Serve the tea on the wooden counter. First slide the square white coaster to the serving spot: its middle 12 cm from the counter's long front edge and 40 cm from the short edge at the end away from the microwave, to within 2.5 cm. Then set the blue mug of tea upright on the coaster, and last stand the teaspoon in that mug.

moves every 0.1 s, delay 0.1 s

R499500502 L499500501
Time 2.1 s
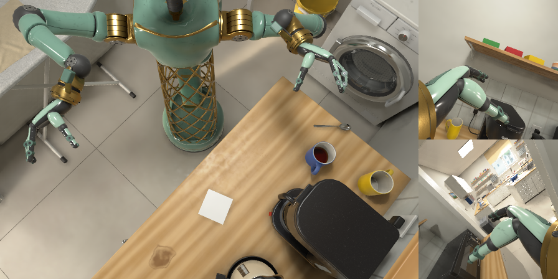C575 R416666292531511405405505470081t513490603i518589604m503590605e387672378 L564668331490518402410540517081t513510603i518411604m503411605e581708400

L496503495501500500500
L492507486503500500500
L486513475506501500500
L481519466508501501500
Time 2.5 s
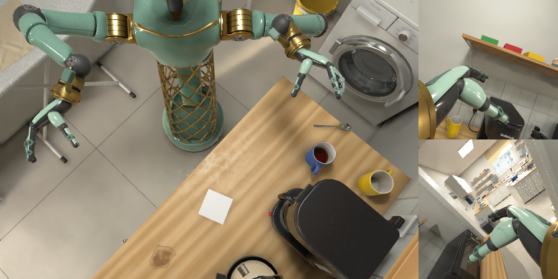C575 R416666292531511405405505470081t513490603i518589604m503590605e387672378 L561671324490523403410539519081t513510603i518411604m503411605e581703398

L479524462509501501500e495469479
L478526462510501500500e492472472
R499500501 L477527463510501501500e489475468
L477528466510501501500
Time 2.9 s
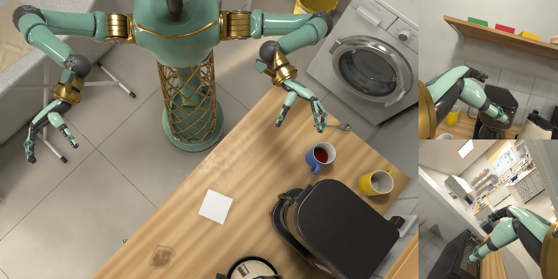C575 R416666292531511405405505470081t513490603i518589604m503590605e387672378 L553683307488537408409534525081t513510603i518411604m503411605e577690387

L477530468510501501500
L477532469510501501500
L477534471510502501500
L477536473510501501500
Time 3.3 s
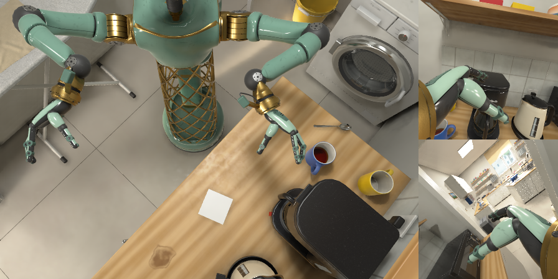C575 R415666292531511405405505470081t513490603i518589604m503590605e387672378 L543697293487550414409529531081t513510603i518411604m503411605e570684373

L477537475510501501500
L477538477510501500500
L477539479509501501500
L477540481509501501500
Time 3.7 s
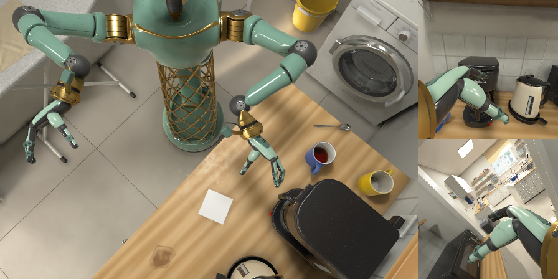C575 R415666292531511405405505470081t513490603i518589604m503590605e387672378 L533714282485562423409523536081t513510603i518411604m503411605e559684360

L478541483510501501500
L478542485510501501500
L478544487509501501500e474523478
L478544488509501501500
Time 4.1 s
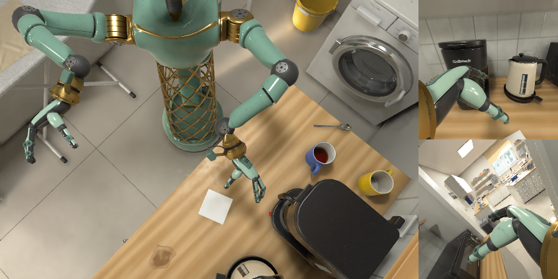C575 R415666292531511405405506470081t513490603i518589604m503590605e387672378 L523733274484572432410517539081t513510603i518411604m503411605e548691349

L479544490509501501500
L479545492508501501500
L480546494508501501500
L480546495509501501500
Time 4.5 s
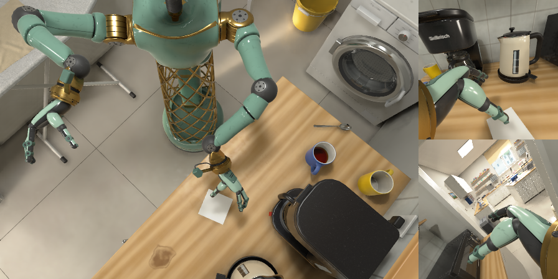C575 R415666292531511405405506470081t513490603i518589604m503590605e387672378 L513754270482580443410510542081t513510603i518411604m503411605e536702343

L483540497507501501500
L487531499505501501500
L492519500504501501500
L498508502
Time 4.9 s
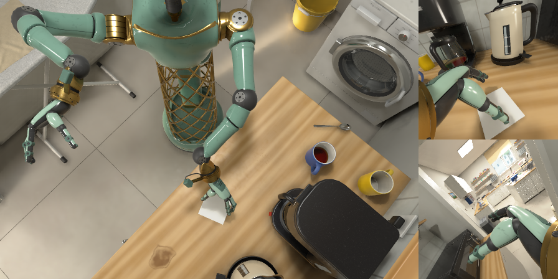C575 R415666292531511405405506470081t513490603i518589604m503590605e387672378 L507768268481585450410505544081t513510603i518411604m503411605e525711342

L501501503500500500500
hold
hold
hold
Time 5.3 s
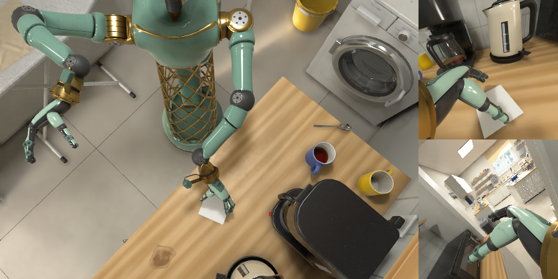C575 R415666292531511405405505470081t513490603i518589604m503590605e387672378 L506768268481585450410505544081t513510603i518411604m503411605e525712342

hold
L502499504
hold
hold
L502500503
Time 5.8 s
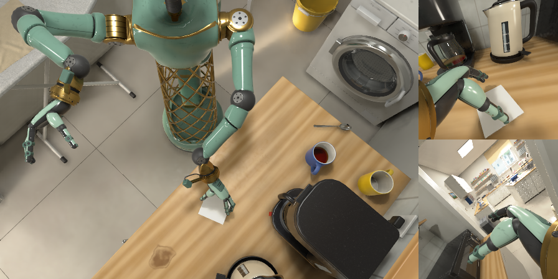C575 R415666292531511405405506470081t513490603i518589604m503590605e387672378 L507768268481585450410505544081t513510603i518411604m503411605e526711342

hold
hold
Lt500502499i500497498m500499499
Lt500509496i500490495m500493497
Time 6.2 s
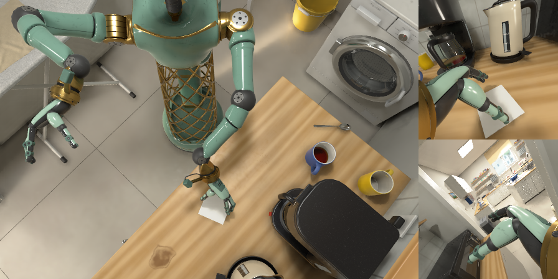C575 R415666292531511405405505470081t513490603i518589604m503590605e387672378 L507768268481585450410505544081t513511603i518411604m503410605e526711342

Lt500515491i500485491m500489494
Lt499516489i500483488m500483489
Lt500512490i500488490m500488491
Lm500491493
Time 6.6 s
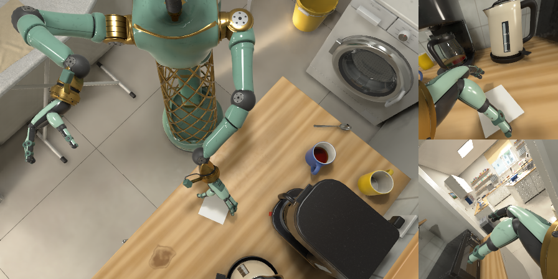C575 R415666292531511405405506470081t513490603i518589604m503590605e387672378 L507768268481585450410505544081t512528592i518393592m503394595e526711342

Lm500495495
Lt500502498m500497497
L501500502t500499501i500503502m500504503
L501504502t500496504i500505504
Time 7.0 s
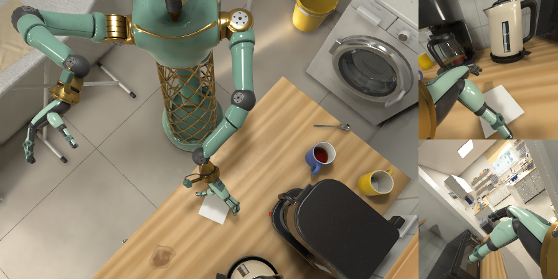C575 R415666292531511405405505470081t513490603i518589604m503590605e387672378 L507768268481585450410505544081t513531590i518391590m503391592e526711342

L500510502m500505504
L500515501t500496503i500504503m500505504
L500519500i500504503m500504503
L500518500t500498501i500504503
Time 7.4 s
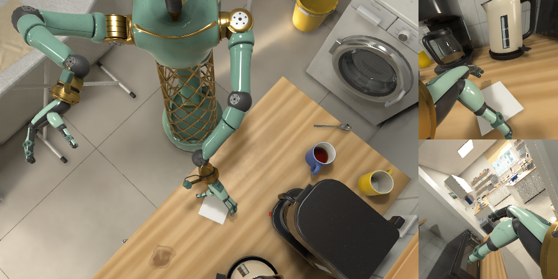C575 R415666292531511405405506470081t513490603i518589604m503590605e387672378 L506775268481585451410505544081t513526594i518397595m503397597e522716343

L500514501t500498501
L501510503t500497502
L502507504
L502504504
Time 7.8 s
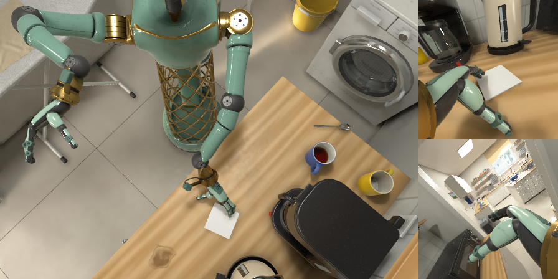C575 R415666292531511405405506470081t513490603i518589604m503590605e387672378 L506780267481585451410505544081t513523596i518399597m503398598e519721344

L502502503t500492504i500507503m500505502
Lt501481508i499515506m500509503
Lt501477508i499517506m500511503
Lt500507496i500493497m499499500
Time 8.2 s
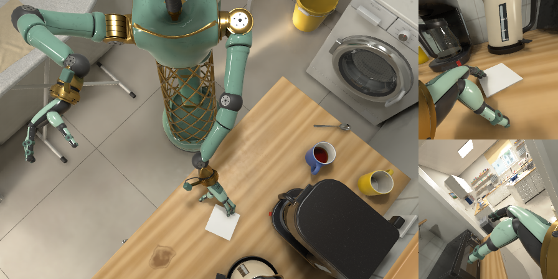C575 R415666292531511405405505470081t513490603i518589604m503590605e387672378 L506780267481585450410506544081t514509602i517412602m505402599e518722344

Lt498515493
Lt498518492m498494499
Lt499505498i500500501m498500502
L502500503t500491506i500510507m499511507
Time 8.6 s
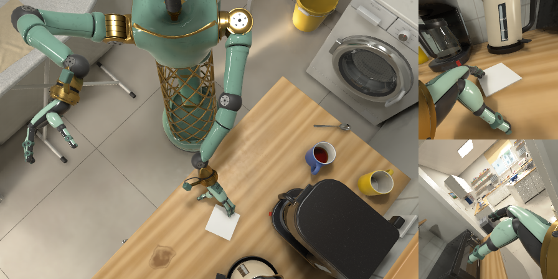C575 R415666292531511405405506470081t513490603i518589604m503590605e387671378 L506781267481585450410506544081t513523596i518400598m505398598e517722344

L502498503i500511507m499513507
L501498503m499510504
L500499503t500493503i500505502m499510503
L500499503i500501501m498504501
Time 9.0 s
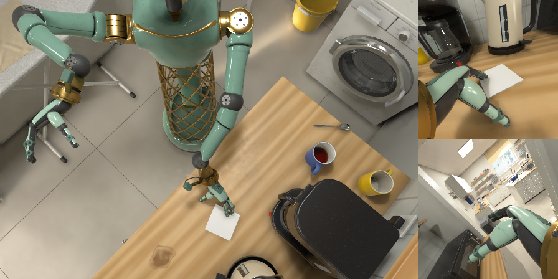C575 R416666292531511405405505470081t513490603i518589604m503590605e387672378 L506780267482585450410506544081t513512603i517411604m505404603e518721344

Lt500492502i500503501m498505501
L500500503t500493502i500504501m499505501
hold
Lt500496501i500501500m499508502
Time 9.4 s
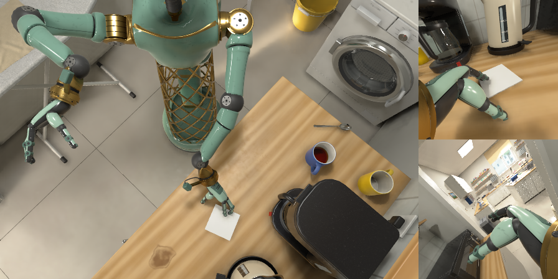C575 R415666292531511405405506470081t513490603i518589604m503590605e387672378 L506779267482585450410506544080t513505605i517418606m505405603e518721344

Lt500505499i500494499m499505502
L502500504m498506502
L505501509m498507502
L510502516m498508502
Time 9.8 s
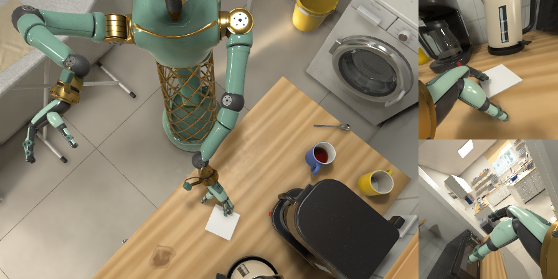C575 R415666292531511405405506470081t513490603i518589604m503590605e387672378 L507779268481585450411506544081t513508604i517413605m505408604e520720343

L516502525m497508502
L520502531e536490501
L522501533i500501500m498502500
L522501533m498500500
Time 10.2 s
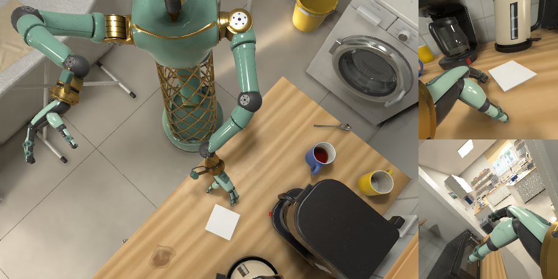C575 R415666292531511405405505470081t513490603i518589604m503590605e387672378 L514780279481584450411506544081t513509604i517413604m504415606e535715344

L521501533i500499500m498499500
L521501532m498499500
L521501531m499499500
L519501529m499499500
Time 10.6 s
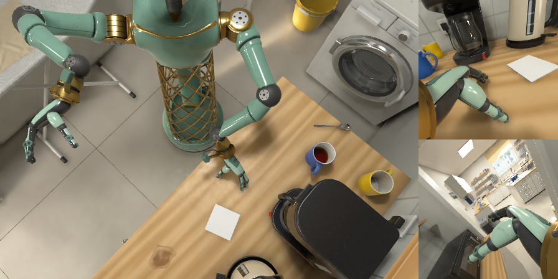C575 R415666292531511405405505470081t513490603i518589604m503590605e387672378 L522779293481584450411506544081t513509604i517412604m503413606e547711347

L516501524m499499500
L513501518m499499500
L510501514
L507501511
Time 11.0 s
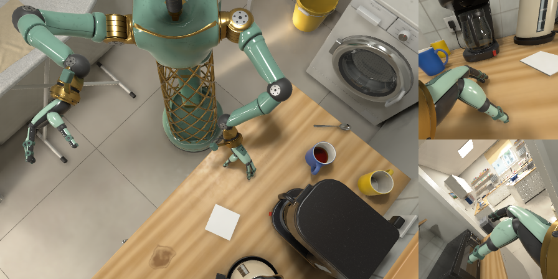C575 R415666292531511405405505470081t513490603i518589604m503590605e387672378 L528780301481584450411506544081t513509604i517412604m503412605e553710350

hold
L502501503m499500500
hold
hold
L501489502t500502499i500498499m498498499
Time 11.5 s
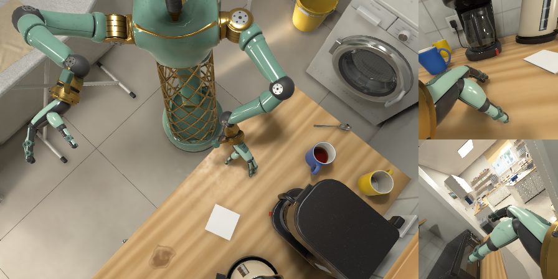C575 R415666292531511405405506470081t513490603i518589604m503590605e387672378 L528780302481585450411506544081t513509604i517412604m504411605e554710351

L501478499t500510495i500490494m498488493
L498475487498500501500t500513494i500488493m500487493
L494478473496500502500t499510494m501491495e495494496
L491485463495500502500
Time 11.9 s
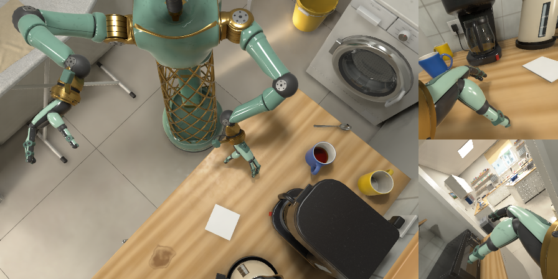C575 R416666292531511405405505470081t513490603i518589604m503590605e387672378 L528771298480584449410506544081t513519599i517402599m502400599e554705351

L490492457494500503500t500502498
L489496455493501503500
L487497455492501503500
L485499456490501504500
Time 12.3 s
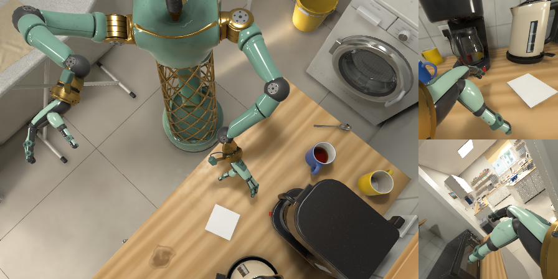C575 R415666292531511405405506470081t513490603i518589604m503590605e387672378 L523768278477578442410506544081t512522596i517400597m503399598e545708346

L484502460488501505500
L485504470489500505500
L487505482490500504500
L493504493
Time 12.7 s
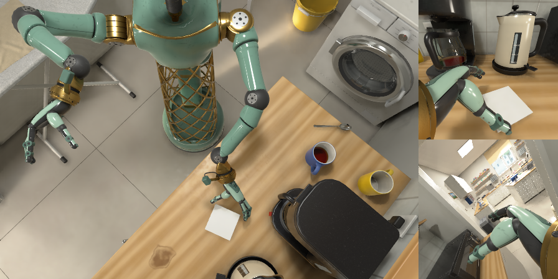C575 R415666292531511405405506470081t513490603i518589604m503590605e387672379 L516769261472567432410506543081t512522596i517400597m503399598e532716343

hold
hold
hold
hold
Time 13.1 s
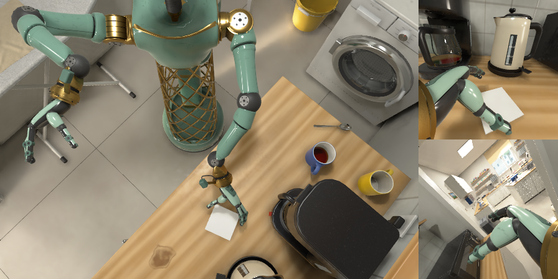C575 R415666292531511405405505470081t513490603i518589604m503590605e387672379 L515769260471565429410507543081t512522596i517400597m503399598e531717343

hold
L501504502
L501509502
L501514502
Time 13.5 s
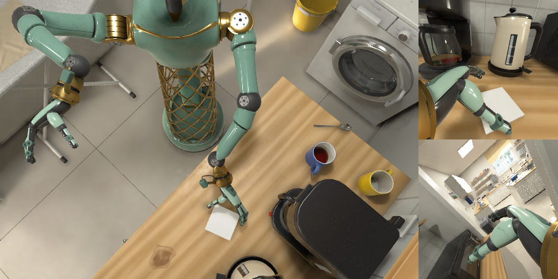C575 R415666292531511405405505470081t513490603i518589604m503590605e387672379 L515771260471565429410507543081t512522596i517400597m503399598e530719344

L501518503
L502516503
L502512503
L501508503
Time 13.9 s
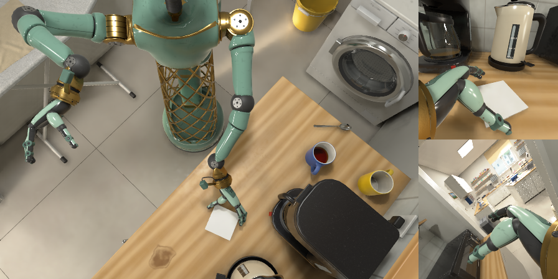C575 R415666292531511405405506470081t513490603i518589604m503590605e387672378 L515778259471565429410507543081t512522596i517400597m503399598e525725345

L501505504
L502504504
L502502504
hold
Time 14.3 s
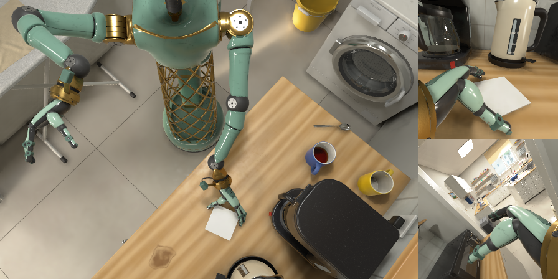C575 R415666292531511405405506470081t513490603i518589604m503590605e387672379 L515781259471564429410507543081t513522596i517400597m503399598e522728346

L501499504
hold
hold
hold
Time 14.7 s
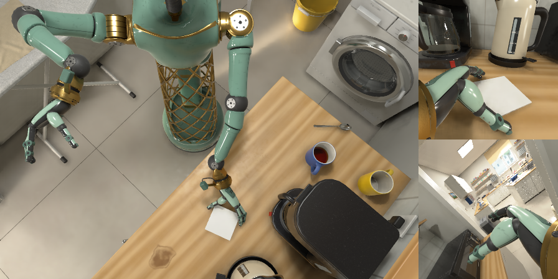C575 R415666292531511405405505470081t513490603i518589604m503590605e387672378 L515781259471565429410507543081t513522596i517400597m503398598e522728346

Lt500499500m500501500
hold
L501498505
hold
Lt499500500
Lt500501500
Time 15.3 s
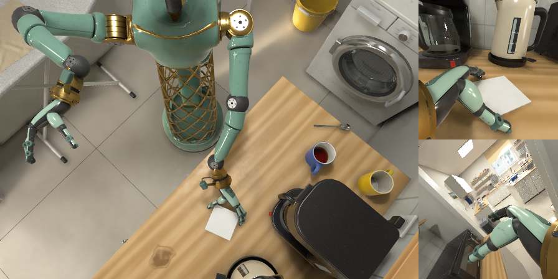C575 R415666292531511405405505470081t513490603i518589604m503590605e387672378 L515781260471565429410507543081t513522596i517400597m503399598e523727346

hold
L502499504
L502501504
hold
L501501504
Lt498500500m499500500
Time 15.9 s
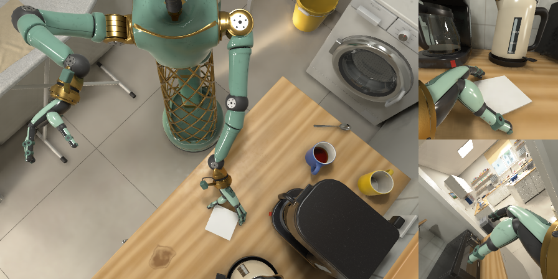C575 R415666292531511405405506470081t513490603i518589604m503590605e387672378 L515781260471564429410508543081t514523596i517400597m505399598e522728346

L501500503
hold
L501499503t498493504i500509505m499508505
L501498503t498488507i500512507m499511507
L501497503i500511506m499512506
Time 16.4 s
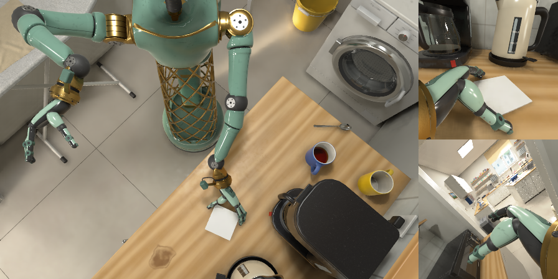C575 R415666292531511405405506470081t513490603i518589604m503590605e387672378 L515781260471564429410507543081t514520598i517404600m505401600e523728346

L500498503t498491504i500505503m499507503
Li500503501m499506502
Lt499493502m499502500
Lt499491503i500503501m499503501
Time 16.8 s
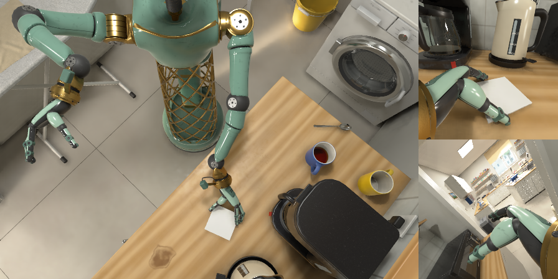C575 R415666292531511405405505470081t513490603i518589604m503590605e387672378 L515780260471564429410507543081t514512603i517413605m505407604e523727346

hold
Lt498493502m499504501
L502500502i500499500m499506501
Li500501500m499507501
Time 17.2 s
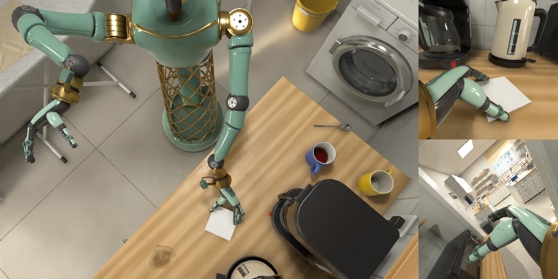C575 R415666292531511405405506470081t513490603i518589604m503590605e387672378 L515780260471564429410507543081t515509604i517416606m505407604e523727346

hold
L503501507
L505502514t497495501i500499500m499505501
L508502521t496496501i500498500
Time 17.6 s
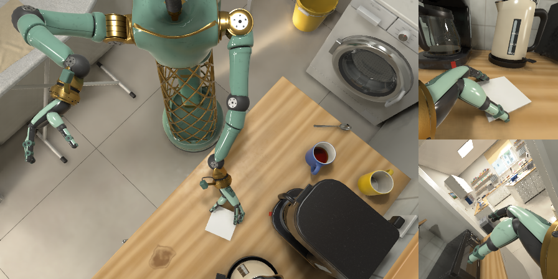C575 R415666292531511405405506470081t513490603i518589604m503590605e387672378 L515780261471564429410508543081t515509604i517417606m505407604e527725345

L510502528t496497501i500498500m499504502
L512501533t495496501
L512501534t495495501i500501500m498507502e527495505
L511501532
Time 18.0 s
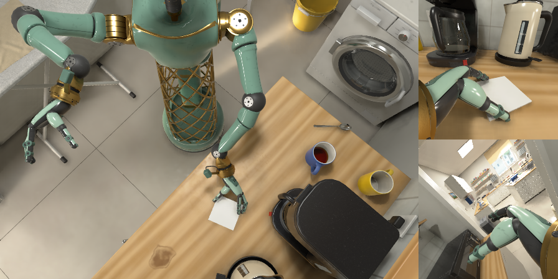C575 R415666292531511405405505470081t513490603i518589604m503590605e387672378 L519780272471564429410508543081t515509604i517415606m505407605e540721346

L511502532t496496501m499506501
L511502532t496497501i500499500m499505501
L511502532t497497501i500498500
L511502532t496496501
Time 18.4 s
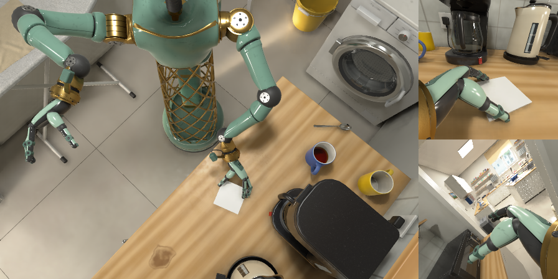C575 R415666292531511405405506470081t513490603i518589604m503590605e387672378 L523780286471564429410507543081t515509604i517415606m506407605e549719350

L511502532t496495501i500501500
L511502531
L511502530t496496501
L510502527t496495501m498507501
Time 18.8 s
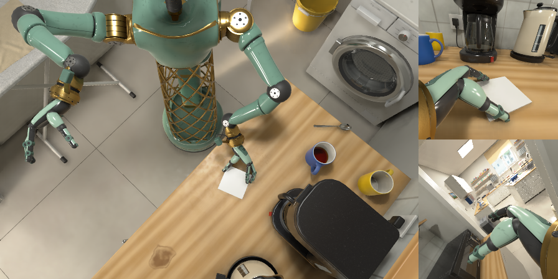C575 R415666292531511405405506470081t513490603i518589604m503590605e387672378 L527780299471564429410507543081t515509604i517418606m506407605e556718354

L507502521t496496501m498505501
L505502515t496494501i500498499m498506501
L505502512m498507501
L503502508m498506501
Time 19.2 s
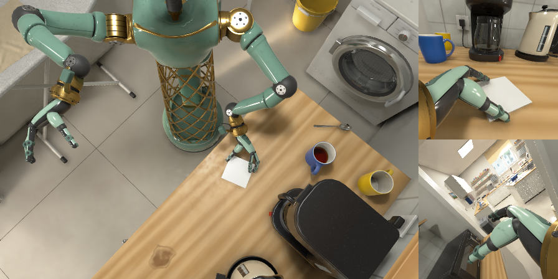C575 R415666292531511405405506470081t513490603i518589604m503590605e387672378 L530780306471564429410507543081t515509604i517420607m506407605e559718356

L502502505500500501500t495496501i501496499
Lt496497501i501495499m499505501
Li501494499
Li500497499m498506501
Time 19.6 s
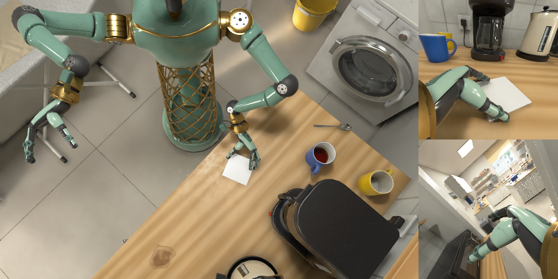C575 R415666292531511405405506470081t513490603i518589604m503590605e387672378 L530780308471564429410507543081t515510604i518418606m506407604e560718356

Lt498498501i499500500m499503501
L501501501t499500500i500502500m499500500
Lt500501500i500499500m500498499
L501500501t500503499i500497499m500497498
L501493502t500504498i500495499m500496498e504498503
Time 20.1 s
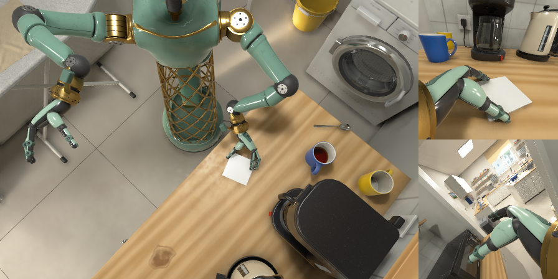C575 R415666292531511405405505470081t513490603i518589604m503590605e387672378 L530781308471564429410507543081t515511603i518417606m506405603e560718356

L501482502t499508495i500489495m499493495
L504475507500498500500t496508495i500488494m498496497
L511472517500493500500t498505497i500490495m498498498
L518473525499487501500i500494496
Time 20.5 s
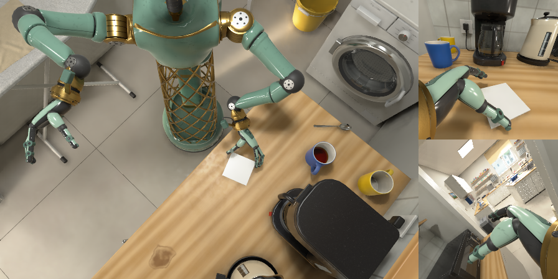C575 R415666292531511405405505470081t513490603i518589604m503590605e387672378 L533771311474564428408506539081t513520598i518405601m504400600e564713360

L524478529499483501500i500497498
L529483529500482501500i500498499
L531485526500481501500t500501499
L533487522500481501500
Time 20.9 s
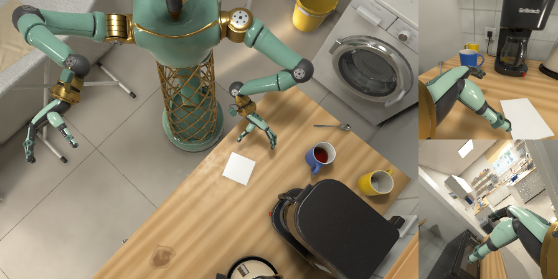C575 R415666292531511405405505470081t513490603i518589604m503590605e387672378 L545762323492564424401505514081t513520598i518401599m504400599e571711367

L535488518499481501500
L536489514499481501500
L537489511500480501500
L539491507500480501500
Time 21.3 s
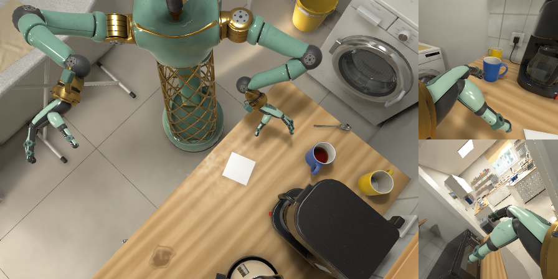C575 R416666292531511405405505470081t513490603i518589604m503590605e387672378 L561757329513564424401502485081t513521598i518401599m504400599e576708377

L541492502500481501500
L543493498500482501500
L544494495500482500500
L540495493500483500500
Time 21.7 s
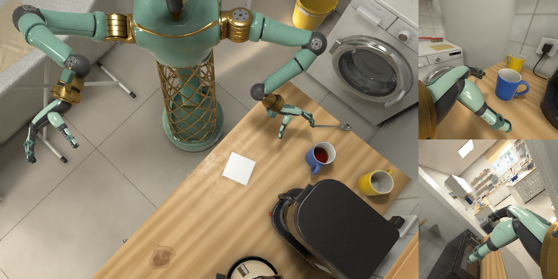C575 R416666292531511405405505470081t513490603i518589604m503590605e387672378 L581754329532564431409501459081t513521598i518401599m504400599e579706385

L533496492499486500500
L521498495499491500500
L508499499
hold
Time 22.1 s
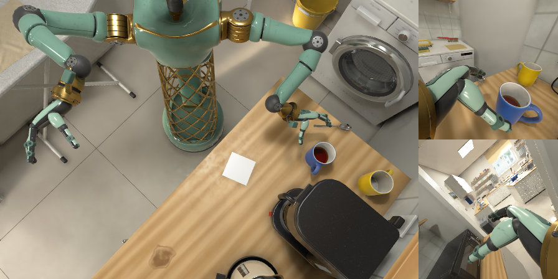C575 R416666292531511405405505470081t513490603i518589604m503590605e387672378 L591754327541564435416500446081t513521598i518401599m504400599e579705385

L499499501
hold
L500500498
L503503493
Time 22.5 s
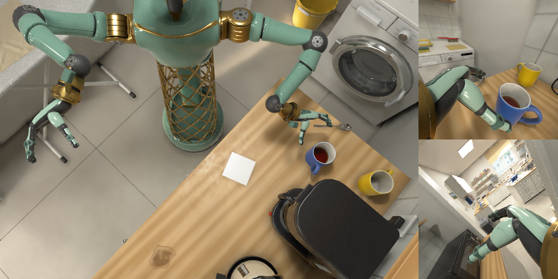C575 R416666292531511405405505470081t513490603i518589604m503590605e387672378 L591753326541564435416500446081t513521598i518401599m504400599e579705384

L506506488
L508509484
L509512483e494504482
Re502501499 L509514484500500500500e493506484
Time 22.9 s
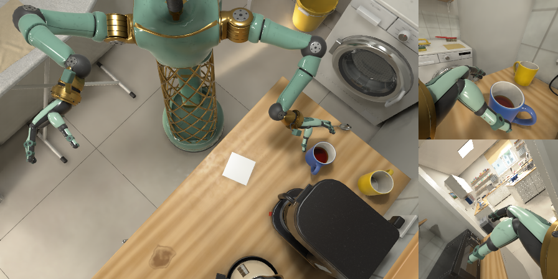C575 R416666292531511405405505470081t513490603i518589604m503590605e387672378 L595758319541564435416500446081t513521598i518401599m504400599e577706378

L508514487
L505513491
L503511494
L502508496
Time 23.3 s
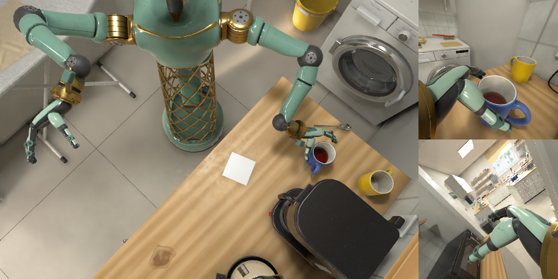C575 R416666292531511405405505470081t513490603i518589604m503590605e387672378 L598764314541564435416500446081t513521598i518401599m504400599e574708373

L501504499
L500501500
hold
hold
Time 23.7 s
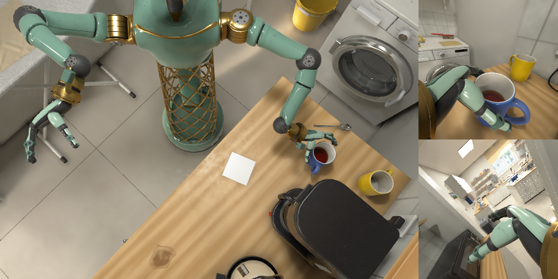C575 R416666292531511405405505470081t513490603i518589604m503590605e387672379 L599765313541564435416500446081t513521598i518401599m504400599e574708372

hold
hold
L498500501
L497500500
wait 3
Lt500493504i500510505m499509505
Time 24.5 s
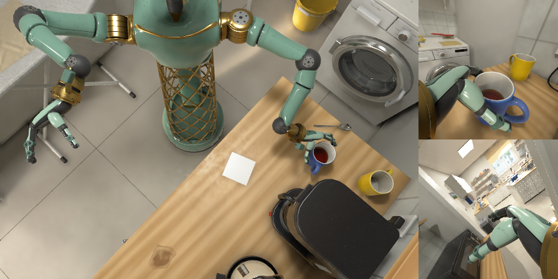C575 R416666292531511405405505470081t513490603i518589604m503590605e387672378 L598765313541564435416500446081t513521598i518401599m504400599e574708372

Lt500489506i500513507m499513506
Lt500490505i500512505m500513504
Lt500493503i500511503m500512502
Lt500488502i500497499m500512501
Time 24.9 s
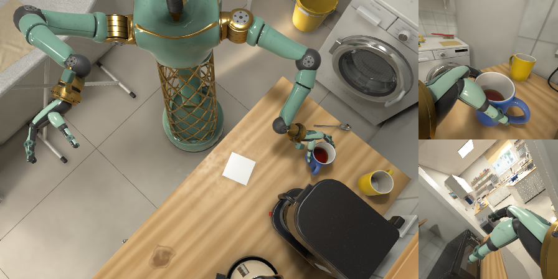C575 R416666292531511405405505470081t513490603i518589604m503590605e387672378 L599765313541564435416500446081t513510603i517415605m503415605e574708372

Lt500494501m500506500
Lt500497501i500508502m500502500
Lt500485503i500525503m500507500
Lt501467502i499533502m500513500
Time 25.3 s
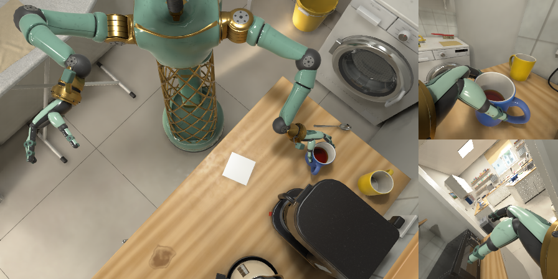C575 R416666292531511405405505470081t513490603i518589604m503590605e387672378 L598765313541564435416500446077t512507604i518417606m503418605e574708371

Lt502460500i499528500m500515499
L499497501t502460500
L499494501t502463499
L499488501
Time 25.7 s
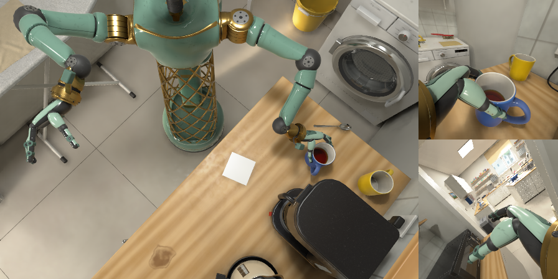C575 R416666292531511405405505470081t513490603i518589604m503590605e387672378 L598765312541564436416500446072t512503605i517419606m503419605e574708372

L499482502i500527500m501515499
L499483503
L498490503
hold
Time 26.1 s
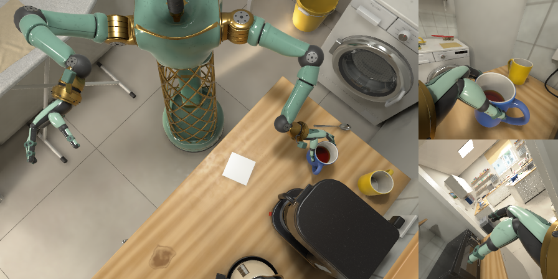C575 R416666292531511405405505470081t513490603i518589604m503590605e387672379 L598759313541564435416500446072t511504605i517420606m503419605e575706374

hold
Lt505463500i500526500
hold
L497497502
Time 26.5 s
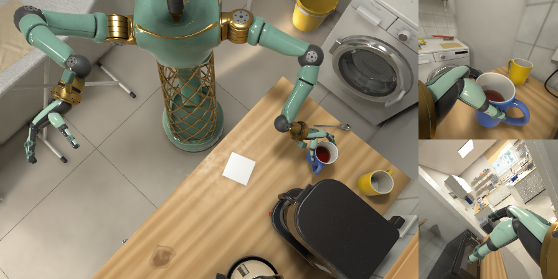C575 R416666292531511405405505470081t513490603i518589604m503590605e387672379 L599759312541564435416500446072t512504605i518420606m504419605e575706374

L488496501500501500500
L478495500500502500500
L467495498500505500500
L459495496500509500500
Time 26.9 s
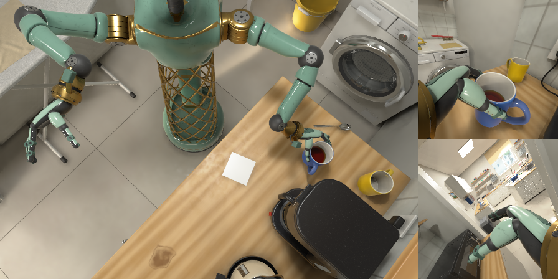C575 R416666292531511405405505470081t513490603i518589604m503590605e387672379 L590758312539564434414500450072t512504605i518420606m504419605e574705371

L456495496500512500500
L457496496499514500500e494501489
L457496496499514500500e492503488
L457497496500514500500
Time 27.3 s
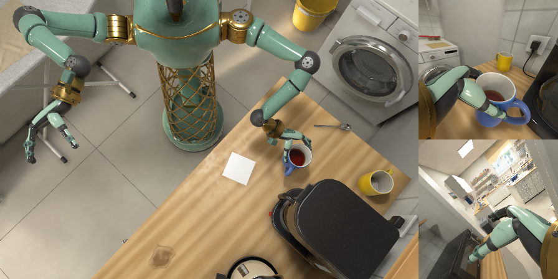C575 R416666292531511405405505470081t513490603i518589604m503590605e387672379 L571756309525564427406500467072t512504605i518420606m504419605e571705367

L457498496500514500500
L456498496500514500500
L456499496500515500500
L456500496500515500500
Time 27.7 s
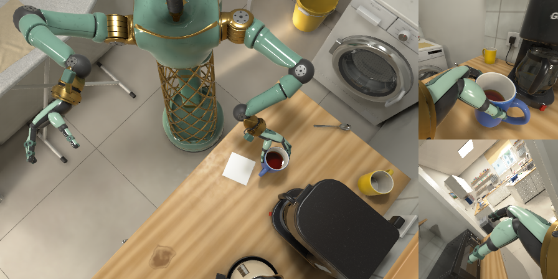C575 R416666292531511405405505470081t513490603i518589604m503590605e387672379 L552756306510564424401501488072t512504605i518420606m504419605e565705360

L457500496500514501500
L459501496500514501500
L465503497500512500500
L473506498500510500500
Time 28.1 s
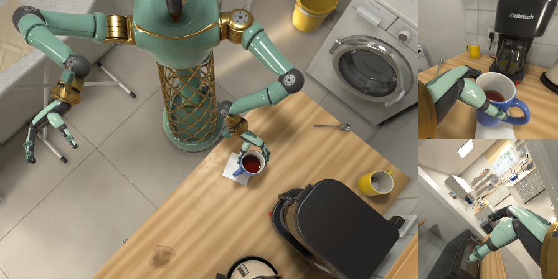C575 R415666292531511405405505470081t513490603i518589604m503590605e387672379 L534757303494564424400501508072t512504605i518420606m504419605e558706353

L484509499
L494511501t505464500i499526500m500514499e495510497
L499510502
L501508502
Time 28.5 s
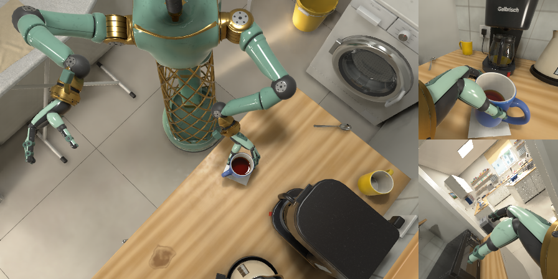C575 R415666292531511405405505470081t513490603i518589604m503590605e387672379 L529762302491564424401500512072t513504605i517420606m503419605e555709351

L501506502
L500504502
hold
Lt502464500
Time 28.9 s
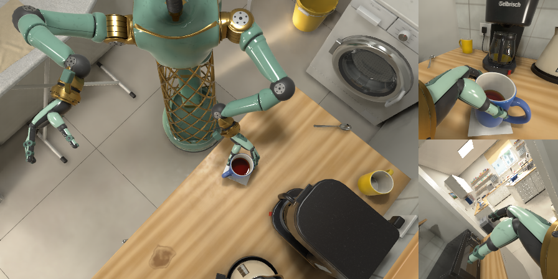C575 R415666292531511405405505470081t513490603i518589604m503590605e387672379 L529764303491564424401500512072t514504605i517419606m503420605e554711351

hold
hold
Lt500482502i500513501m500507500
Lt501500500i500501500m500501500
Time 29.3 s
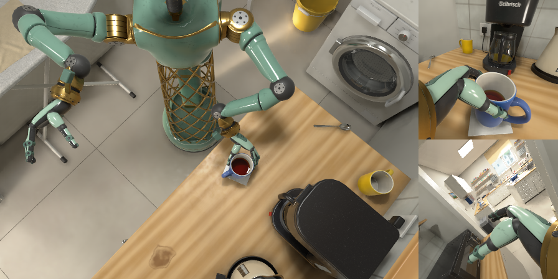C575 R415666292531511405405505470081t513490603i518589604m503590605e387672378 L529764303491564424401500512073t514504605i517419606m503419605e554711351

L501499501t500501500i500499500m500499500
L501498501t501502500i500498500m500497500
Lt501502500i500498501m500496500
L500498501t501504498i500493498m500490499
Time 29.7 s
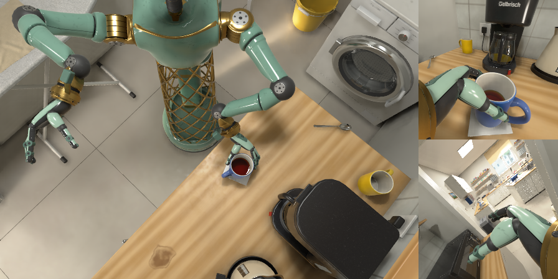C575 R415666292531511405405505470081t513490603i518589604m503590605e387672378 L529764303491564424401500512081t513509604i517415605m503416605e554710351

Lt498511494i501487494m500487496
L501498502500501500500t498512493i501487493
L501494504t499506496i501493496
L502488507t502500500i500499500
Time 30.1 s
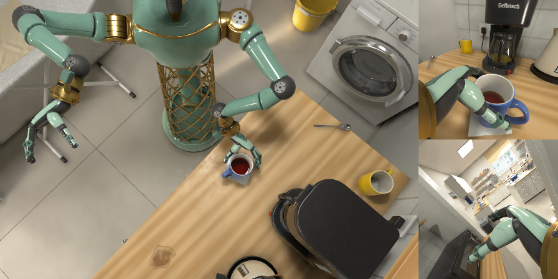C575 R415666292531511405405505470081t513490603i518589604m503590605e387672378 L529762303490564424401500513081t512520598i518402599m503404602e555709351

L502478510t501498501
L502471512t500498501i500502501
L502473511t500499501
L501480508
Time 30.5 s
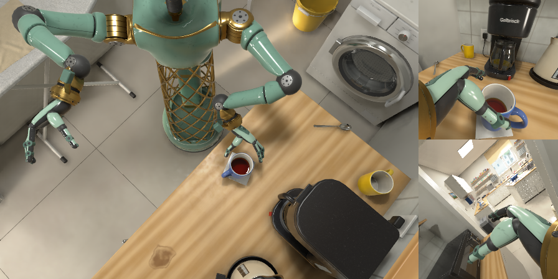C575 R415666292531511405405505470081t513490603i518589604m503590605e387672378 L530751307490564424401500513081t513518599i518404600m503403601e558703354

L501490505
L501497502
Lt499500500
hold
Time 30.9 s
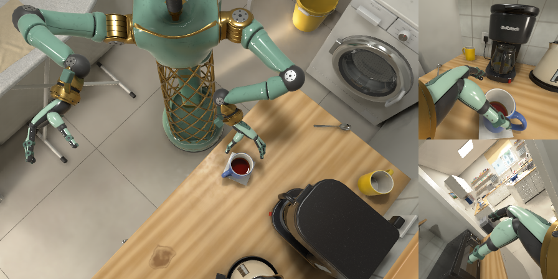C575 R415666292531511405405505470081t513490603i518589604m503590605e387672378 L530749308490565424401500513081t513517600i518404600m503403601e559702354

hold
hold
hold
L501501501
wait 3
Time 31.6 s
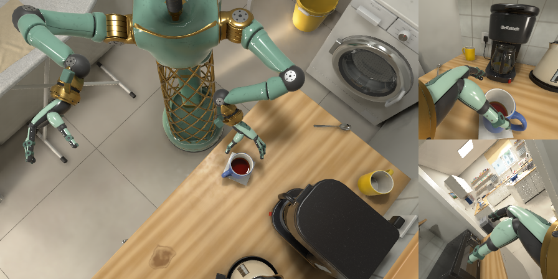C575 R415666292531511405405505470081t513490603i518589604m503590605e387672378 L530749308490564424401500513081t513517600i518404600m503403601e559702354

Lm500501500
Lt500499501i498502501m500516501
Lt500496502i496504502m501542492
Lt500494503i496506503m501552474
Lt500494503m502540463
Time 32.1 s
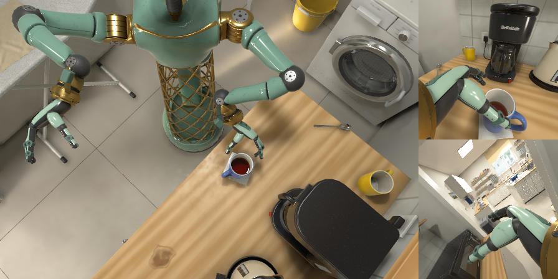C575 R415666292531511405405505470081t513490603i518589604m503590605e387672378 L530749308490564424401500513076t512514602i514408602m504445593e559702354

Lm501518474
hold
Lm500502494
Lm500501495
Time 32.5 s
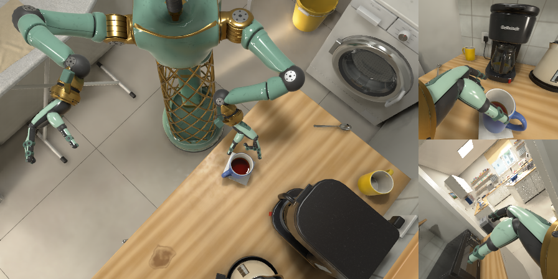C575 R415666292531511405405505470081t513490603i518589604m503590605e387672378 L530749308490564424401500513061t512510603i513410603m505463566e559702354

hold
Lm500500499
hold
L502499500498499500500
L505497495495499500500
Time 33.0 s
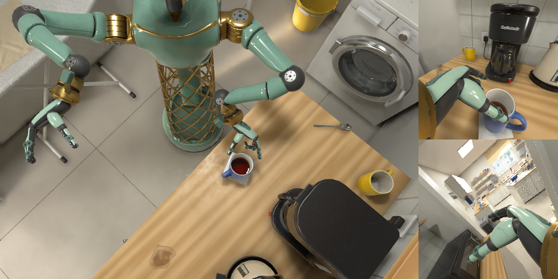C575 R415666292531511405405505470081t513490603i518589604m503590605e387672378 L530749308490564424401500513061t512510603i513410603m505464562e559702354

L510495490492499500500
L514493485488499499500
L518490481485500497500e503497503
L522486478482501496500e504496504
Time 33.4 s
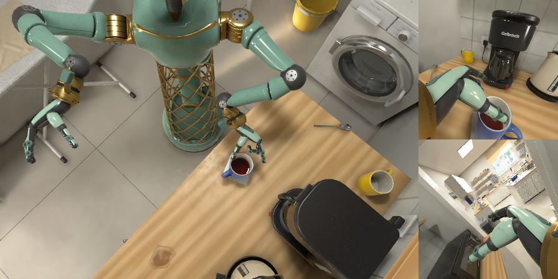C575 R415666292531511405405505470081t513490603i518589604m503590605e387672378 L535746302492553415401503511061t512510603i513410603m505464562e561701356

L525482477479503495500e505495505
L527479477478506492500e506495506
L527478480478509489500e507495507
L526478484479513486500e506496507
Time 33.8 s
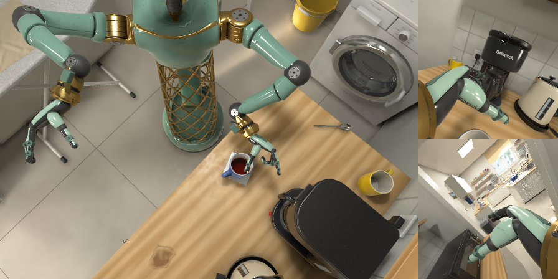C575 R415666292531511405405505470081t513490603i518589604m503590605e387671378 L546737291490526404403518515061t512510603i513410603m505464562e564699359

L524480489482516483500e508496509
L521486494488519480500e508495510
L519495500493521477500e508497510
L518504506499521475500e508497511
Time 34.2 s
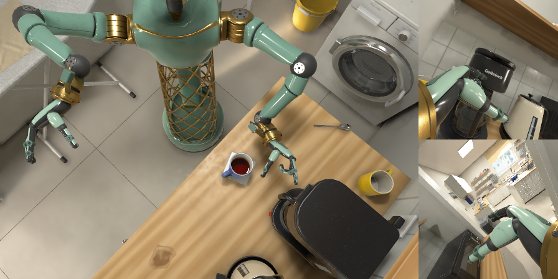C575 R416666292531511405405505470081t513490603i518589604m503590605e387672379 L555730286468510406418548532061t512510603i513411603m505464562e568697364

L519515513506521473500
L522527520513520472500
L527536527519518472500e507497511
L533541533523515472500e507498512
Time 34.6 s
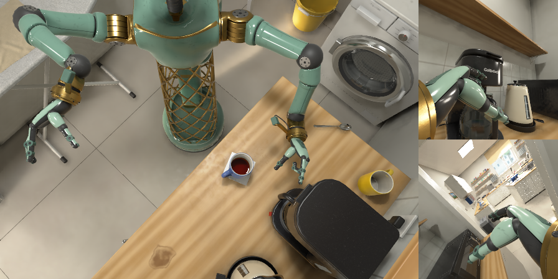C575 R416666292531511405405505470081t513490603i518589604m503590605e387672378 L564740293450538423457567561061t512510603i513411603m505464562e572695370

L539544540526511472500e506498511
L544543545527508474500e505499510
L547538549527505475500e505499510
L547532551527503477500e504499508
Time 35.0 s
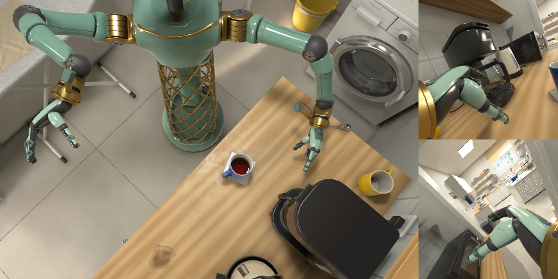C575 R416666292531511405405505470081t513490603i518589604m503590605e387672378 L583760312464581454493547588061t512510603i513411603m505464562e575694376

L545525549525502480500e503500508
L540518545521501482500e503500508
L534512540518500484500e502499505
L526507532514499488500e501499502
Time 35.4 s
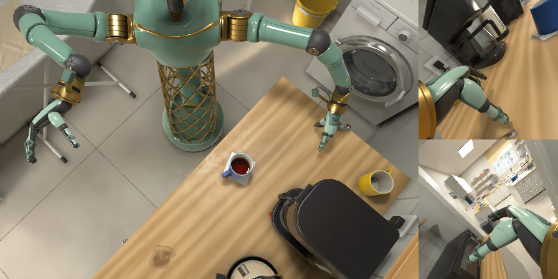C575 R416666292531511405405505470081t513490603i518589604m503590605e387672378 L603771334489599487504514599061t512510603i513411603m505464562e576694380

L517503522510499492500e500499501
L508501513506500495500
L502500506
hold
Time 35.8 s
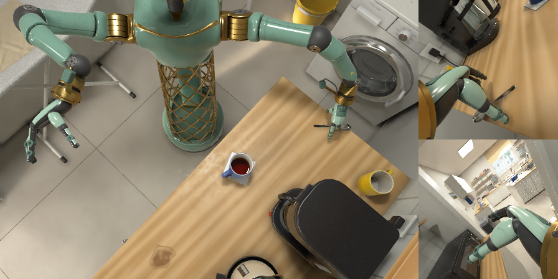C575 R416666292531511405405505470081t513490603i518589604m503590605e387672378 L611773343500600500504500600061t512510603i513411603m505464562e576694380

hold
hold
hold
L497499501
L496498500
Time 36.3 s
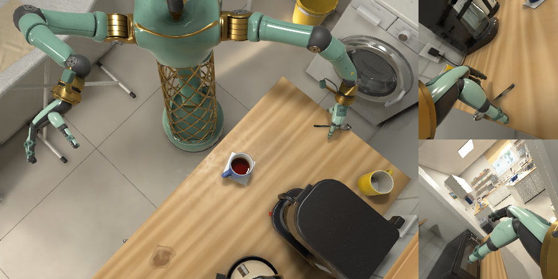C575 R416666292531511405405505470081t513490603i518589604m503590605e387672378 L611773343500600500504500600061t512510603i513411603m505464562e576694380

hold
hold
hold
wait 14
L498501502t500496501i499504501
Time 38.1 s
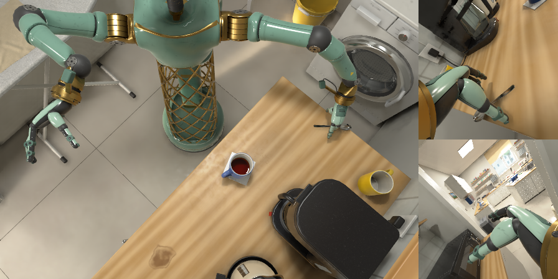C575 R416666292531511405405505470081t513490603i518589604m503590605e387672378 L610772343500600500504500600061t512510603i513411603m505464562e576693380

L498503502t500490499i499512498
L499504502t500487494i499517489
L499505501t500487488i500514487
L498506501t501490488i501510490
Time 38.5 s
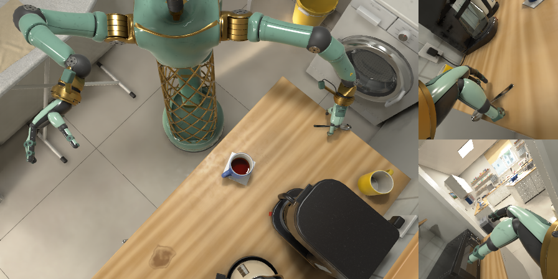C575 R416666292531511405405505470081t513490603i518589604m503590605e387672378 L610774343500600500504500600037t513496598i512429595m505464562e576695380

L498506501t501488492i501510497
L499505501t501489496i501510499
L499505502t501491499i501505500
L498505502t500497500i500504500
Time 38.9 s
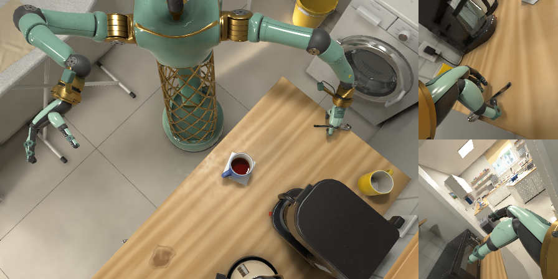C575 R416666292531511405405505470081t513490603i518589604m503590605e387672378 L610777343500600500504500600019t514483591i514440591m505464562e577697380

L498505501i500502500
L498506501
L499506502t500497500
L499505502t501496499i501505499m500500499
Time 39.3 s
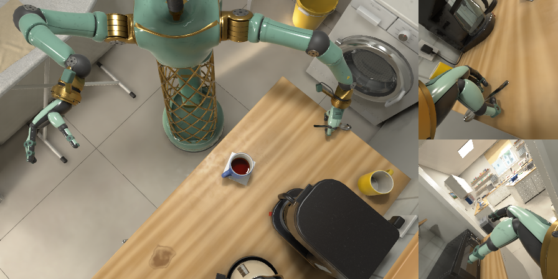C575 R416666292531511405405505470081t513490603i518589604m503590605e387672378 L610780343500600500504500600017t514482591i514442591m505464562e577700380

L498505501t501498500i500501500m501500500
L498506501i500499500m500500501
L499506501m500500501
L499504501
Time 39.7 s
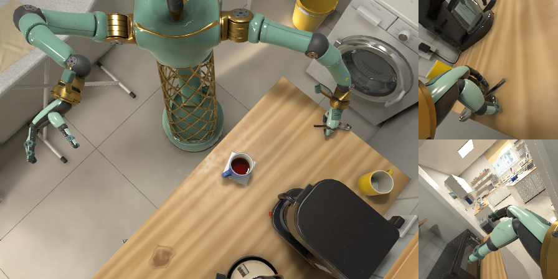C575 R416666292531511405405505470081t513490603i518589604m503590605e387672378 L610783343500600500504500600014t514479591i514442591m505464563e577703380

L498503502
hold
hold
Li500500501
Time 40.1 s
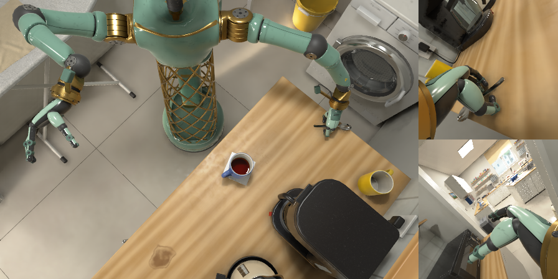C575 R416666292531511405405505470081t513490603i518589604m503590605e387672378 L610784343500600500504500600014t514479590i514442591m505464563e577704380

hold
Lt500496500i500503501
L499501501t500495500i500504501
L499500501i500504501
Li500504501
Li501505500
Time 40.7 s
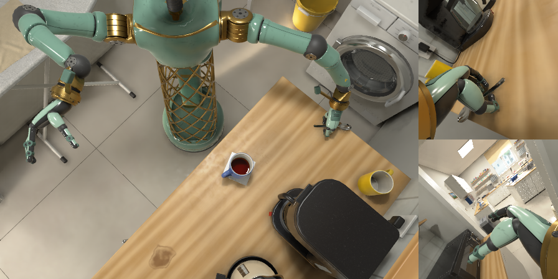C575 R416666292531511405405505470081t513490603i518589604m503590605e387672378 L610784342500600500504500600008t514475590i515445591m505464563e577704380

Lt501499500i501505500
Lt500498500i500504500
Lt500498500i500504501
Lt500497500i500504501
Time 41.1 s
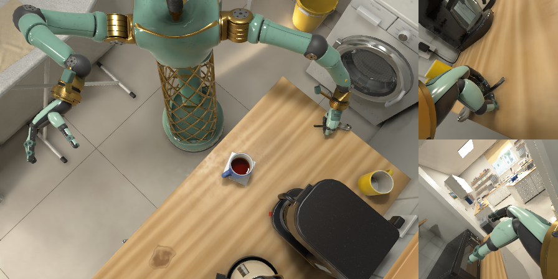C575 R416666292531511405405505470081t513490603i518589604m503590605e387672378 L611784343500600500504500600003t514473590i515451591m505464563e577704380

Lt500497500i500504500
Lt500496500i500505500
Lt501498499i501503499m500500499
Lt502491495i502508495m500500498
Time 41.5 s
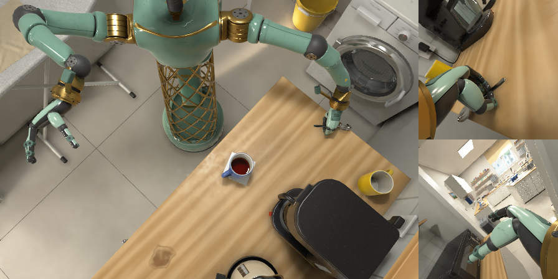C575 R416666292531511405405505470081t513490603i518589604m503590605e387672378 L610784342500600500504500600000t514471591i516454592m505464563e577704380

Lt502485490i503513490m500500497
Lt502484490i502514489m500500497
Li502515491m500500497
L498500501t502488494i502511494m500500497
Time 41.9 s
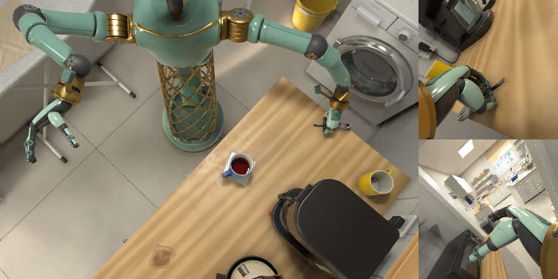C575 R416666292531511405405505470081t513490603i518589604m503590605e387672378 L610784343500600500504500600000t514469589i517456590m505464559e577704380

L499497501t502490496i502508496
L499495502t502493497i501505497m500500497
L499492501t502497499i501503499m500499499
L498489501t501499499i500501499
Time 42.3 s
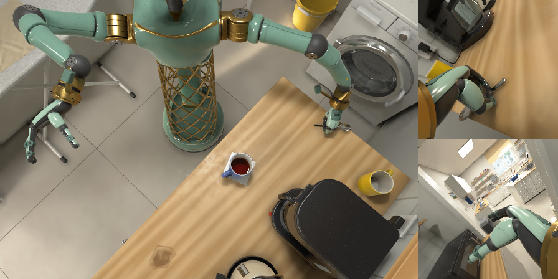C575 R416666292531511405405505470081t513490603i518589604m503590605e387672378 L611782343500600500504500600000t514468589i516456591m505463556e577701380

L497485501m500500502
L497482502
L498479501m500501502
L498479501e497485501
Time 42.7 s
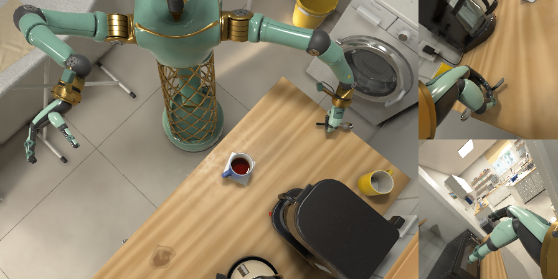C575 R416666292531511405405505470081t513490603i518589604m503590605e387672378 L610776343500600500504500600000t514468589i516456591m505463557e576695380

L499486502
L499495502
hold
hold
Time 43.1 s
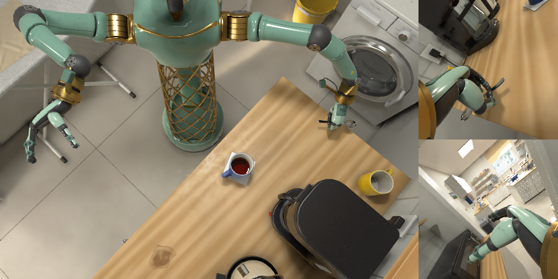C575 R416666292531511405405505470081t513490603i518589604m503590605e387672378 L610771343500600500504500600000t514468589i516456591m505464558e576692381

L492490498499499503500
L485480494498498506500
L477471491498496508500
L472465488497495511500
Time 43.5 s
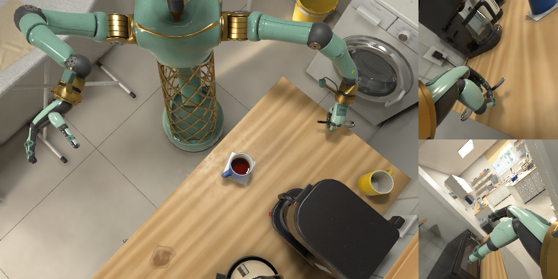C575 R416666292531511405405505470081t513490603i518589604m503590605e387672378 L605764340492600498500502600000t514468589i516456591m505464558e573685379

L470463487497495513500
L469464487497495513500
L468466486496495514500e486478500
L467468485496495514500e487480502
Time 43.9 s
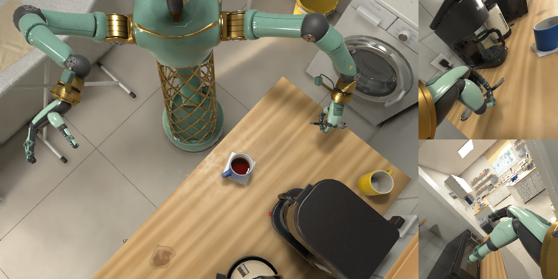C575 R416666292531511405405505470081t513490603i518589604m503590605e387672378 L591748333474596491491507599000t514468589i516456591m505464558e566674378

L466469485496495515500
L465471484496494516500
L463474483496494516500
L462476483496494516500e482488494
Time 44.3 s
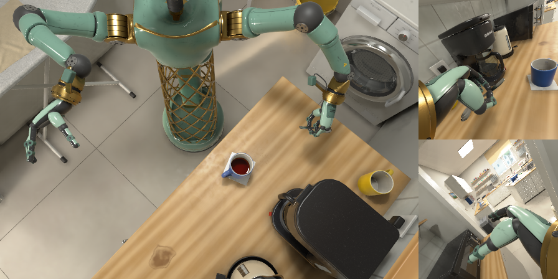C575 R416666292531511405405505470081t513490603i518589604m503590605e387672378 L576735325454587482480509598000t514468589i516456591m505464558e559666379

L462479483495494516500e480490490
L462482483495494516500e482492490
L462486483496494517500
L462490483496493517500
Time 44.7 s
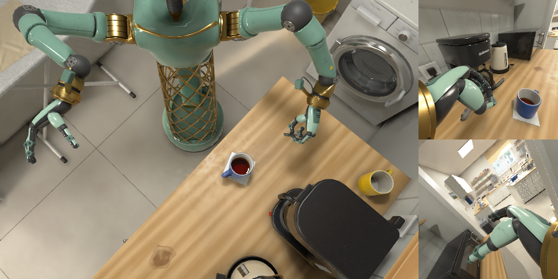C575 R416666292531511405405505470081t513490603i518589604m503590605e387672378 L559727316437572472469509595000t514469589i516456591m505464558e552661376

L462493483495493516500
L462497484495494516500
L462501484495494516500
L462504483495493516500
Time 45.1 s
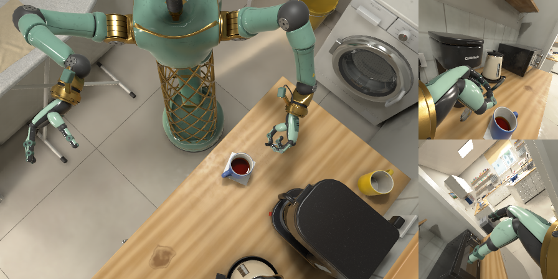C575 R416666292531511405405505470081t513490603i518589604m503590605e387672378 L541725307425553460457507590000t515469589i516456591m505464558e551662374

L462508483496493517500
L463511483496494516500
L469511486496495513500e501521476
L477509490497496510500e500518481
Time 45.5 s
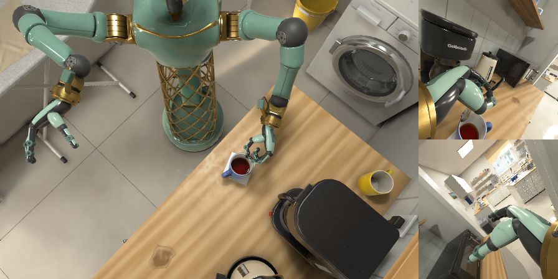C575 R415666292531511405405505470081t513490603i518589604m503590605e387672378 L526728299419532451448501586000t515469589i516456591m505464558e551669365

L488505496e499511488
hold
hold
hold
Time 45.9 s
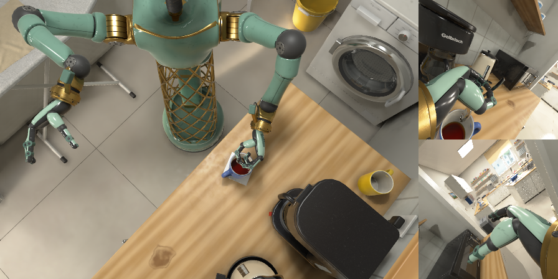C575 R415666292531511405405505470081t513490603i518589604m503590605e387672379 L523729298419528449447500585000t515469589i516456591m505464558e551671362

hold
hold
hold
L502501501
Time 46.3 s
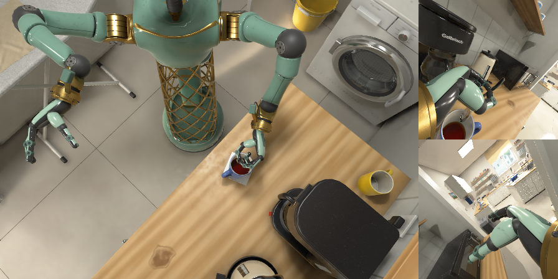C575 R415666292531511405405505470081t513490603i518589604m503590605e387672378 L523729298419528449447500585000t515469589i516456591m505464558e551671362

hold
hold
hold
L500508501
L500517501t500499500i501503498m500499501
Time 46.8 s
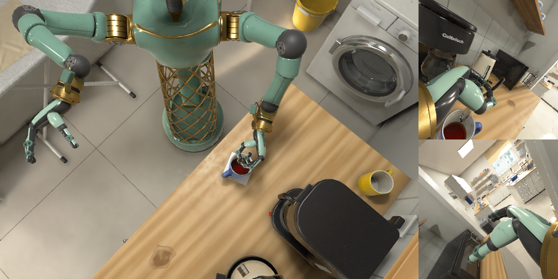C575 R415666292531511405405505470081t513490603i518589604m503590605e387672378 L523730298419528449447500585000t515469589i516456591m505464558e552672361

L501525501
L501531502
L501534502
L501534502
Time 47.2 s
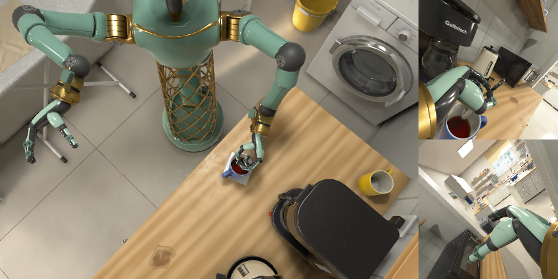C575 R415666292531511405405505470081t513490603i518589604m503590605e387672378 L523742298419528449447500585000t515469589i516456591m505463559e553683355

L501529502
L501523503500499500500
L500517502
L500512502500500500500
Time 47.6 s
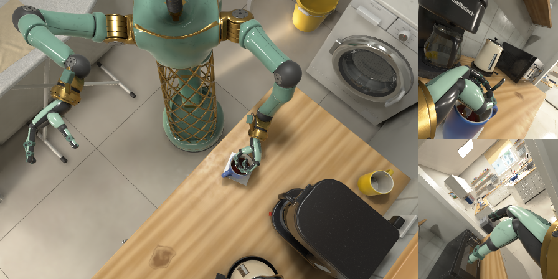C575 R416666292531511405405505470081t513490603i518589604m503590605e387672379 L524754298419528448446500584000t515469589i517456591m505463559e553694351

L500509502
L500507501
hold
hold
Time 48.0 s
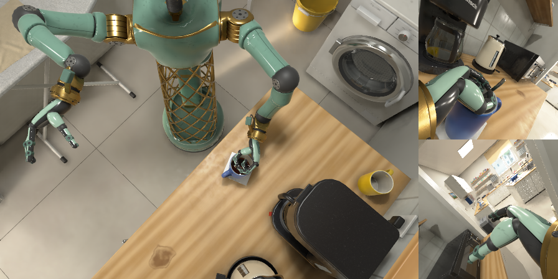C575 R415666292531511405405505470081t513490603i518589604m503590605e387672378 L523757298419527448446500584000t515469589i517456591m505463559e553696351

hold
hold
Li500502499
L501501501t500499500i500501500
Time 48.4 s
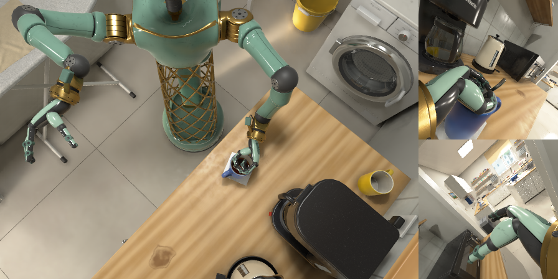C575 R415666292531511405405506470081t513490603i518589604m503590605e387672378 L523757298419528448446500584000t515469589i517456591m505463559e553696351

L500501500t500501500i500499500
L500501500t500502500i500498500
L499500500t500504500i500496500
L499499500t500505500i500495500
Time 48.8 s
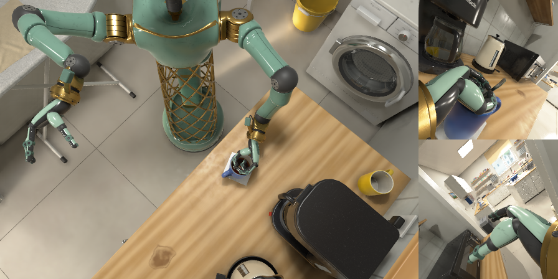C575 R415666292531511405405505470081t513490603i518589604m503590605e387672378 L523758297419528448446500584000t515470590i516454591m505463559e552696350

L499496501t499512500i498486500m500500502
L501494502t499511501i498486500
L507490506i498489500m500500502
L513486510
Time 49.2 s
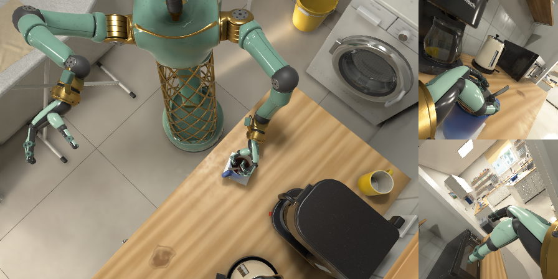C575 R415666292531511405405505470081t513490603i518589604m503590605e387672378 L523756297419528448446500584017t514482590i515440591m505463561e553694352

L519479514m500500501
L523473516t500501500e510475517
L523469515
L521469513
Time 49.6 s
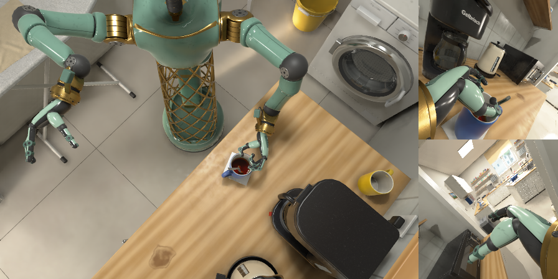C575 R416666292531511405405505470081t513490603i518589604m503590605e387672379 L532746303419528448446500584021t514484590i514437591m505463562e558683359

L517474511
L512480509
L506489505
hold
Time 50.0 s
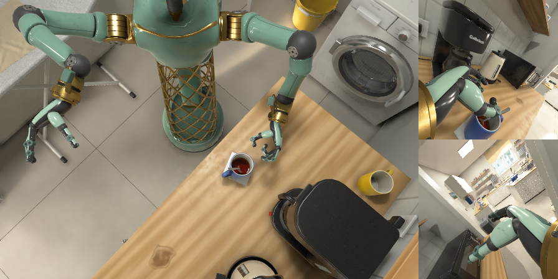C575 R416666292531511405405505470081t513490603i518589604m503590605e387672378 L538736307419528448446500584021t514484590i514437591m505463562e559675366

hold
hold
hold
hold
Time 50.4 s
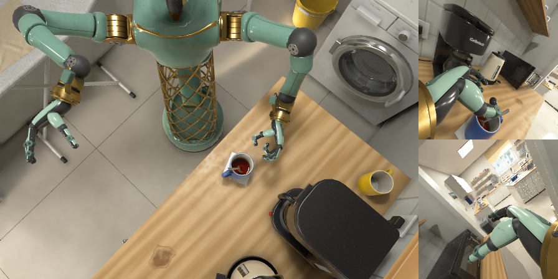C575 R416666292531511405405505470081t513490603i518589604m503590605e387672378 L538735307419528449446500584021t514484590i514437591m505463562e559675366

hold
hold
hold
hold
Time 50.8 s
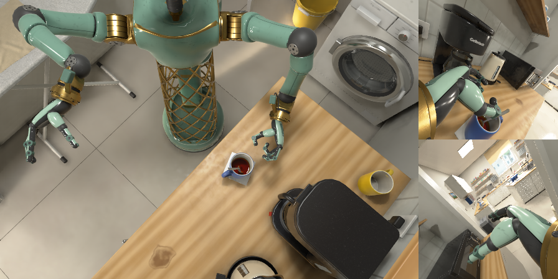C575 R416666292531511405405505470081t513490603i518589604m503590605e387672378 L538735307419528448446500584021t514484590i514437591m505463562e559675366

hold
hold
hold
hold
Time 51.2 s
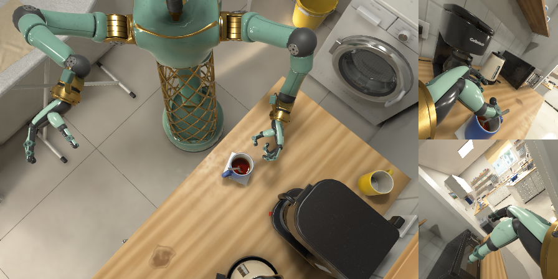C575 R416666292531511405405505470081t513490603i518589604m503590605e387672378 L538735307419528448446500584021t514484590i514437591m505463562e559675366

hold
hold
hold
hold
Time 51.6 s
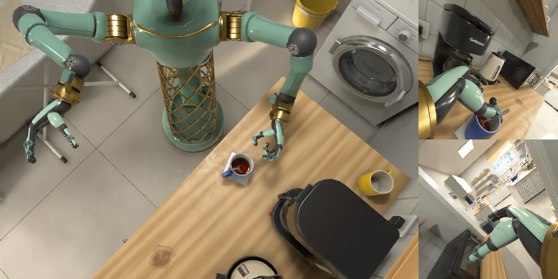C575 R416666292531511405405505470081t513490603i518589604m503590605e387672378 L538735307419528448446500584021t514484590i514437591m505463562e559675366

done
